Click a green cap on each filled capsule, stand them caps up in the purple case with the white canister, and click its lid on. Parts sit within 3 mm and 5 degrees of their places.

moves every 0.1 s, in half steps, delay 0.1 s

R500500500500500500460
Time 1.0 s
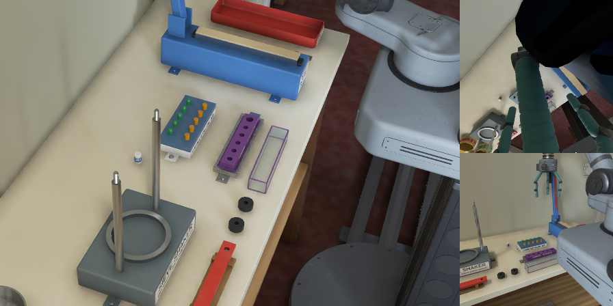C544 R488709588500600501534499594128e543626569

R497506495500496500460
R493514487500490500460
R496526473500486500460
R505538458500484500460
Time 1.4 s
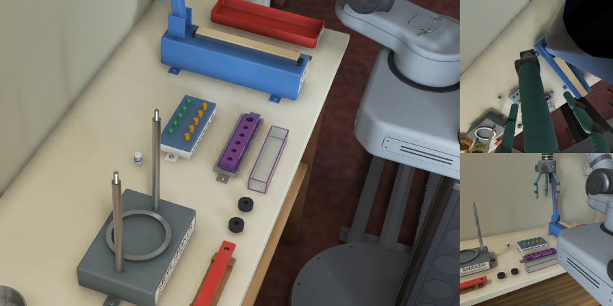C544 R487711586500600501529499596111e542626569

R513546449500484500460
R517546450500486500460
R519548451500486500460
R518548453499486502460
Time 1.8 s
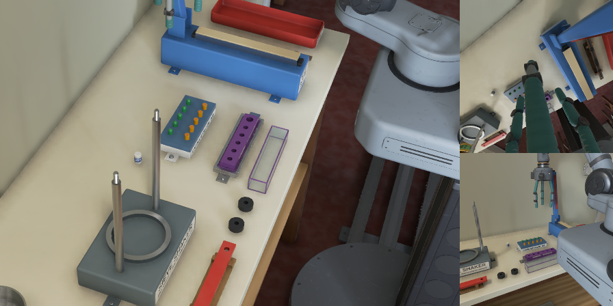C544 R490721576501600501518499598075e543625565

R519550454499486502460
R519550457498486499460
R518552458498484499462
R517556460500484500500
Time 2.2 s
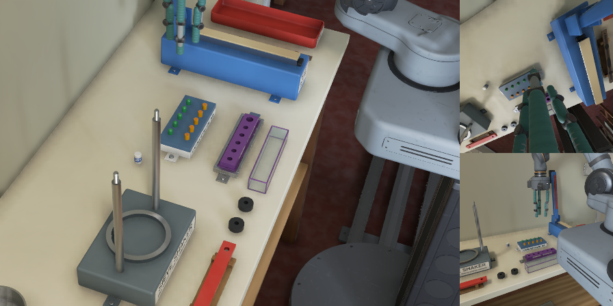C544 R494732565500600500507499600039e542625561

R517558463500486500500
R516560467500486500500
R513558474499484502500
R508552483499484502500
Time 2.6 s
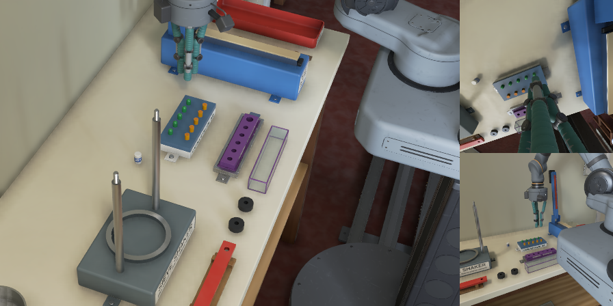C544 R497745558500600501495499600015e538627557

R506544489500486500500
R502532494498486499500
R500518497498488499500
hold
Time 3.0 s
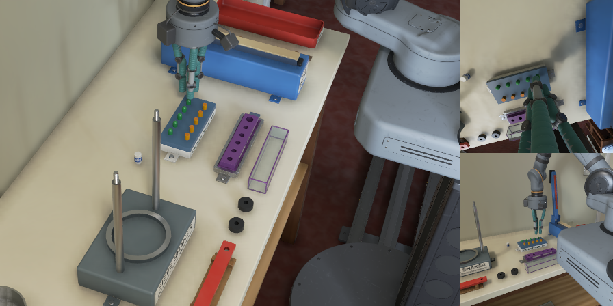C544 R498754555501600500484500599015e532632556

R502502501
hold
R500500500
R499508504
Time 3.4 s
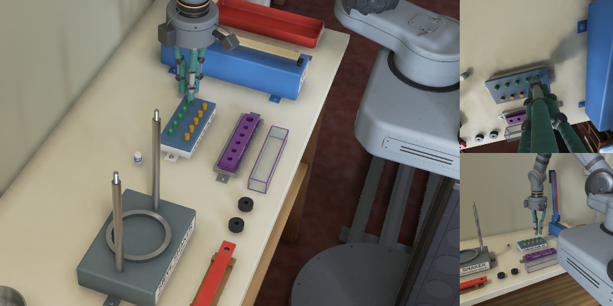C544 R498755555501600500482500598015e532632556

R500520510500500503500
R500528510
R499528504
R500524500
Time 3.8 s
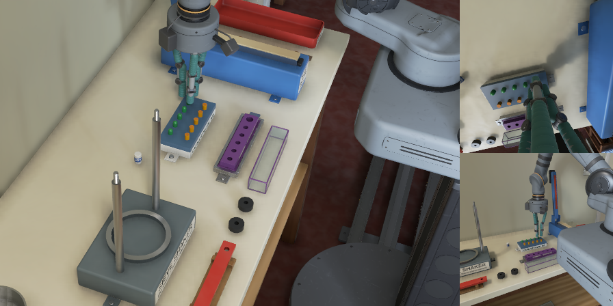C544 R498759557500600500483500598015e530634557

R500518500
R500510500
R500504500
hold
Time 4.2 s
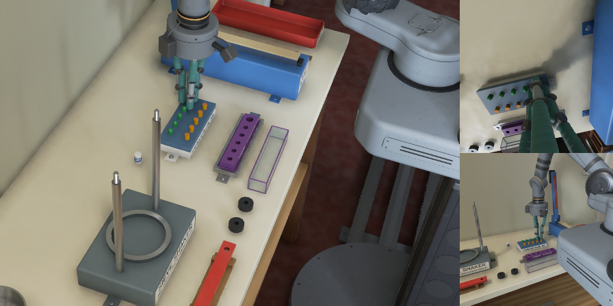C544 R498762557500600500483500598015e527637557

hold
R500500500500498500485
hold
hold
hold
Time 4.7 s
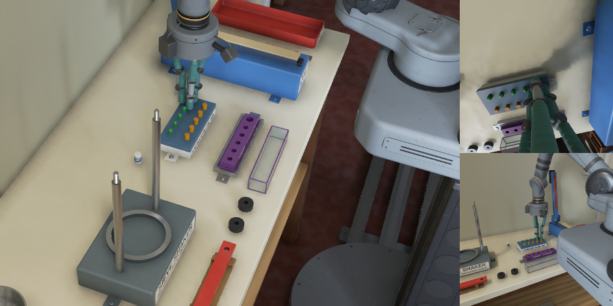C544 R498762557499600500482500598011e527637557

hold
hold
hold
hold
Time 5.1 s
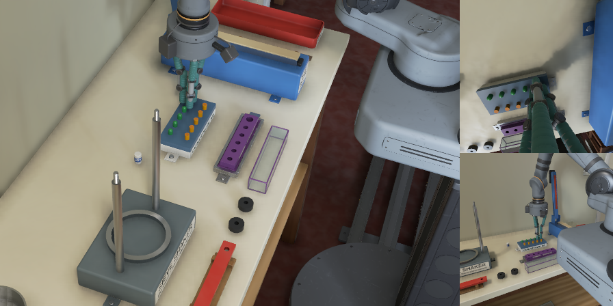C544 R498762557500600500482500598009e527637557

R500498500
R500488500
R507478498
R525478492
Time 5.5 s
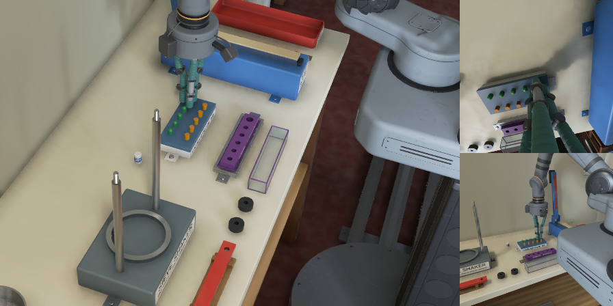C544 R498761557499600500482500598008e528636557

R541484487
R540496486
R529506490
R514508496
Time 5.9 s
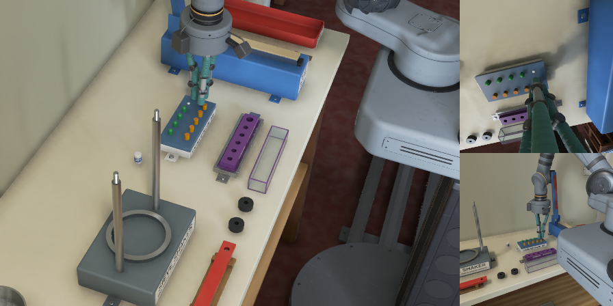C544 R505758555499600500482500598008e533632555

R503504500500500497500
hold
hold
hold
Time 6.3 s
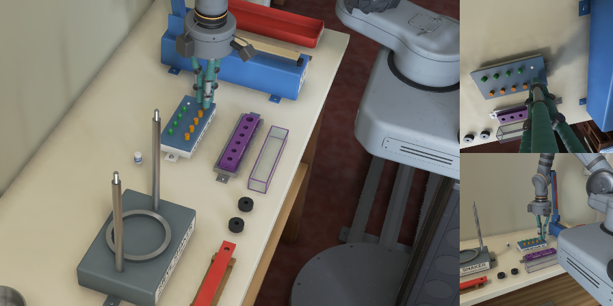C544 R507759554500600500482500598008e532632555

R498502499
R498506499
R500508500
R500504500
hold
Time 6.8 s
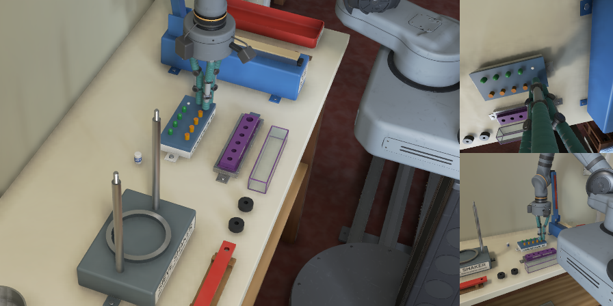C544 R507760554501600500482500598008e532633555

hold
R500508500
R500514500
R500514500
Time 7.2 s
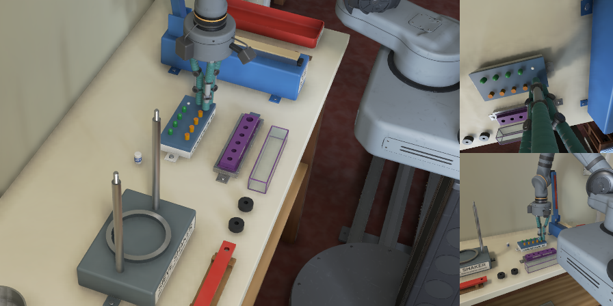C544 R507761554500600500482500598008e531633555

R500512500
hold
hold
R500506500500500500500
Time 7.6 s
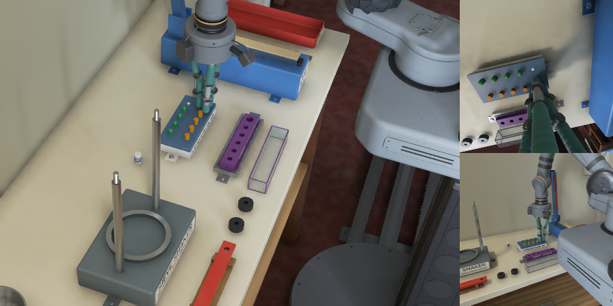C544 R507762554500600500482500598008e530634555

R500500500
hold
hold
hold
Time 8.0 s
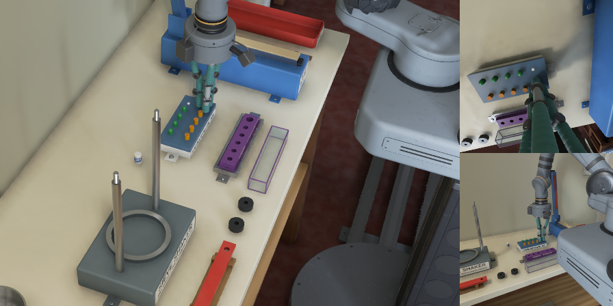C544 R507762554500600500482500598008e531634555

R500500500500500500510
R500500500500500500506
hold
hold
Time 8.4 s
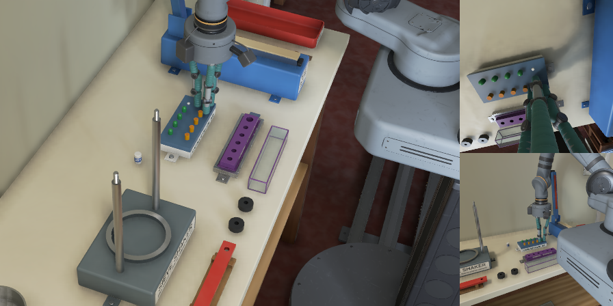C544 R507762554500600500482500598016e531634555

R500492500
R500478500
R485474496
R460482489
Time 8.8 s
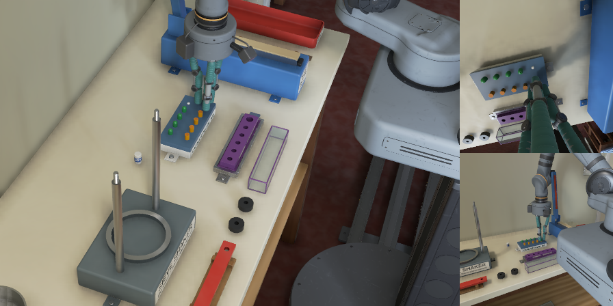C544 R506759554500600500482500598015e532632555

R448496484
R454506487
R471506492
hold
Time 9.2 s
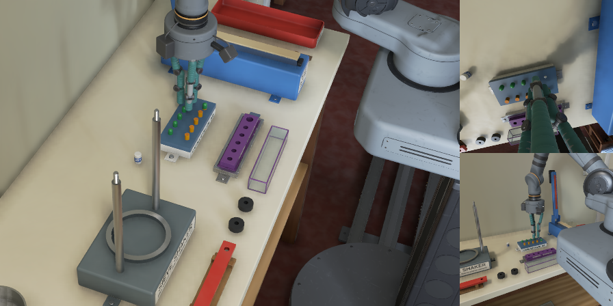C544 R497758551500600500482500598015e529634553

hold
R500500500
hold
R500504500
R500512500
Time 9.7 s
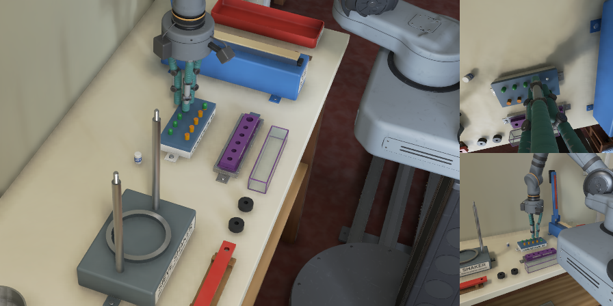C544 R496758551500600500482500598015e528635553

R500518500
R500518500
R500514500
hold
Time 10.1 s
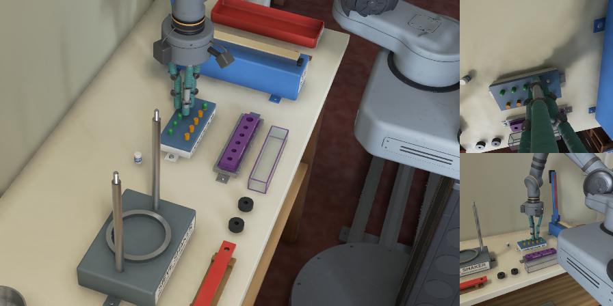C544 R496761551500600500482500598015e526637552

hold
hold
R500500500500500500485
hold
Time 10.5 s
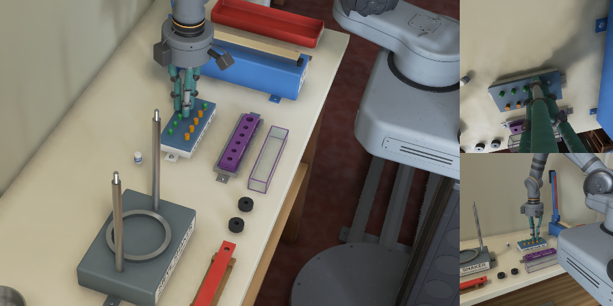C544 R496762551500600500482500598015e526637552

hold
hold
hold
hold
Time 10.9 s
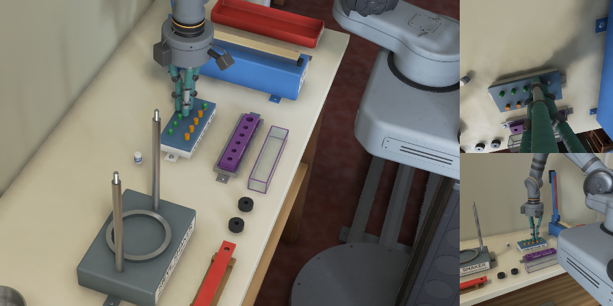C544 R496762551500600500482500598009e526637552

hold
hold
R500494500
R500482500
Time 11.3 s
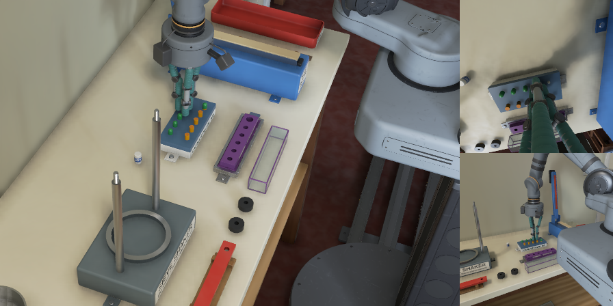C544 R496762551500600500482500598009e526637552

R512476497
R532480489
R542492485
R536502488
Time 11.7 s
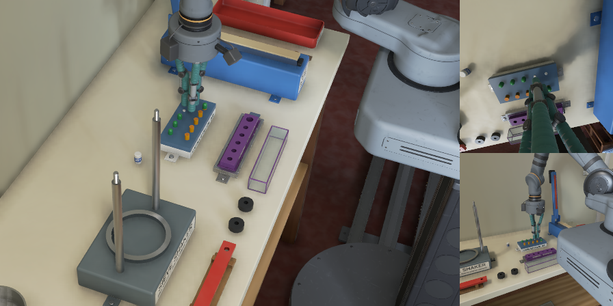C544 R500758549499600500482500598009e530633552

R521508493
R510506498
hold
hold
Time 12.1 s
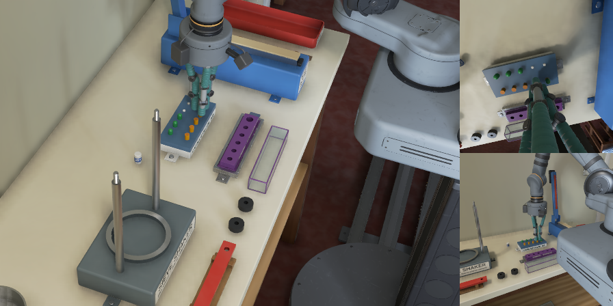C544 R505759548500600500482500598009e531632551

hold
R498502499
R498504499
R500506500
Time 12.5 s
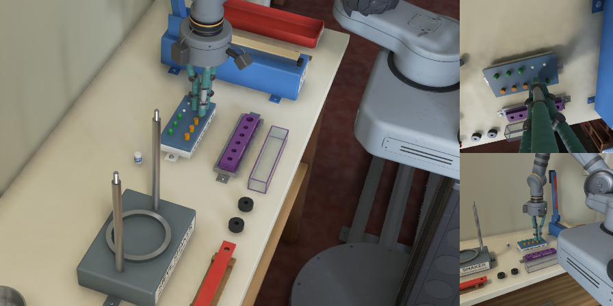C544 R504759548500600500482500598009e531632551

R500506500
hold
hold
hold
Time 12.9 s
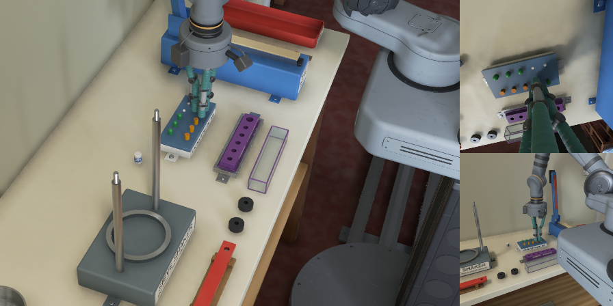C544 R504760548500600500482500598009e530633550

R500508500
R500514500
R500514500
R500512500
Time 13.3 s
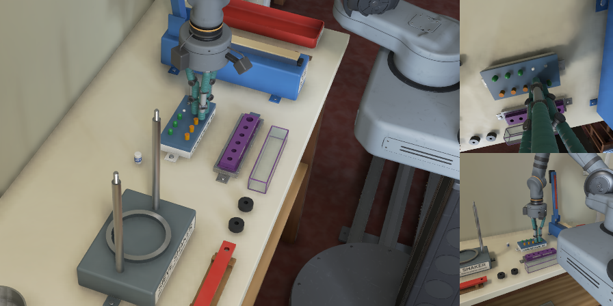C544 R505762548500600500482500598009e529634550

hold
hold
R500506500
R500500500
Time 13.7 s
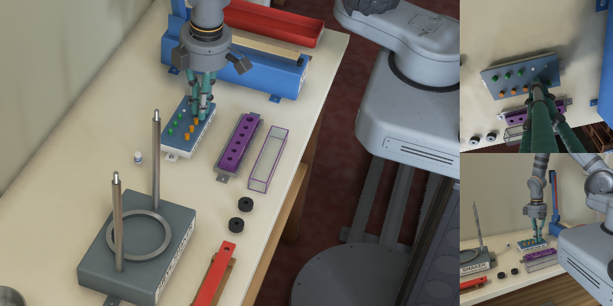C544 R505762548500600500482500598009e529634550

hold
hold
hold
R499500502500500500510
R499500502500500500506
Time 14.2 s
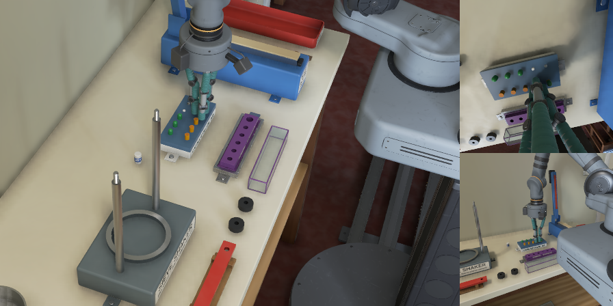C544 R505762548500600500482500598009e529634550

hold
hold
R501492498
R501478498
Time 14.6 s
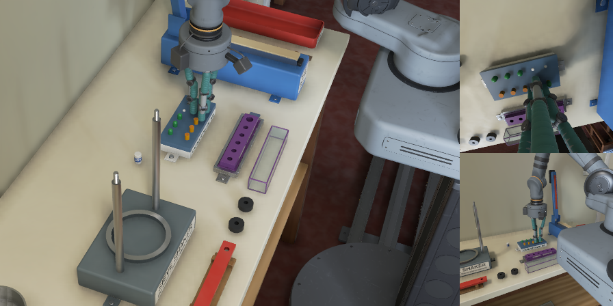C544 R504762548500600500482500598015e529634550

R485474496
R459482487
R448496484
R454504487
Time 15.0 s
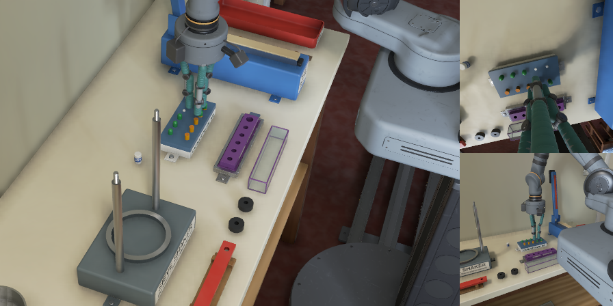C544 R501757547500600500482500598015e530632550

R471506492
hold
hold
hold
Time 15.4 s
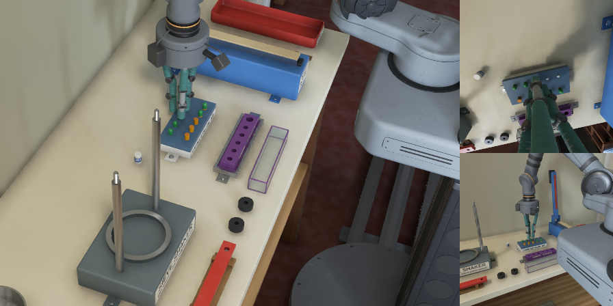C544 R494758545500600500482500598015e526635548

R500508500
R499518502
R499520502
R500516500
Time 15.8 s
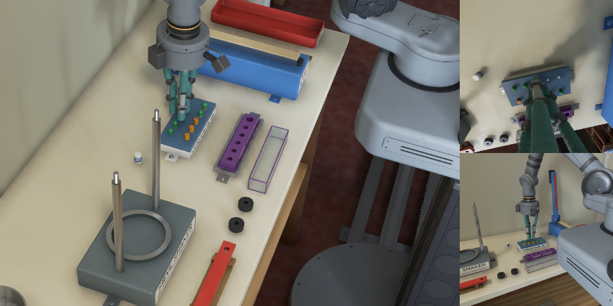C544 R494760545500600500482500598015e525636548

hold
R500502500
hold
hold
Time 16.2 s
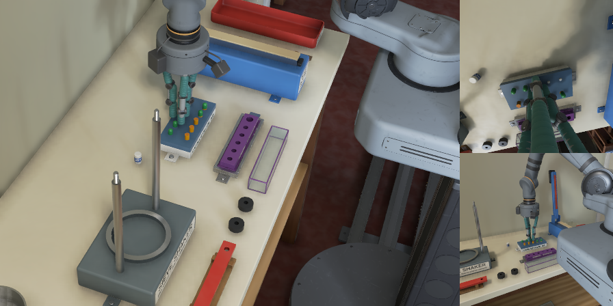C544 R494762545500600500482500598015e524638548

R500500500498500499485
hold
hold
hold
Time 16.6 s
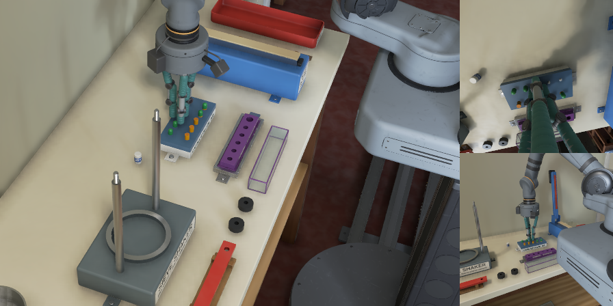C544 R494762545500600500482500598010e524638548

hold
hold
R500498500
R500488500
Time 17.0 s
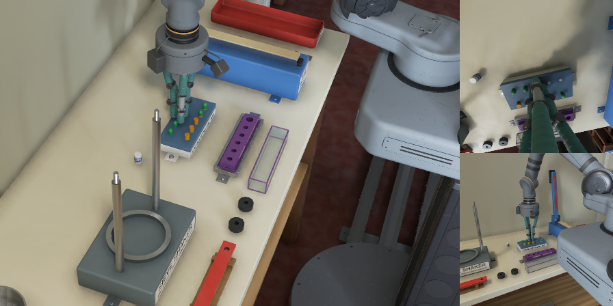C544 R494762545500600500482500598009e524638548

R504478498
R523478493
R541484487
R541496487
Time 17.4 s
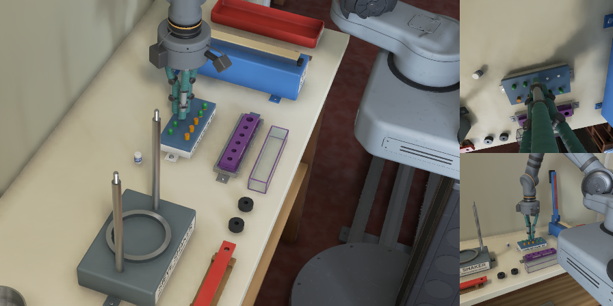C544 R496759544500600500482500598009e527635548

R529506490
R514508496
R504504498
hold
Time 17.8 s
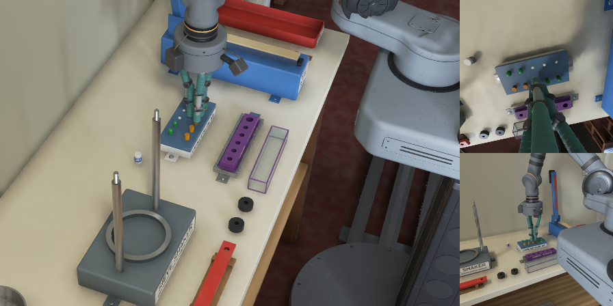C544 R502759542500600500482500598009e530633547

hold
hold
R498502499
R500506500
R500508500
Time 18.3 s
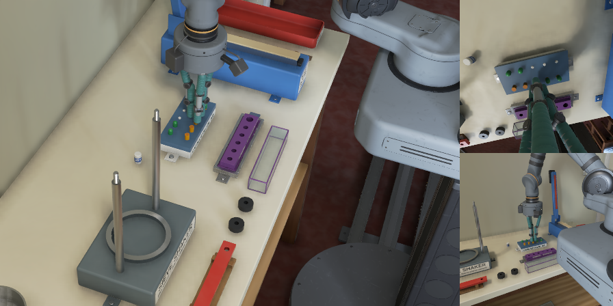C544 R502759542500600500482501598009e530633547

hold
hold
hold
R500508500
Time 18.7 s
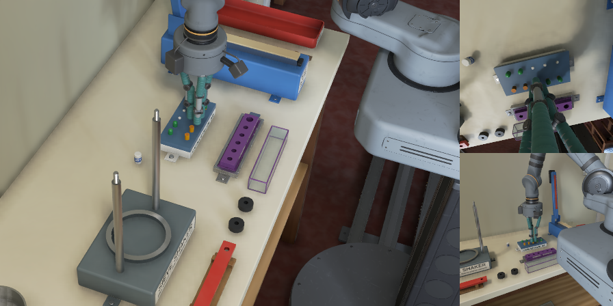C544 R502760542500600500482501598009e529634547

R500514500
R500514500
R500512500
hold
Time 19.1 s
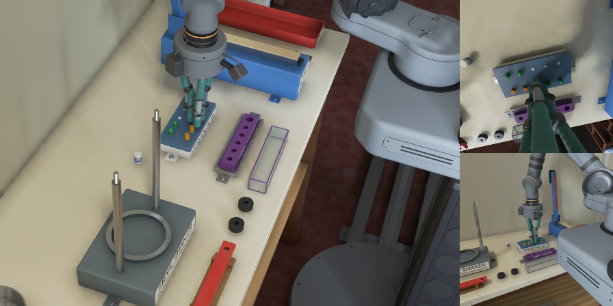C544 R502762542500600500482500598009e528635546

hold
R500506500
R500500500
hold
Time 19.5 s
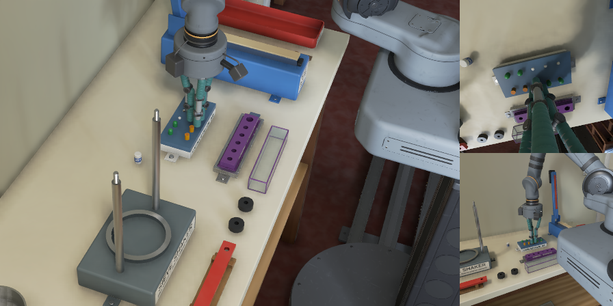C544 R502762542500600500482501598009e528635546

hold
hold
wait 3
R500500500500500500510
R500500500500500500506
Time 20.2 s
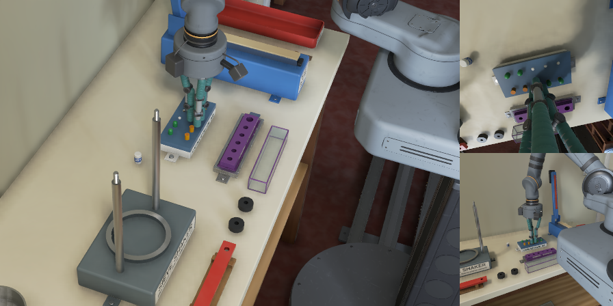C544 R502762542500600500482501598009e528635546

hold
hold
hold
R500488500
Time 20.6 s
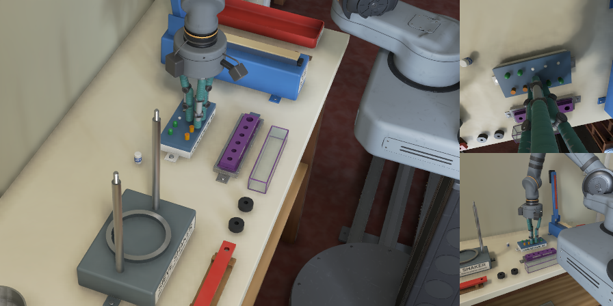C544 R502762542500600500482501598015e528635546

R497474500
R479476494
R453486485
R448500484
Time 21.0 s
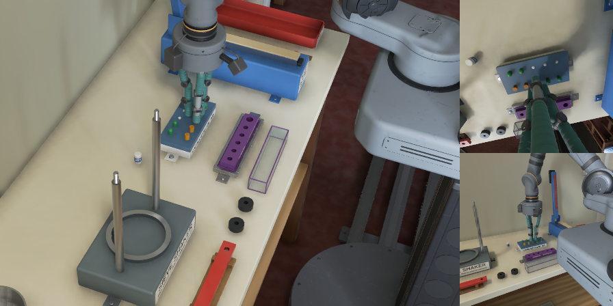C544 R501758542500600499482501598015e530633546

R459506487
R478506495
R493502499
hold
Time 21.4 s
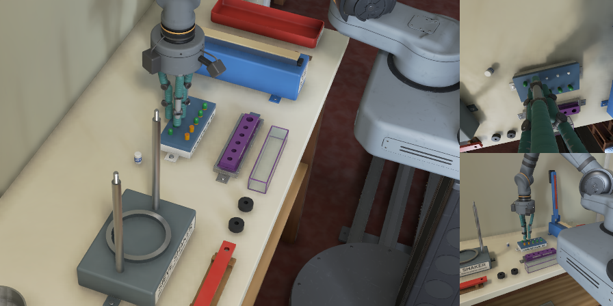C544 R492758539501600500482500598015e525636544

hold
R500508500
R500518500
R500520500
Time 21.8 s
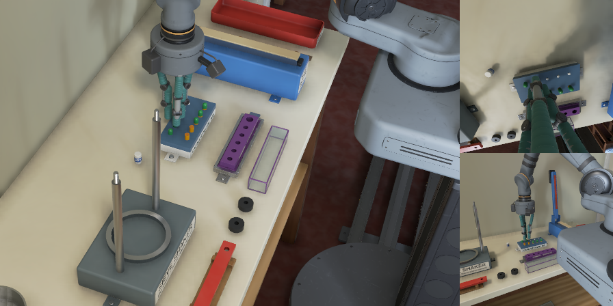C544 R492759539500600500482500598015e525636544

R500516500502502501500
R500508500
hold
hold
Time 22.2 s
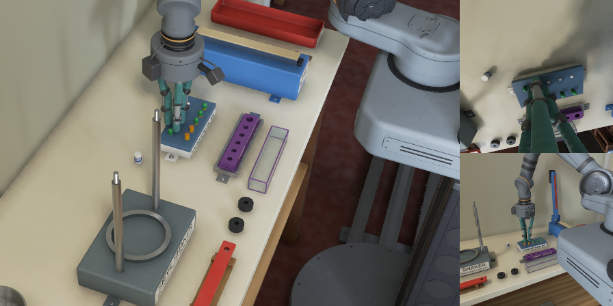C544 R492762539500600500482500598015e523638544

R500500500500500500485
hold
hold
hold
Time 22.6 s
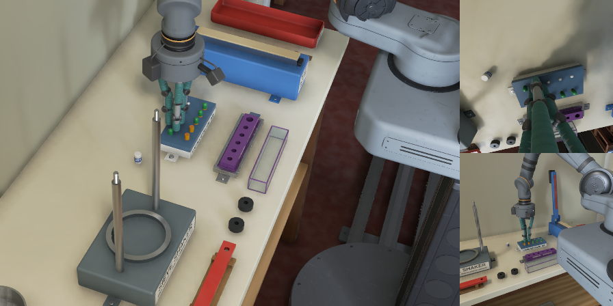C544 R492762539500600500482500598010e523638544

hold
hold
R500494500
R500482500
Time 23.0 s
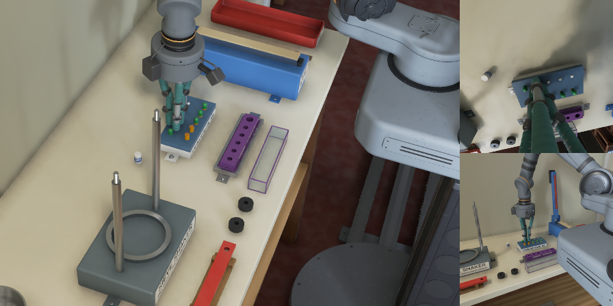C544 R492762539500600500482500598009e523638544

R511478496
R533480488
R542490485
R537502489
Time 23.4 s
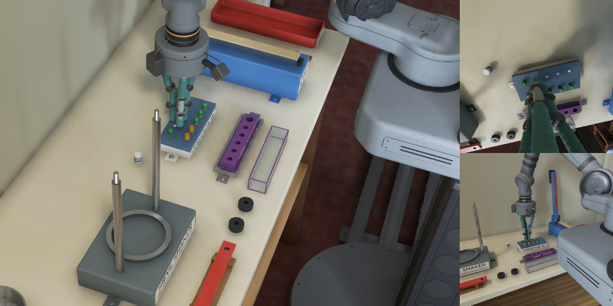C544 R495758538500600500482500598009e527634543

R523508493498498499500
hold
R501500498498500499500
hold
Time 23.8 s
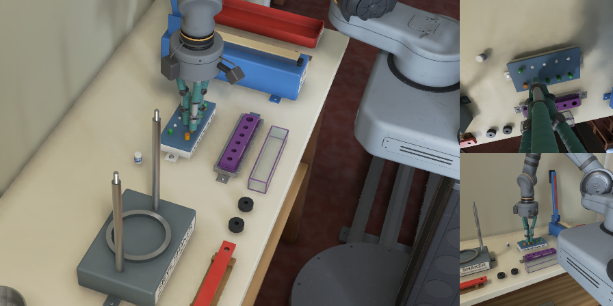C544 R500759536500600500482500598009e529633542

hold
R500502500
R500504500
R500506500
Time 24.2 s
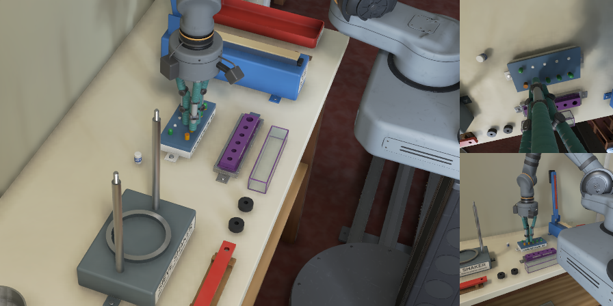C544 R500759536500600499482501598009e528633542

R500506500
R500504500
hold
hold
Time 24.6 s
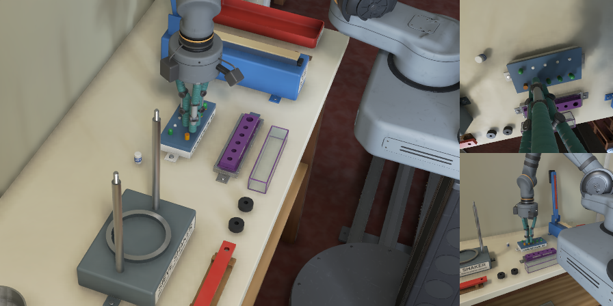C544 R500760536500600499482501598009e528634542

R500508500
R500514500
R499516502
R499512502
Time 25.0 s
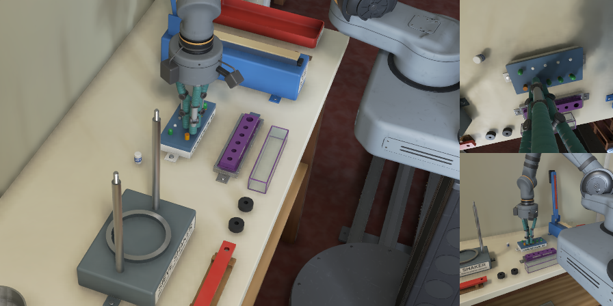C544 R500761536500600499482501598009e527635542

hold
hold
R500506500
R500500500
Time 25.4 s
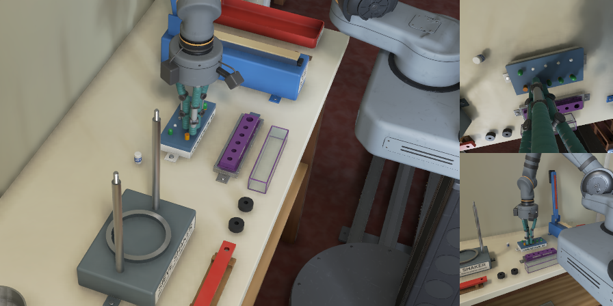C544 R500762536500600499482501598009e526635542

hold
hold
hold
R500500500502500501510
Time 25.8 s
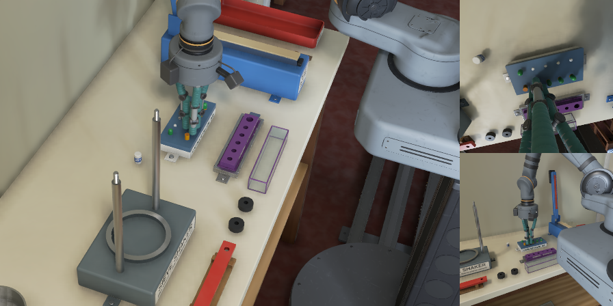C544 R500762536500600499482501598009e527635542

R500500500502500501506
R500500500500500500500
hold
R499492502
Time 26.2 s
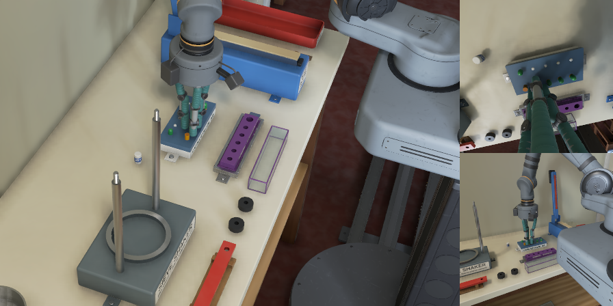C544 R500762536500600500482500598015e527635542

R500478500
R485474496
R460484489
R447496483
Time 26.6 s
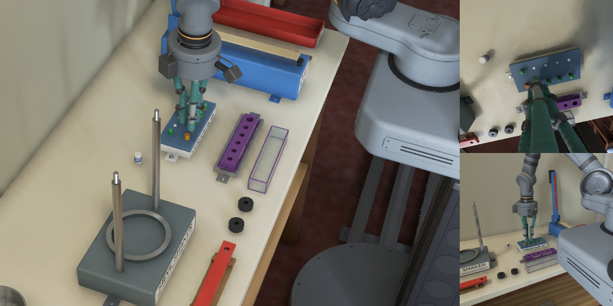C544 R498757536499600500482500598015e529633542

R454506487
R472506493
R488502498
hold
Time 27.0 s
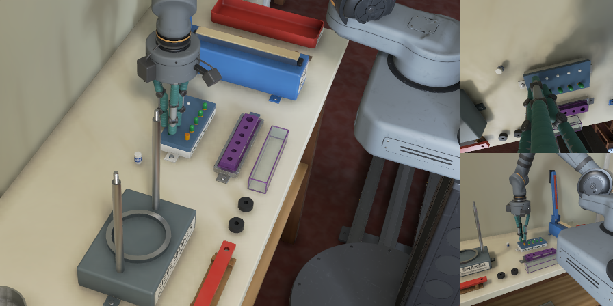C544 R490758533500600500482500598015e524636540

hold
hold
R500510500
R500518500
R500520500
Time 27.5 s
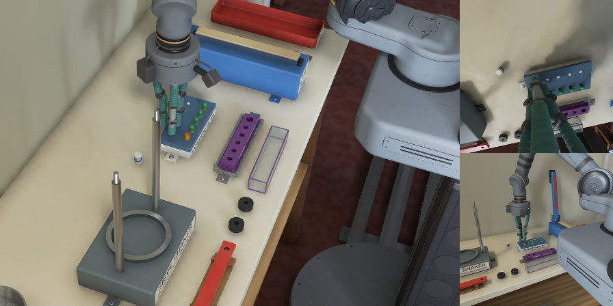C544 R490759533500600500482500598015e523637540

R500516500
hold
R500502500
hold
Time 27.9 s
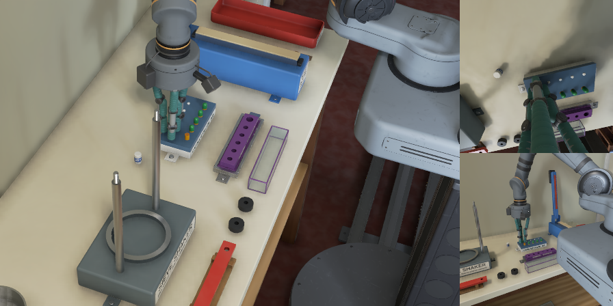C544 R490762533500600500482500598015e522639540

hold
R500500500500500500485
hold
hold
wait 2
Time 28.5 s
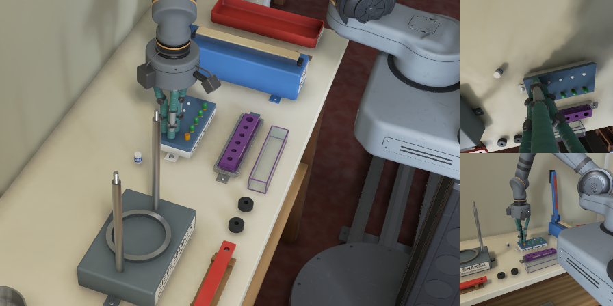C544 R490762533500600500482500598010e522639540

hold
hold
hold
R500494500
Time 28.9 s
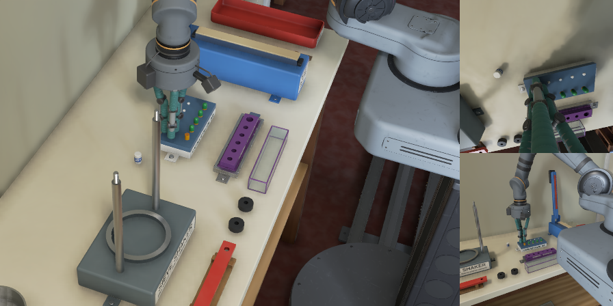C544 R490762533500600500482500598009e522639540

R500482500
R514478496
R534480489
R542490485
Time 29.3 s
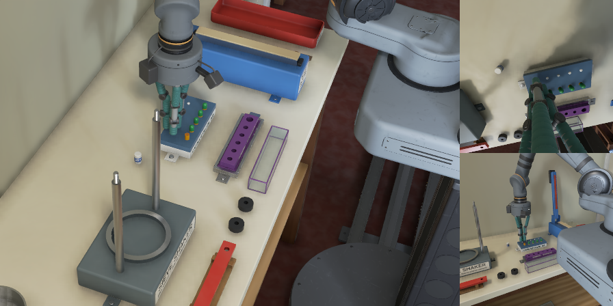C544 R492759533499600500482500598009e524637540

R536502488
R522508492
hold
hold
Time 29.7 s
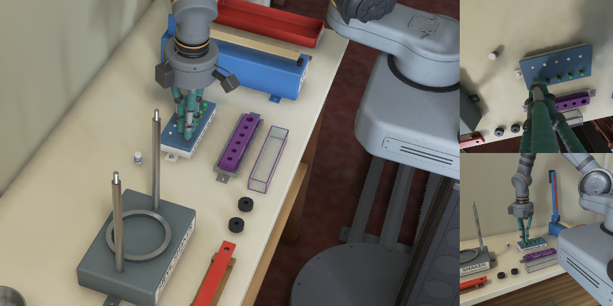C544 R498759530499600500482500598009e527634538

hold
R500502500
R500504500
R500506500
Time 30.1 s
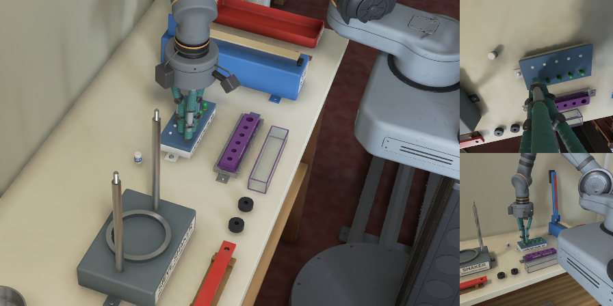C544 R498759530500600500482500598009e527634538

R500506500
R500504500
hold
hold
R500506500
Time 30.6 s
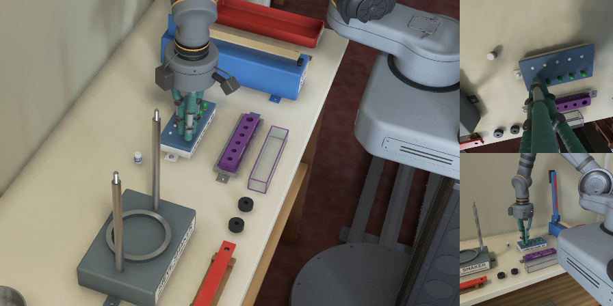C544 R498760530500600500482500598009e526635538

R500514500
R500516500
R500512500
R500512500
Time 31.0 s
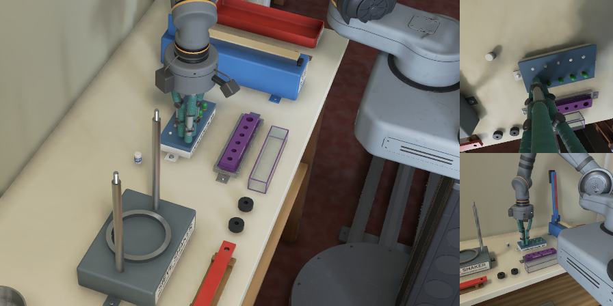C544 R498762530500600500482500598009e525636537

R500510500
R500506500
R500502500
R500500500
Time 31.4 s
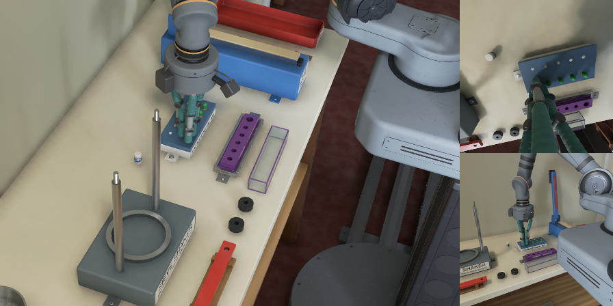C544 R498762530500600500482500598009e525636538

hold
hold
R500482500
R505464497
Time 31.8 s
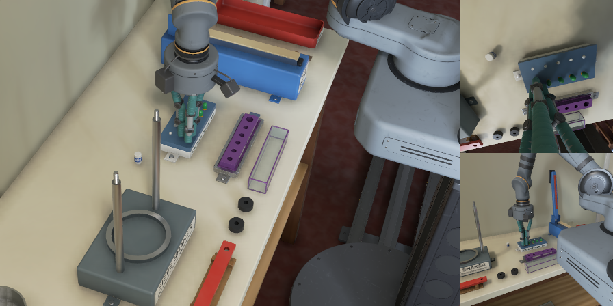C544 R498761530500600500482500598009e525636538

R532464485
R561474469
R579488459
R585498455500502497500
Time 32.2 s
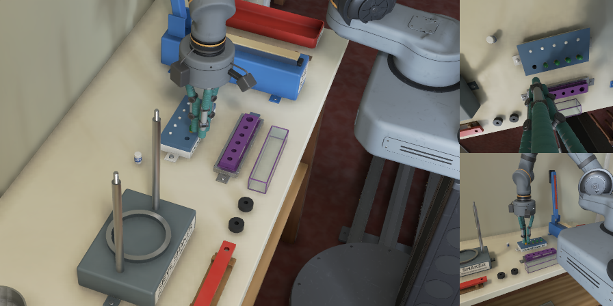C544 R507754526499600500482500598009e533629536

R569514465e521498473
R544526477e503516480
R522528489e493516487
R507520498e491512495
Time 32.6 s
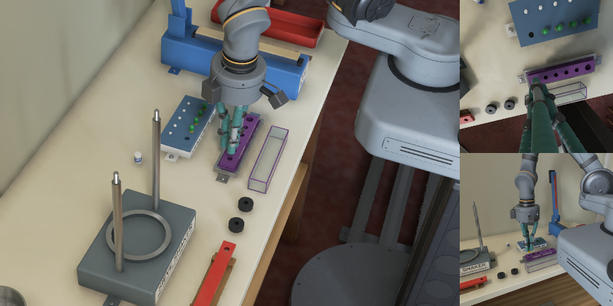C544 R520758519500600500483500598009e538628530

R500510500e496506502
Re500502503
hold
hold
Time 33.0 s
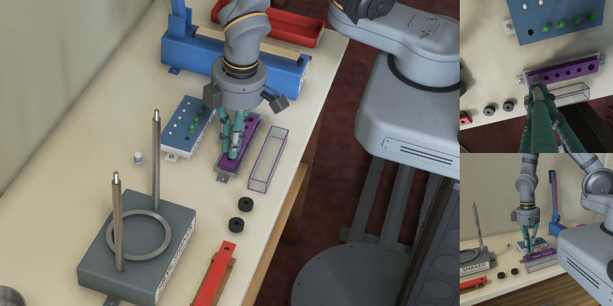C544 R520760519500600500483500599009e537630529

R497500500
R496502499
R497510500
R500516500
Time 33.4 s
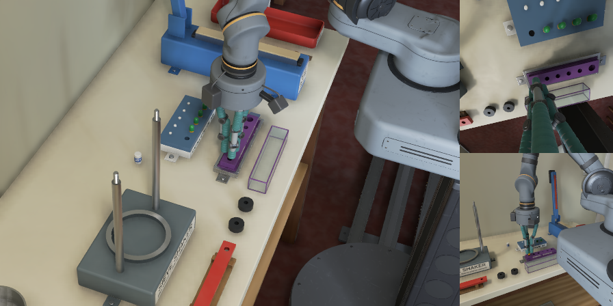C544 R519760519500600500483501599009e537630529

R500516500e496512499
R500510500e500512503
R502506501e500508503
R500502500
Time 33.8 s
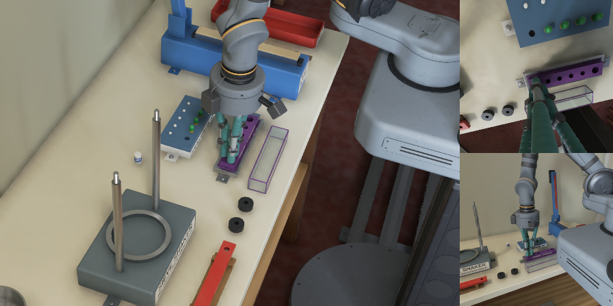C544 R519763519500600500483500599009e535633529

hold
hold
R500500500500500500510
R500500500500500500506
hold
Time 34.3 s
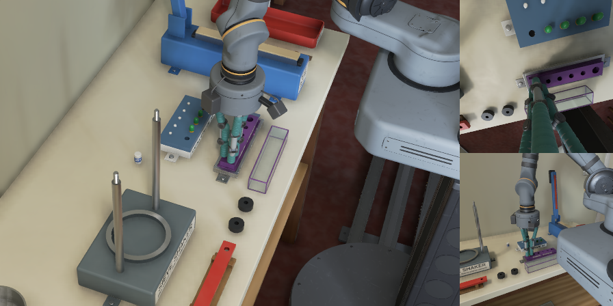C544 R519763519500600500483500599009e536633529

hold
R500492500
R500476500
R486468512
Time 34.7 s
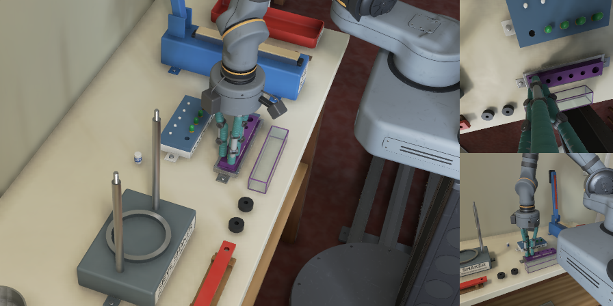C544 R519762519500600500483500599015e536633529

R460470537
R437482557
R423492567500498500500
R430502562
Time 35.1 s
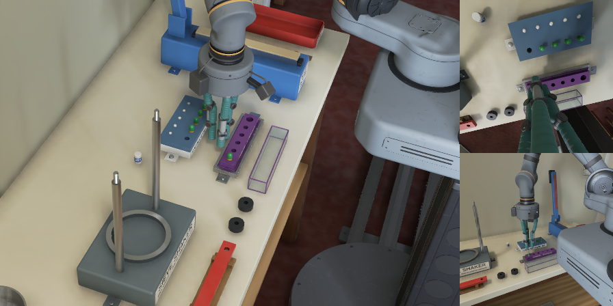C544 R512756526500600499483501599015e536630537

R448510546
R472514526
R490516510
R499518502
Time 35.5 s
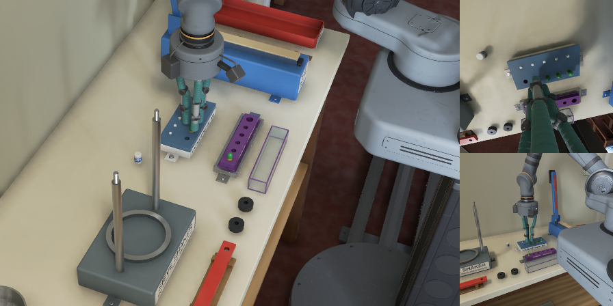C544 R500758536501600499482501598015e530634544

R500516500
R500512500
hold
hold
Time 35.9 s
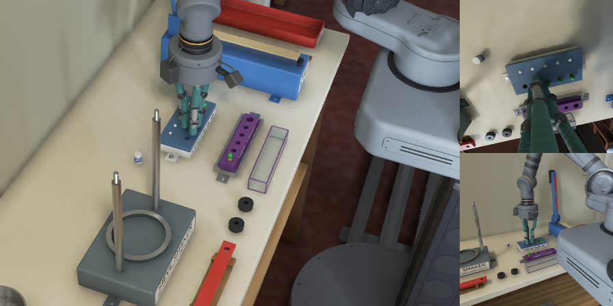C544 R500761536500600500482500598015e528636544

hold
R500500500500500500485
hold
hold
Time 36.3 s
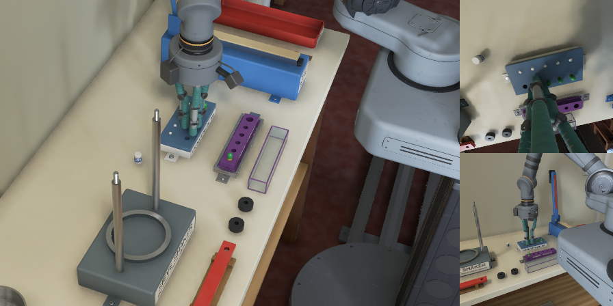C544 R500762536500600500482500598012e528636543

hold
hold
hold
hold
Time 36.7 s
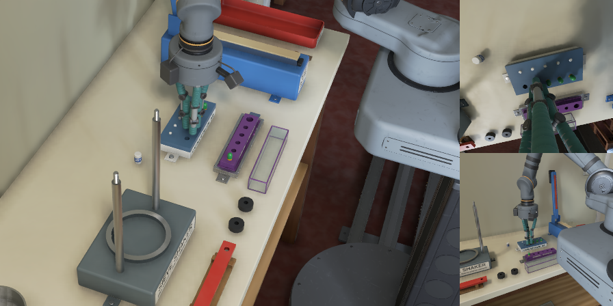C544 R500762536500600500482500598009e528636543

hold
R500490500
R500474500
R517464491
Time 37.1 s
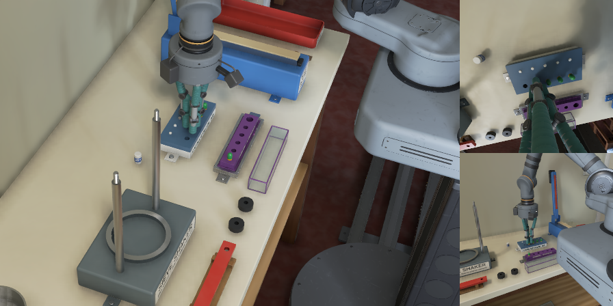C544 R500760536500600500482500598009e529636544

R546470475
R570482461
R585492455
R575506460
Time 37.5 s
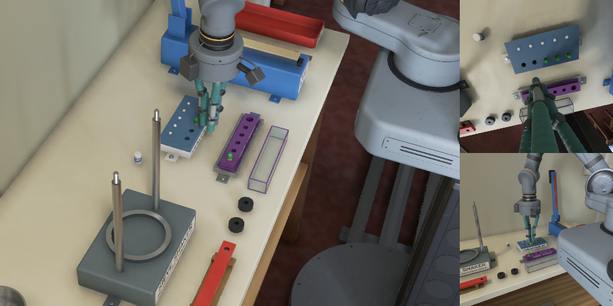C544 R511754530499600500482500598009e537629541

R554520471
R531526484e500512484
R513522493e497520495
R504514498
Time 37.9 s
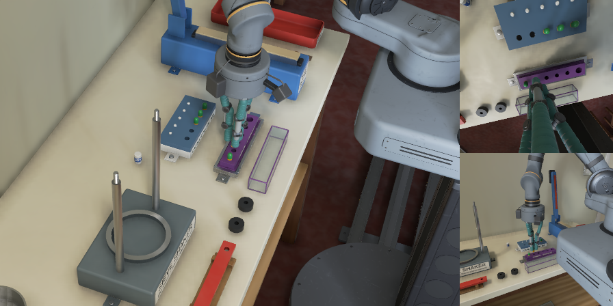C544 R522758525500600500482500598009e540629535

R500506500
hold
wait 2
R500502500
R500506500
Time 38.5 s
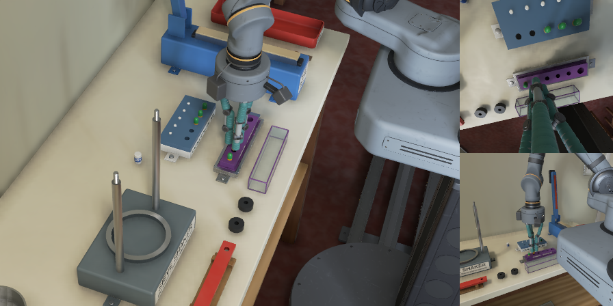C544 R522760525500600500482500598009e540630535

R499512502
R499514502
R500512500
R500510500
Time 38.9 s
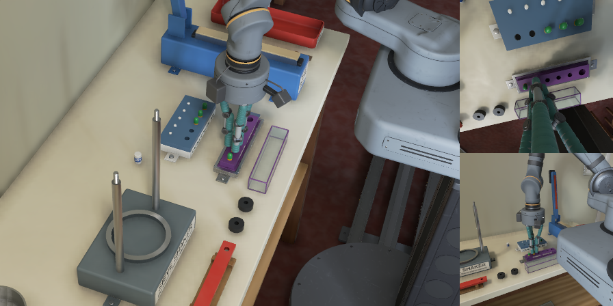C544 R522762525500600500482500598009e538632534

R500506500
hold
hold
R500502500502500501510
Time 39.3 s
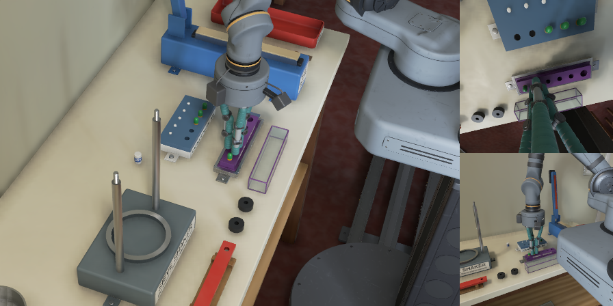C544 R522763525500600500482500598009e537633534

R500502500502500501506
R500502500500500500500
R500500500
R500490500
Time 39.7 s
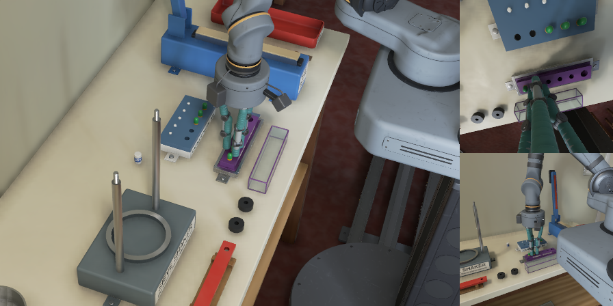C544 R522763525500600500482500598015e537633533

R500474500
R486468512
R460472537
R437482557
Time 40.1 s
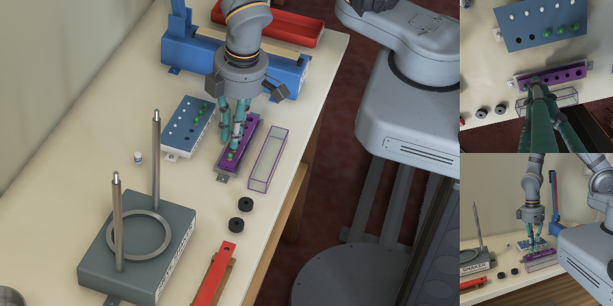C544 R519758527500600500482500598015e540630536

R423492567
R430500562
R451508545
R472514526
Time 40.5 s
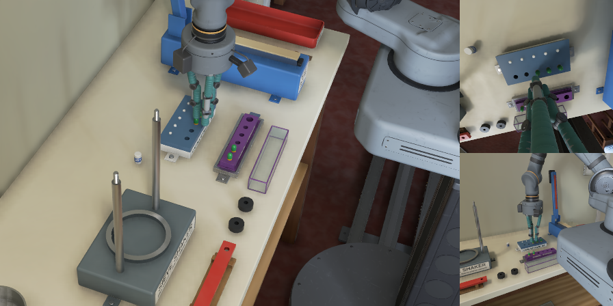C544 R505757540500600500482500598015e535632547

R488518508
R497518500
R498516499
R500512500
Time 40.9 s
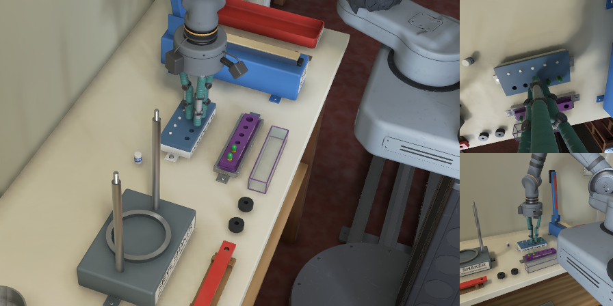C544 R502760542500600500482500598015e531635548

hold
hold
hold
R500500500500500500485
hold
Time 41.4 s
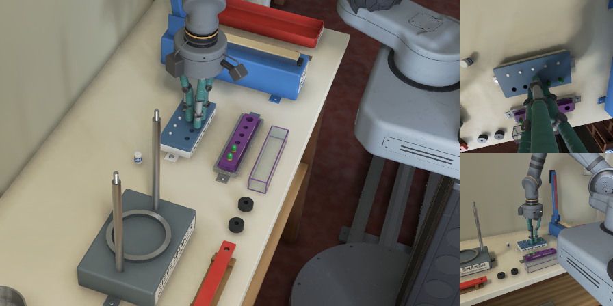C544 R502761542500600500482500598015e530636548

hold
hold
hold
hold
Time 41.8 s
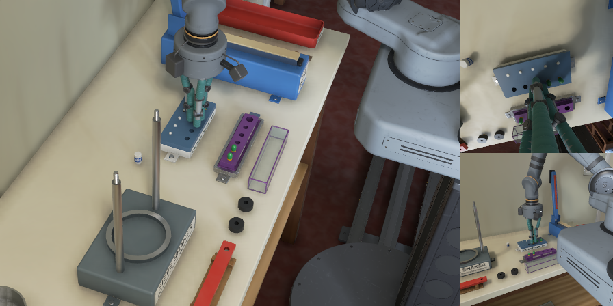C544 R502762542500600500482500598009e530636548

hold
hold
R500490500
R500472500
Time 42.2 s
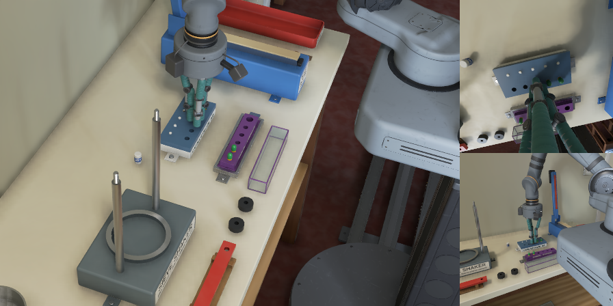C544 R502761542500600500482500598008e530636548

R517464491
R547470476
R571482462
R585492455
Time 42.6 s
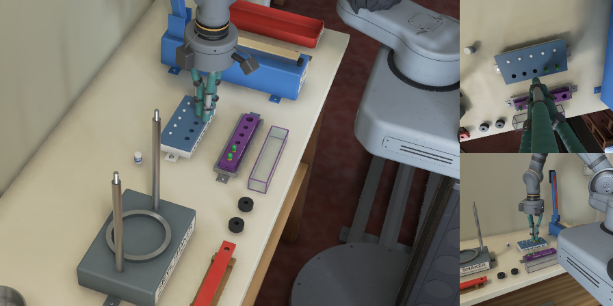C544 R509755539499600500482500598008e536630547

R577506459e534490473
R557522471e515510478
R532528485e504514488
R512522494e497514495
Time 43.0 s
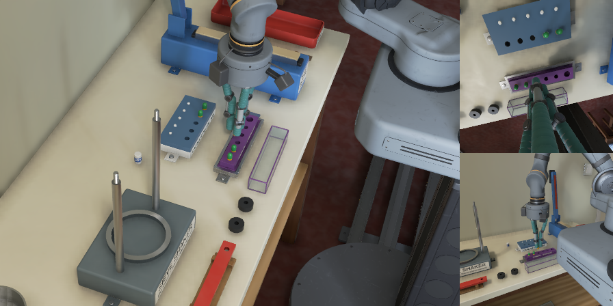C544 R523757531499600501482499598008e543628541

R503514497e496512499
hold
hold
R499500502
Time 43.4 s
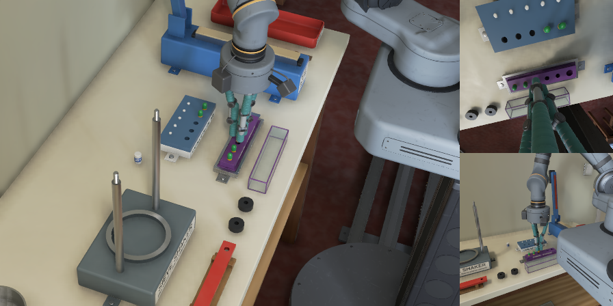C544 R524760530500600500482500598008e543631540

hold
R500502500
R500504500
R500508500
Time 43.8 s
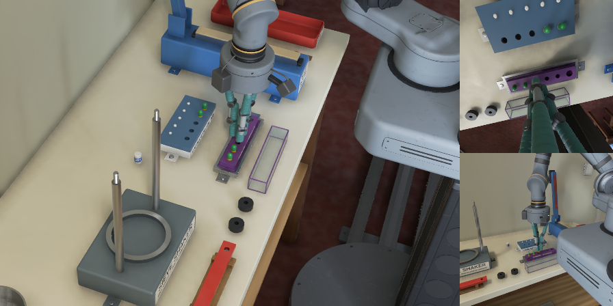C544 R524760531500600500482500598008e543631540

R500512500
R500514500
R498512499
R500508500
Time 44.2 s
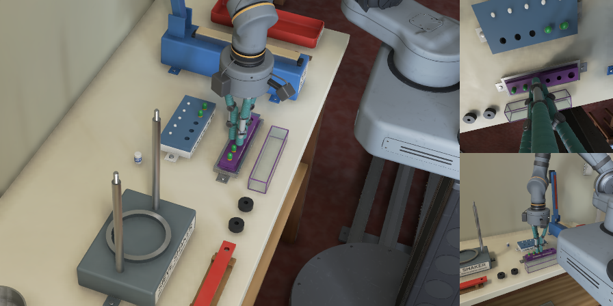C544 R524762531500600500482500598008e541632539

R500504500
hold
hold
R500502500500500500510
R500502500500500500506
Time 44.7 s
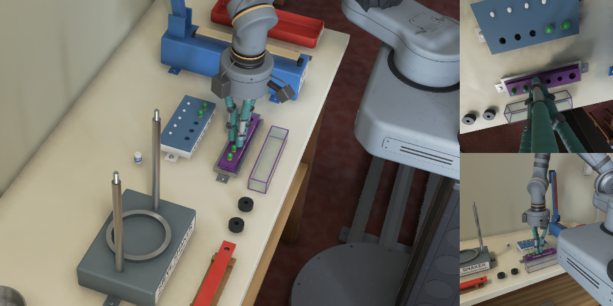C544 R524763531500600500482500598008e540633539

hold
hold
R500490500
R500474500
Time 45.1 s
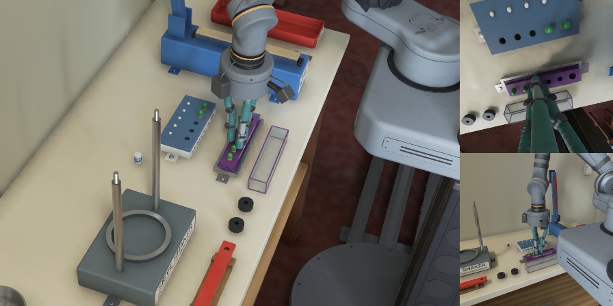C544 R524763531500600500482500598015e540633539

R484466513
R460472537
R437482557
R423492567
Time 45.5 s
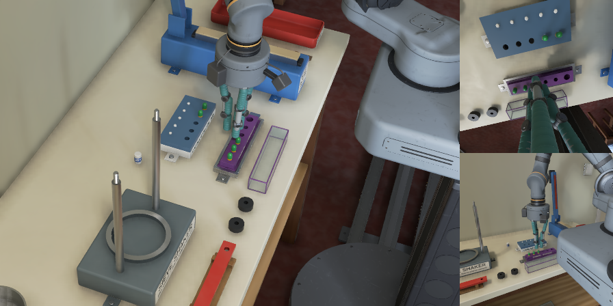C544 R520757534500600500482500598015e542630544

R430502562
R451510545
R472514526
R487516510
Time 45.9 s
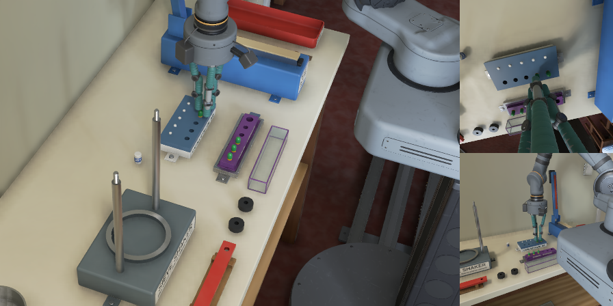C544 R506757547501600500482501598015e536633553

R496518502
R500516500
R501512498
hold
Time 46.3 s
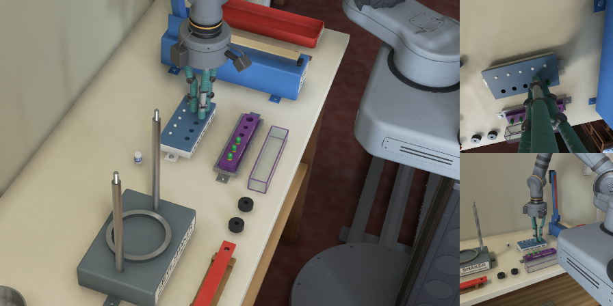C544 R504761548500600500482500598015e533636553

hold
R500500500
hold
R500500500500500500485
R500500500
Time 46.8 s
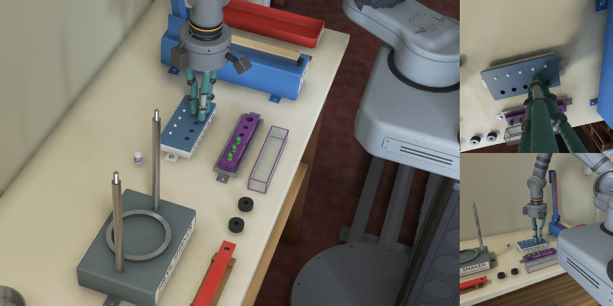C544 R504762548500600500482500598015e533636553

hold
hold
hold
hold
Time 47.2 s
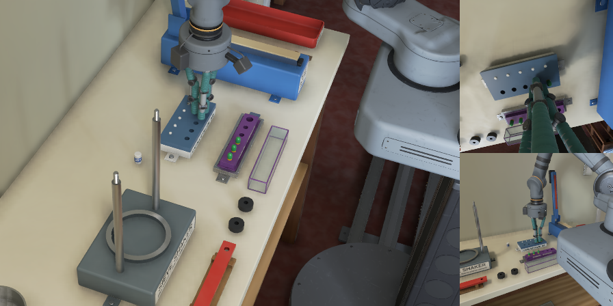C544 R504762548500600500482500598009e533636553

hold
hold
R500490500
R500472500
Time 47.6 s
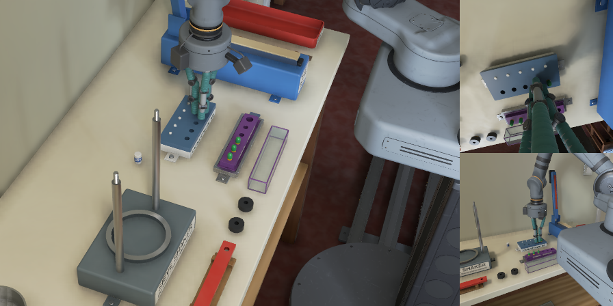C544 R504761548500600500482500598009e533636553

R517464491
R547470476
R571482462
R583492457
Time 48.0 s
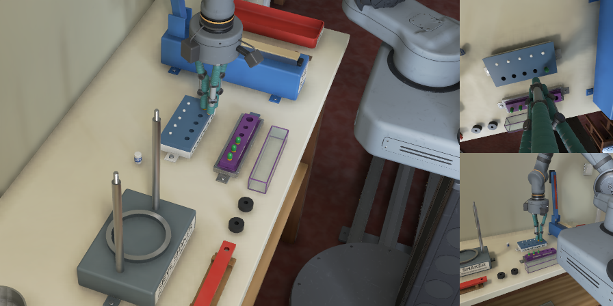C544 R511755545499600500482499598009e539631552

R575506460
R557520471e518506481
R532526482e503516487
R512524494e492518494
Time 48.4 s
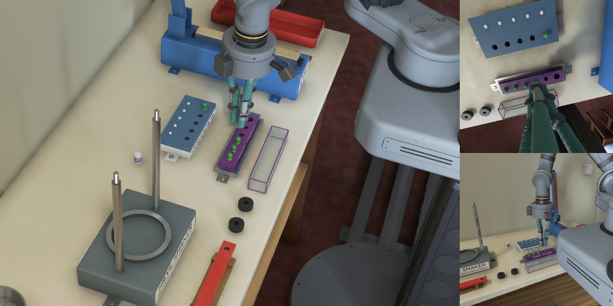C544 R525757537499600501482499598009e546628546

R503516500
hold
hold
hold
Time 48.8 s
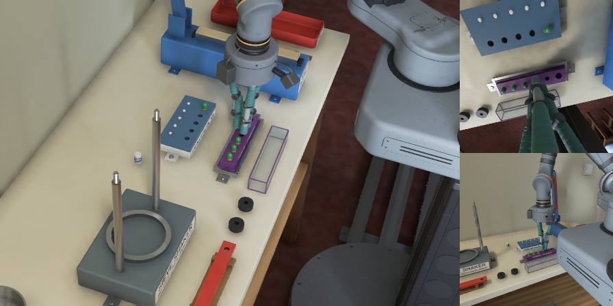C544 R526760536500600500482500598009e545630545

R499502502
R500506500
R500510500
R500514500
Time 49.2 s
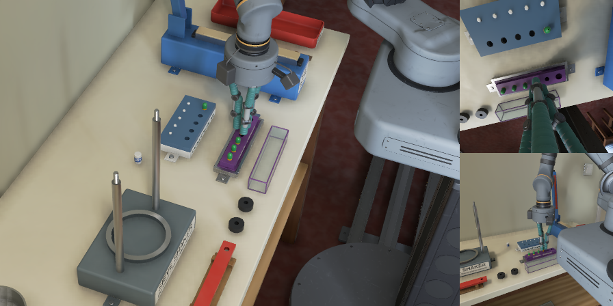C544 R526760537500600500482500598009e545631545

R498514499
R500510500
R500506500
hold
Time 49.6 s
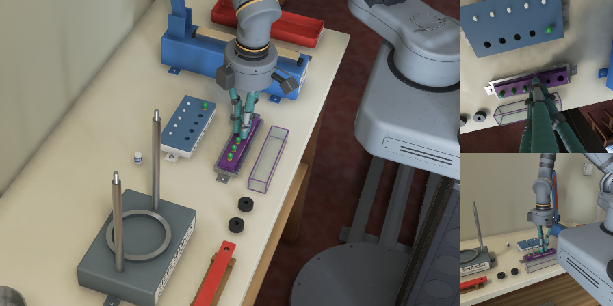C544 R526763537500600500482500598009e543633544

hold
R500500500500500500510
R500500500500500500506
hold
hold
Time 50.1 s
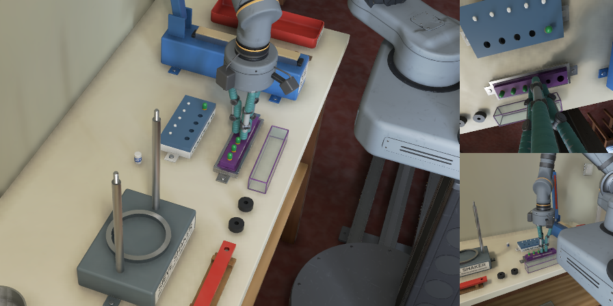C544 R526763537500600500482500598015e543633544

R500492500
R500476500
R484468513
R458470536
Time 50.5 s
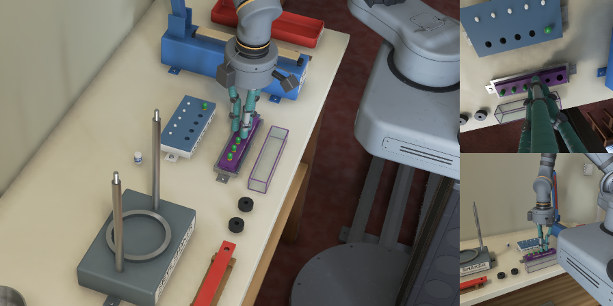C544 R526761537500600500482500598015e544631545

R435480556
R423492567
R432502563
R451510545
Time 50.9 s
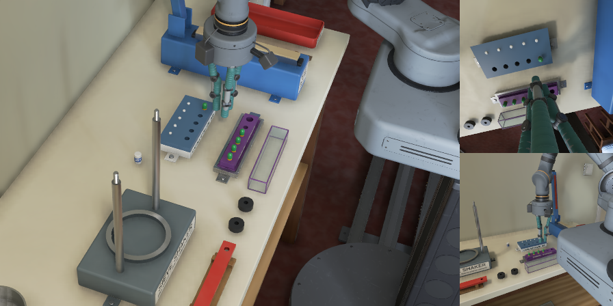C544 R514756547500600500482500598015e542631554

R470514525
R487518510
R496518502
R501516498
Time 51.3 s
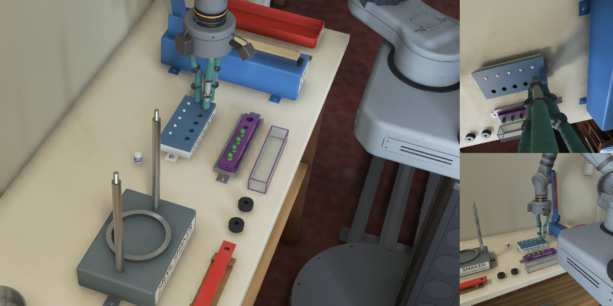C544 R506759554500600500482500598015e537635558

R501512498
hold
hold
hold
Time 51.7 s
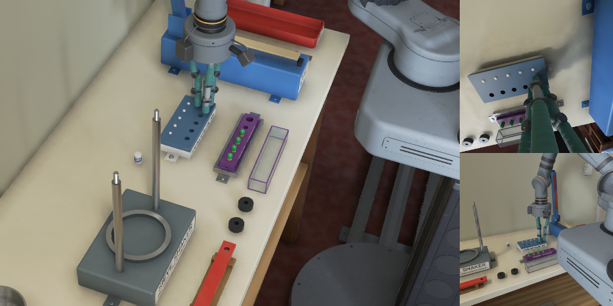C544 R506762554500600500482500598015e535636557

R500500500500498500485
hold
hold
hold
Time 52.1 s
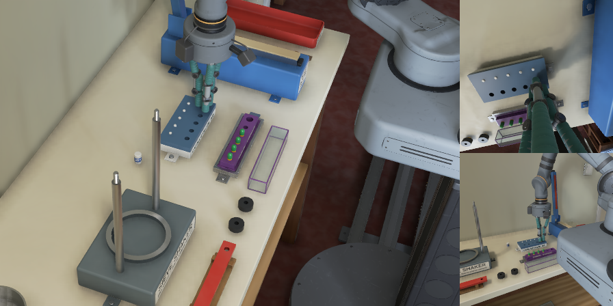C544 R506762554500600500481500598010e535636557

hold
hold
R500498500
R500482500
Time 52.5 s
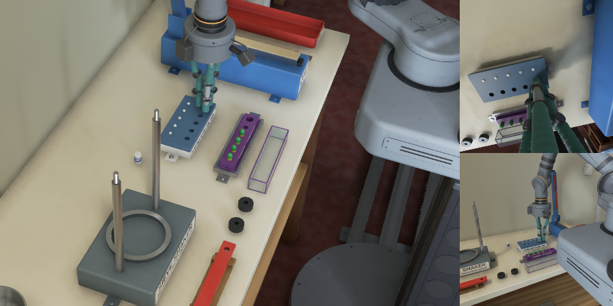C544 R506762554500600500481500598009e535636557

R505466497
R531466484500494500500
R561474469500488500500
R578486460500486500500
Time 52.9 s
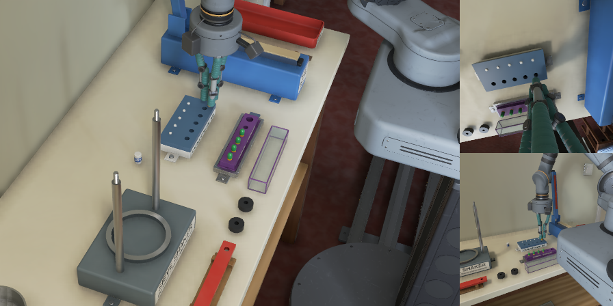C544 R511755552499600500478500598009e540632557

R583498457498484499500
R569514465500484497500e527498478
R546526478500486497500e508516483
R522526489e493518489
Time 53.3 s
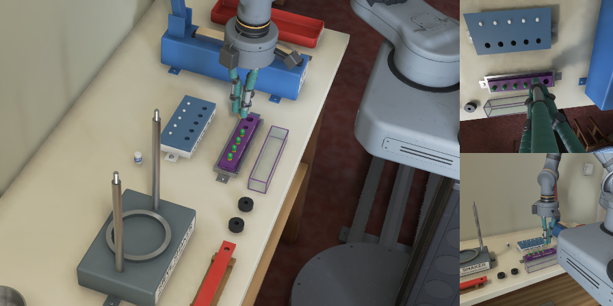C544 R526756543499600501467499594009e549628551

R505520497
hold
hold
R500500500
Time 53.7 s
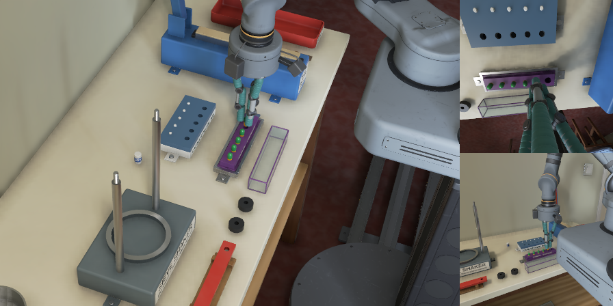C544 R528760542500600500465500594009e548630550

hold
hold
R500502500
R500506500
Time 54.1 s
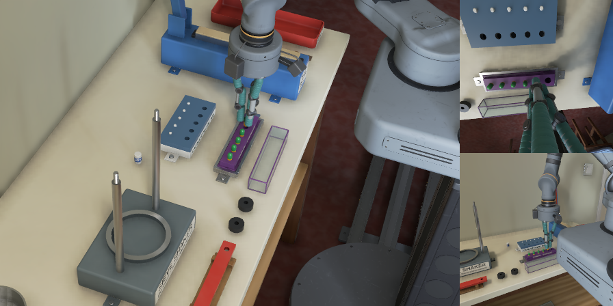C544 R528760542500600500465500594009e548630550

R500512500
R500514500
R500512500
R500510500
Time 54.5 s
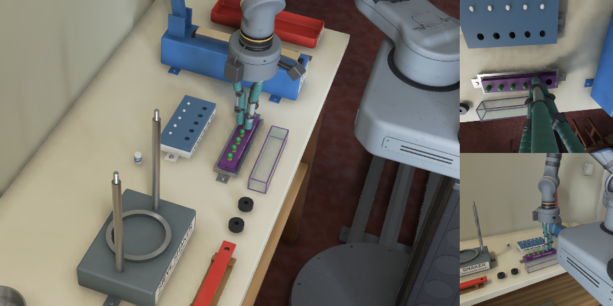C544 R528762542500600500465500594009e546632549

R500506500
hold
hold
R500502500500498500517
hold
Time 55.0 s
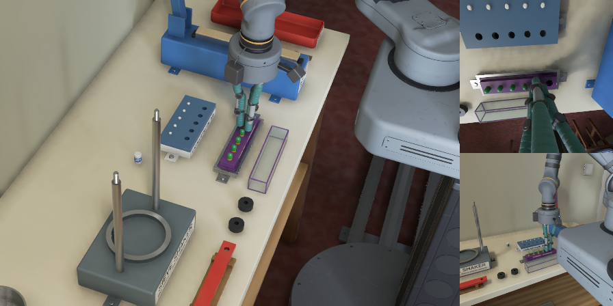C544 R528763542500600500465500594009e545633549

hold
hold
hold
hold
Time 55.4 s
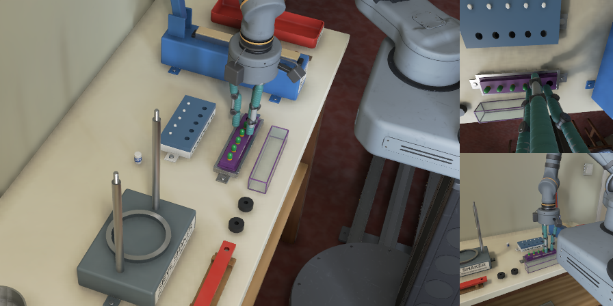C544 R528763542500600500465500593026e545633549

R500490500
R500476500
R483472492
R453478478
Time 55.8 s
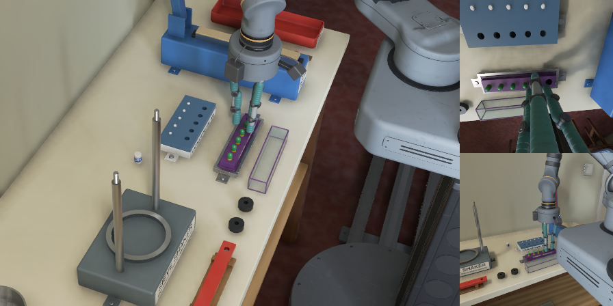C544 R528761542500600500465500594026e547631549

R425488466
R410498462
R406500458500500500500
R406500458
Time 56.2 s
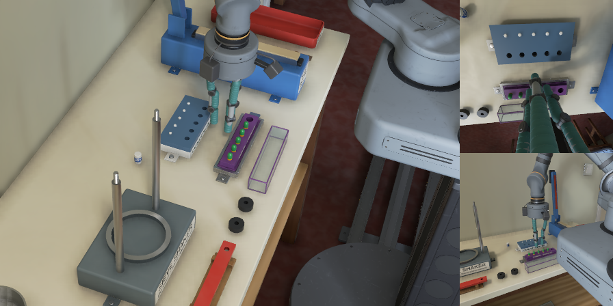C544 R514758536500600500465500593026e541632546

R406500458
R404500457
R404500457
R406500458
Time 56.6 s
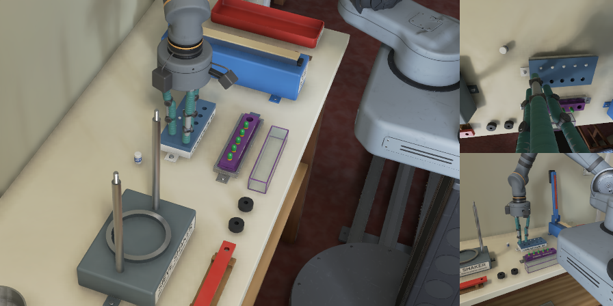C544 R493758527501600500465500594026e529639540

R419504463
R442512474
R466512485
hold
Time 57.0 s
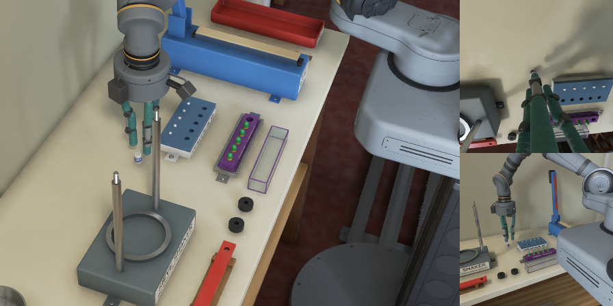C544 R476759520501600500465500594026e518647534

R498500499
R500500500499500502500
R500500500
hold
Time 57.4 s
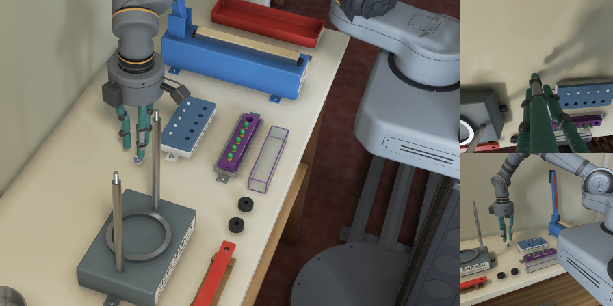C544 R474760519500600500465500594026e517648533

R500504503
R501510506
R501518506
R500522503
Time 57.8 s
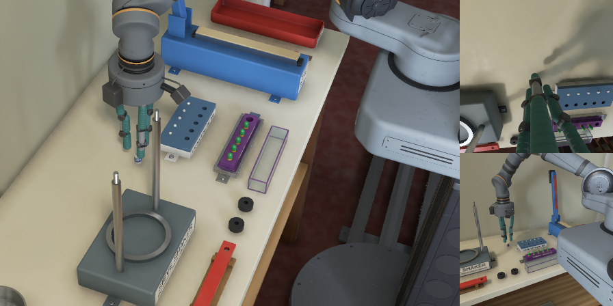C544 R474761519500600500465500594026e517649534

R500524500
R500520500
R500514500
R500506500
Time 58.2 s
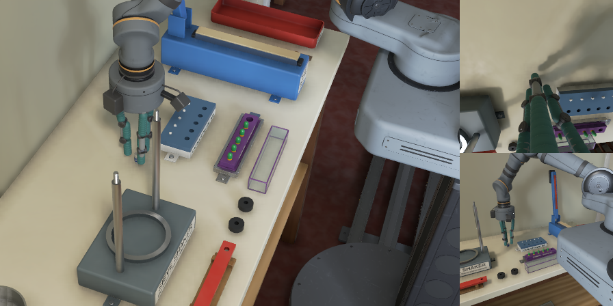C544 R474766520500600500465500594026e516652533

hold
R500500500
hold
R500500500500500500474
hold
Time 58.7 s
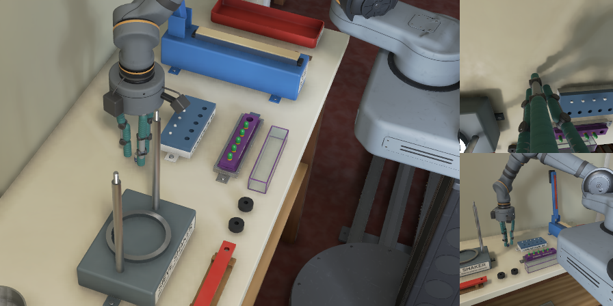C544 R474766520500600500465500594026e515652533

hold
hold
hold
hold
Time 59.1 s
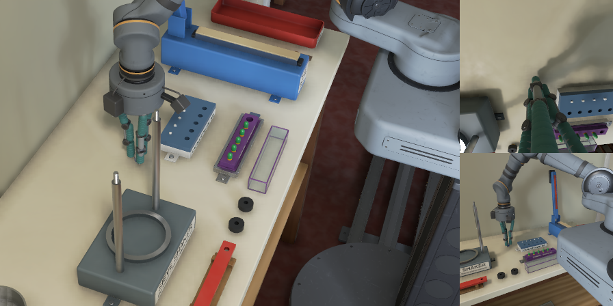C544 R474766520500600500465500594013e515652533

hold
hold
R500490500
R500476500
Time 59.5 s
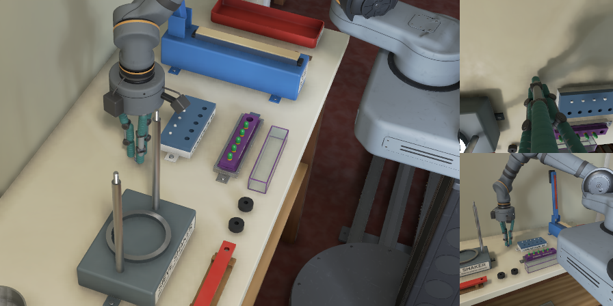C544 R474766520500600500465500594012e515652533

R500464500
R500460500
R514464508
R541472523
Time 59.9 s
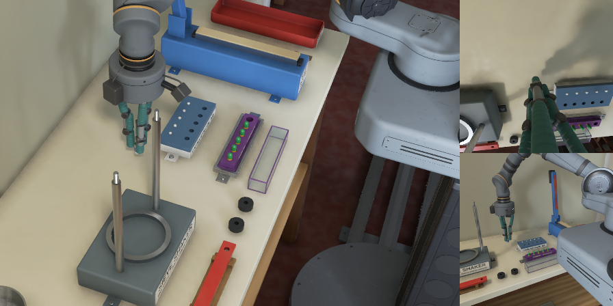C544 R474758520500600500465500594012e518648534

R565480534
R579490543
R583498543
R583500543
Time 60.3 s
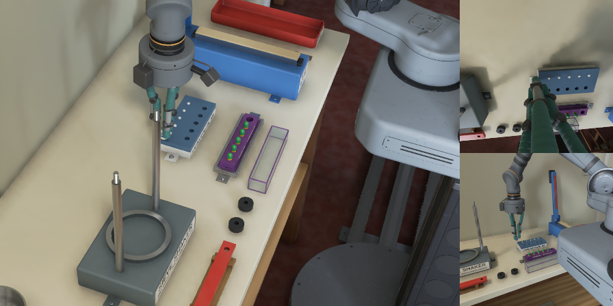C544 R489755527499600500465500594012e527639539

R583500543
R583502543e552478534
R582502545
R582500545
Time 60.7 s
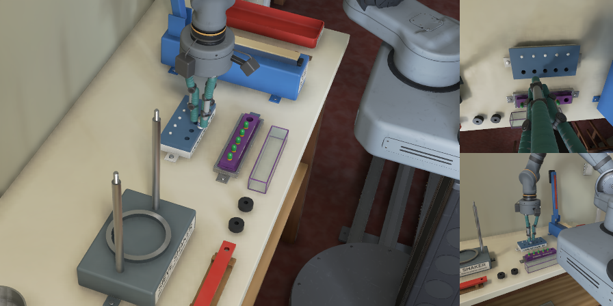C544 R507755537499600500465500594012e538633547

R581500542
R583500543
R571506539
R552514528e523502519
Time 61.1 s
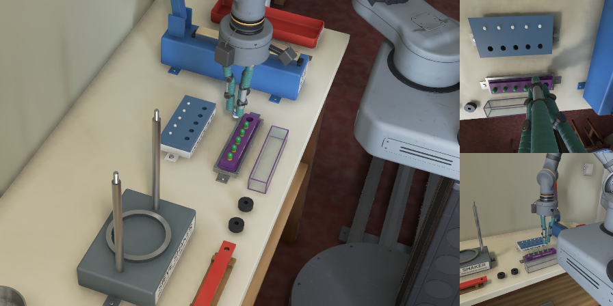C544 R525755546499600499465500594012e549628553

R527520514e507510508
R512520504501500498500e496514499
R502516501e488510496
Re496504499
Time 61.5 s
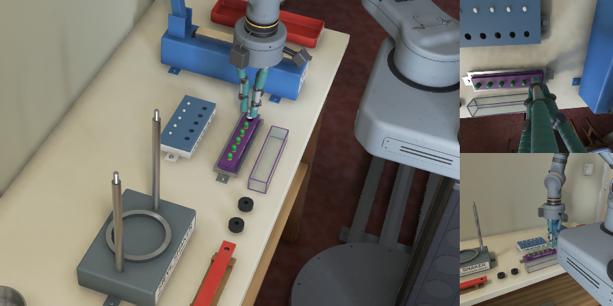C544 R530759549500600500465500594012e551630555

hold
hold
hold
R498502499
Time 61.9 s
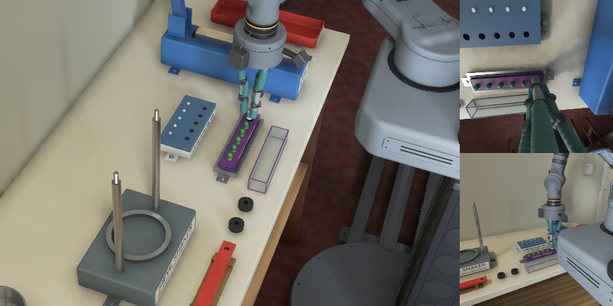C544 R530759549500600500465500594012e551631555

R500504500
R500510500
R500514500
R500514500
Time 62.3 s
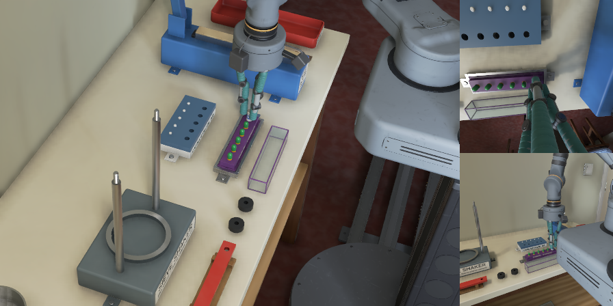C544 R530761549500600500465500594012e550631555

R500512500
hold
R500502500
hold
hold
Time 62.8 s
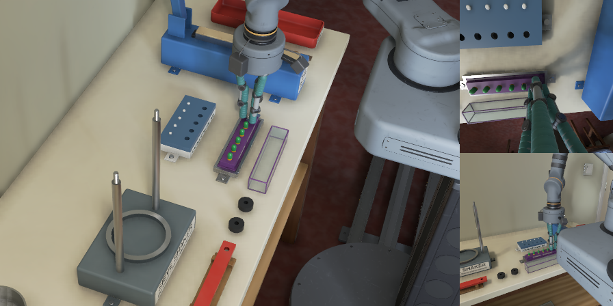C544 R530763549500600500465500594012e548633554

R500500500500500500540
R500500500500500500540
R500500500500500500540
R500500500500500500540
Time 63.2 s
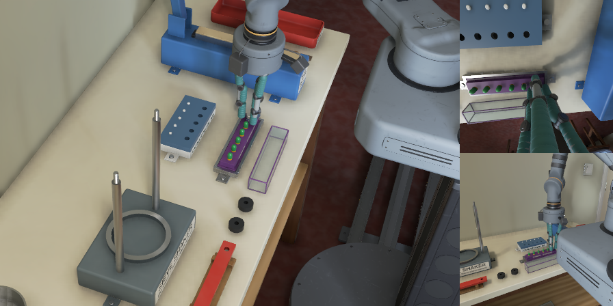C544 R530763549500600500465500594023e548633554

R500500500500500500540
R500500500500500500534
hold
hold
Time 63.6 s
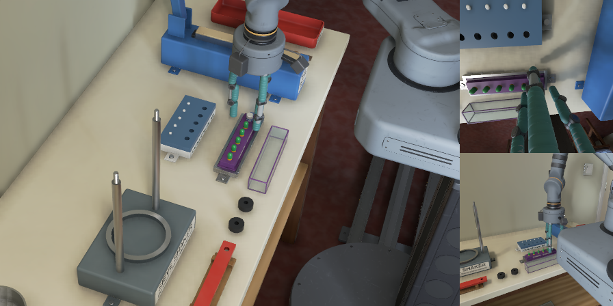C544 R530763549500600500465500594058e548633554

hold
hold
R498490499
R500474500
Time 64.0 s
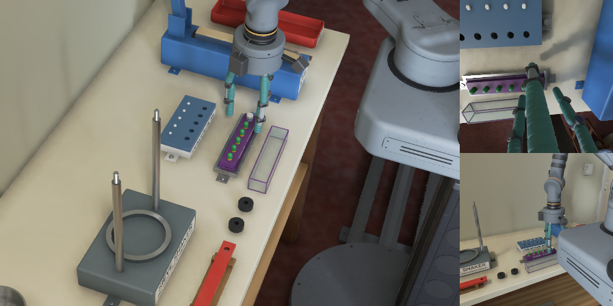C544 R530763549500600500465500594070e548633554

R507468485500502500500
R517478460500506500500e529486480
R527492437500510500500
R533498427501510498500
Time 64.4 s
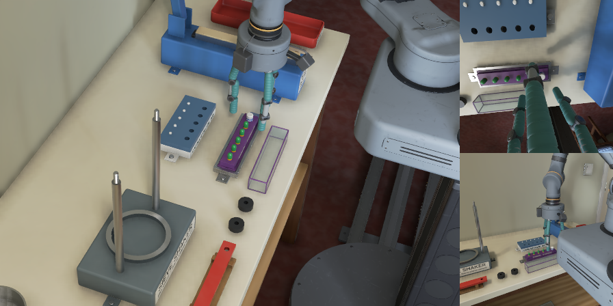C544 R533758543500600500468500595070e553629553

R531500423500510500500e528504453
R534500422498510499500
R534502432498510499500
R520508449498510499500
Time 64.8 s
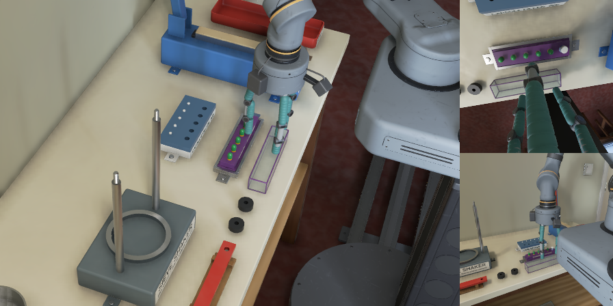C544 R540757527500600501475499597070e558629542

R508508471498508499500
R506504489
hold
R500500500
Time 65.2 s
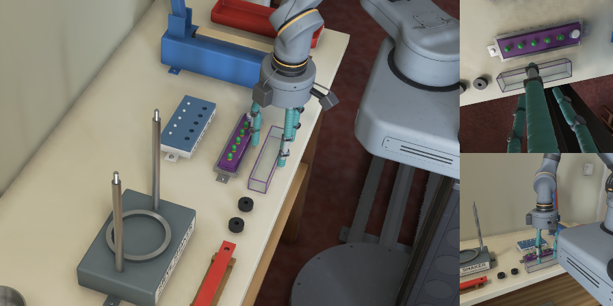C544 R542759521500600501479499598070e559631537

hold
hold
R497510500
R496520499
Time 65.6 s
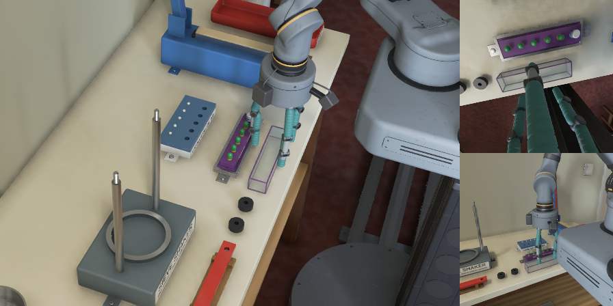C544 R542759521500600500479500598070e559631537

R496526499
R498526499
R500524500
R500518500
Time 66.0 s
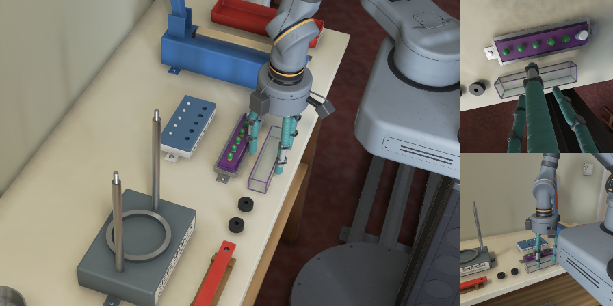C544 R541764521500600500479500598070e556634535

R500510500
hold
R502500501
hold
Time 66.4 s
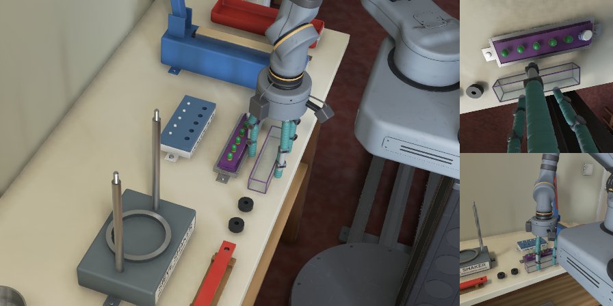C544 R541766521500600500479500598070e555636533

R500500500500500500460
R500500500500500500460
R500500500500500500460
R500500500500500500460
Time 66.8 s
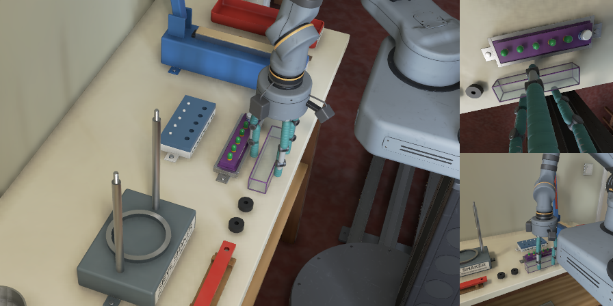C544 R541766521500600500479500598059e555636533

R500500500500500500460
R500500500500500500490
R500500500500500500490
R500500500500500500490
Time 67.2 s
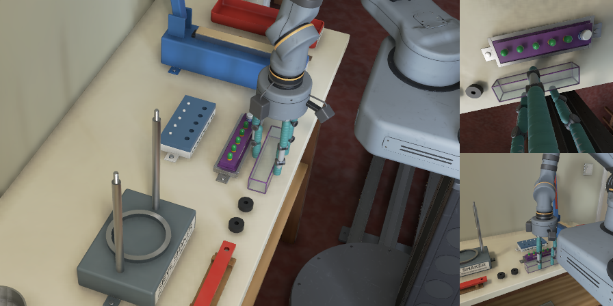C544 R541766521500600500479500598054e555636533

R500496500
R500480500
R500460500
R500450500
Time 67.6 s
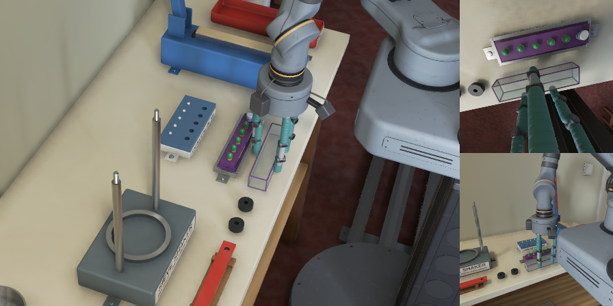C544 R541763521500600500479500598053e556635534

R497452503
R479462517500502497500
R458474530499502494500
R442486541499502492500
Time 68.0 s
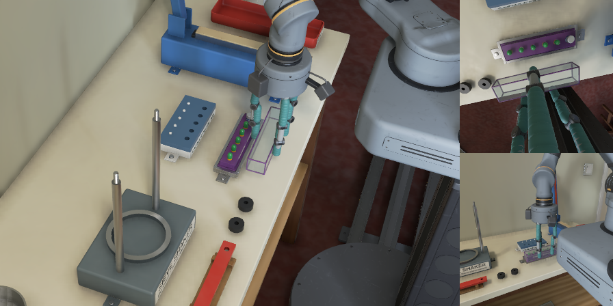C544 R538754524501600500480501598053e560628540

R439498544501502493500
R453510537501502496500
R470516525500502497500
R486524512
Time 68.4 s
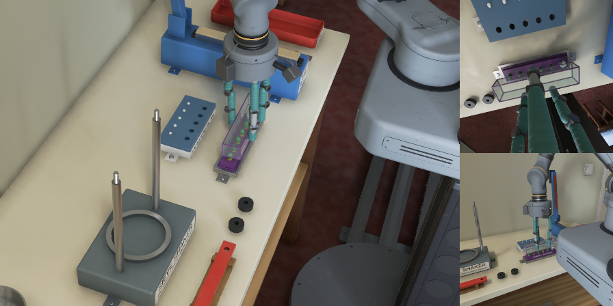C544 R527754532507600499482502598053e551630547

R495526503
R498518499502500501500
hold
R500500500
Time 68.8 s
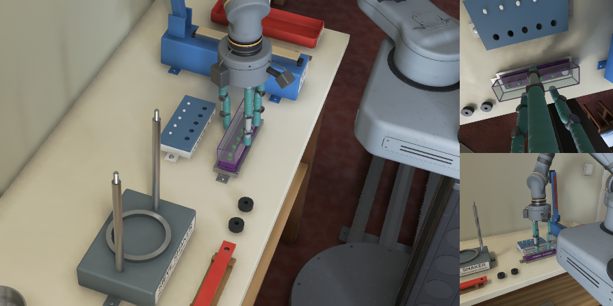C544 R526758533507600499482502598053e547633546

hold
hold
R500504500
R500508500
R500508500
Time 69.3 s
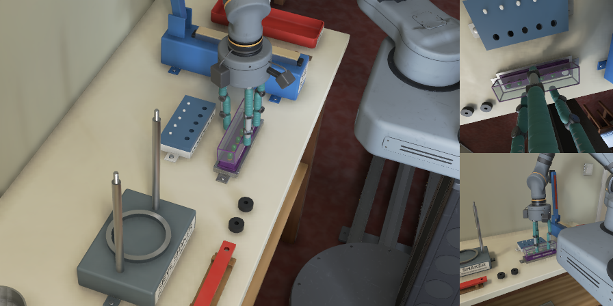C544 R526758533507600499482502598053e547633546

R500504500
R503502503
R506502502
R506502502499500504500
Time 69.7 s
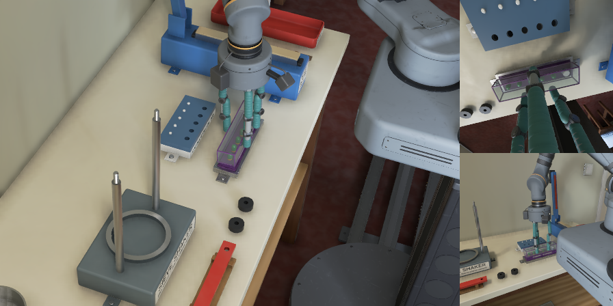C544 R526760533507600499482502598053e547634546

R504502501501500508500
R503504500502500510500
R501504498501500508500
R500504500
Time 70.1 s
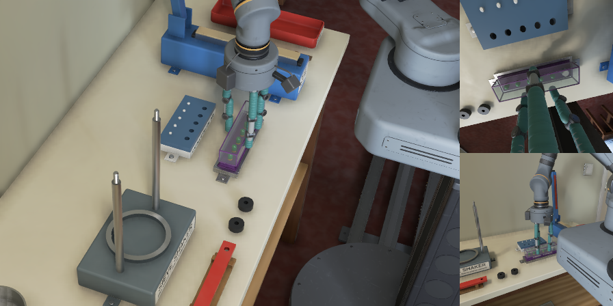C544 R527760533502600500482501598053e549634545

hold
hold
hold
R500508500
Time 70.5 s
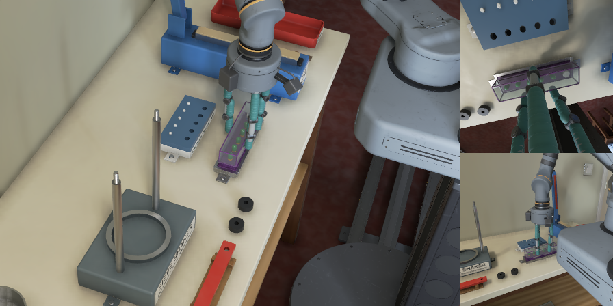C544 R527761533500600500482500598053e550634545

R498516499
R498518499
R498514499
R500516500
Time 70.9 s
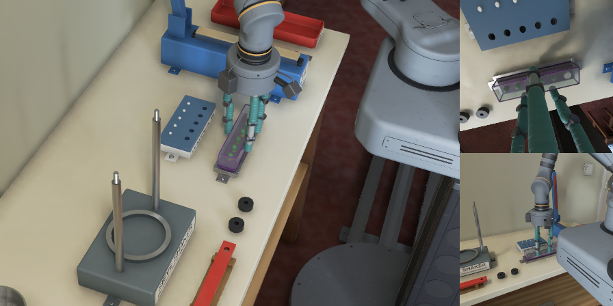C544 R527763533500600500482500598053e548635544

R500514500
R500508500
R500502500
R500500500
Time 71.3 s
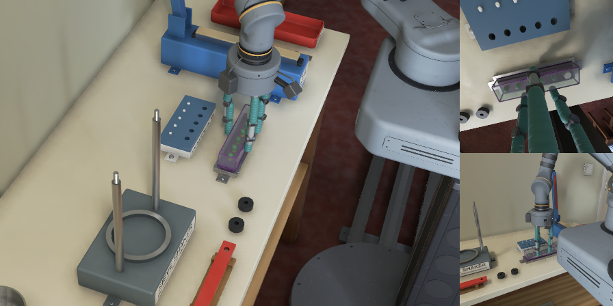C544 R527763533500600500482500598053e548635544

hold
hold
R500512500
R500522500
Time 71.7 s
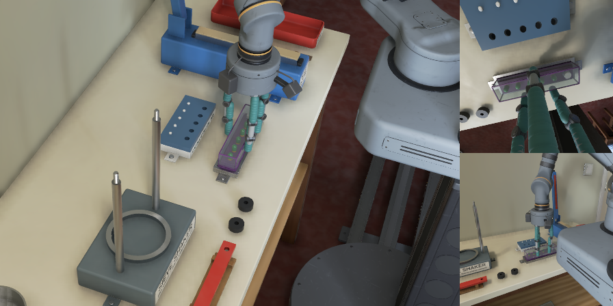C544 R527763533500600500482500598053e548635544

R500522500
hold
R498510499
R500500500
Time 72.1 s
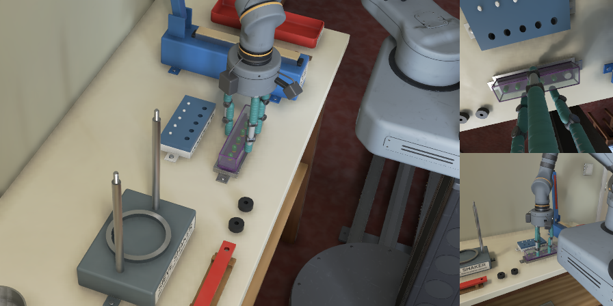C544 R527763533500600500482500598053e548635544

R500498500
hold
hold
hold
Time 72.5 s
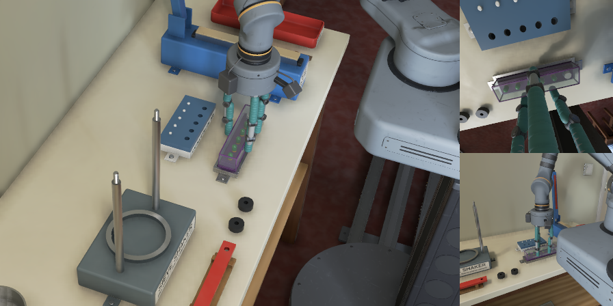C544 R527763533500600500482500598053e548635544

R500500500500500500512
hold
hold
hold
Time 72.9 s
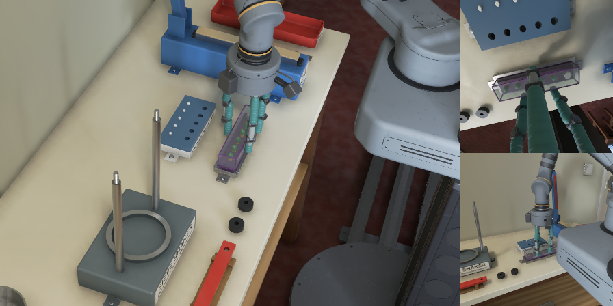C544 R527763533500600500482500598061e548635544

R500490500
R500472500
R500450500
R500432500
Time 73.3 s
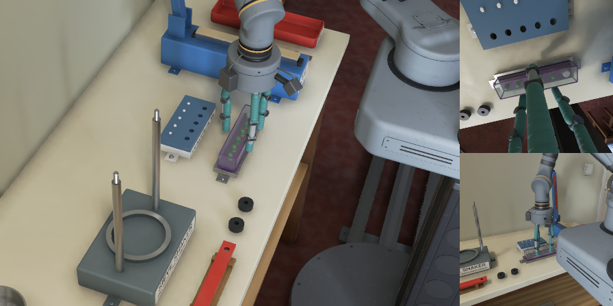C544 R527760533500600500482500598065e550633545

R500426500
R500428500
R498440499
R498454499
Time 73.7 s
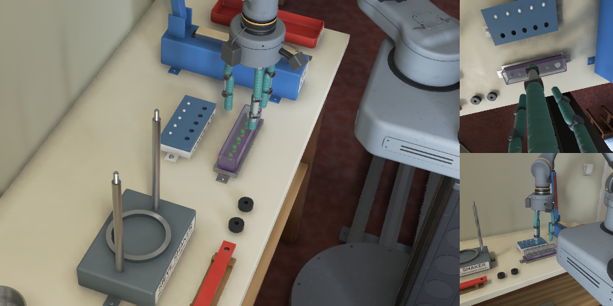C544 R527745533500600499482500598065e559624550

R500472500
R500488500
hold
hold
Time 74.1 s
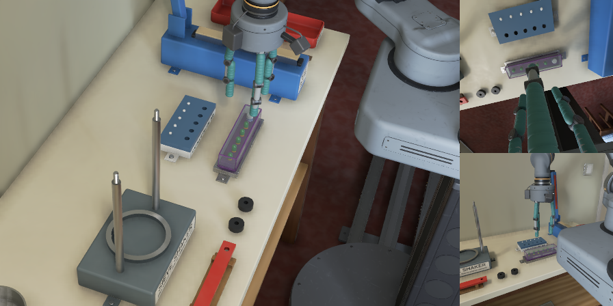C544 R527738533500600500482500598065e563621552

hold
hold
hold
hold
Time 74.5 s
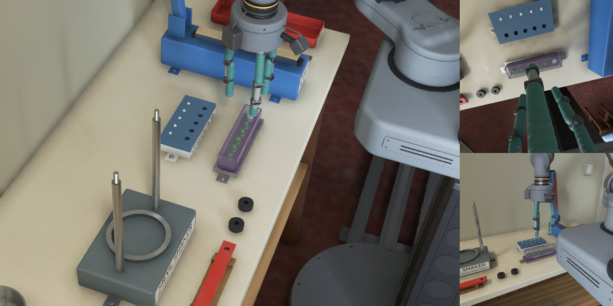C544 R527738533500600500482500598065e563621552

hold
hold
hold
hold
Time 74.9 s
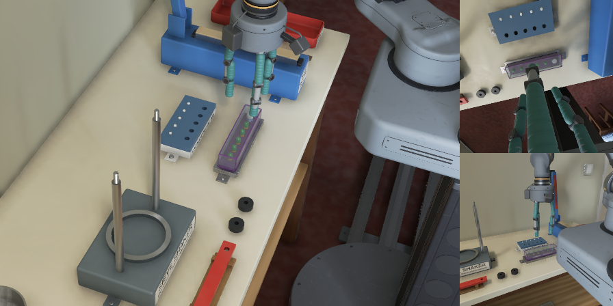C544 R527738533500600500482500598065e563621552

done
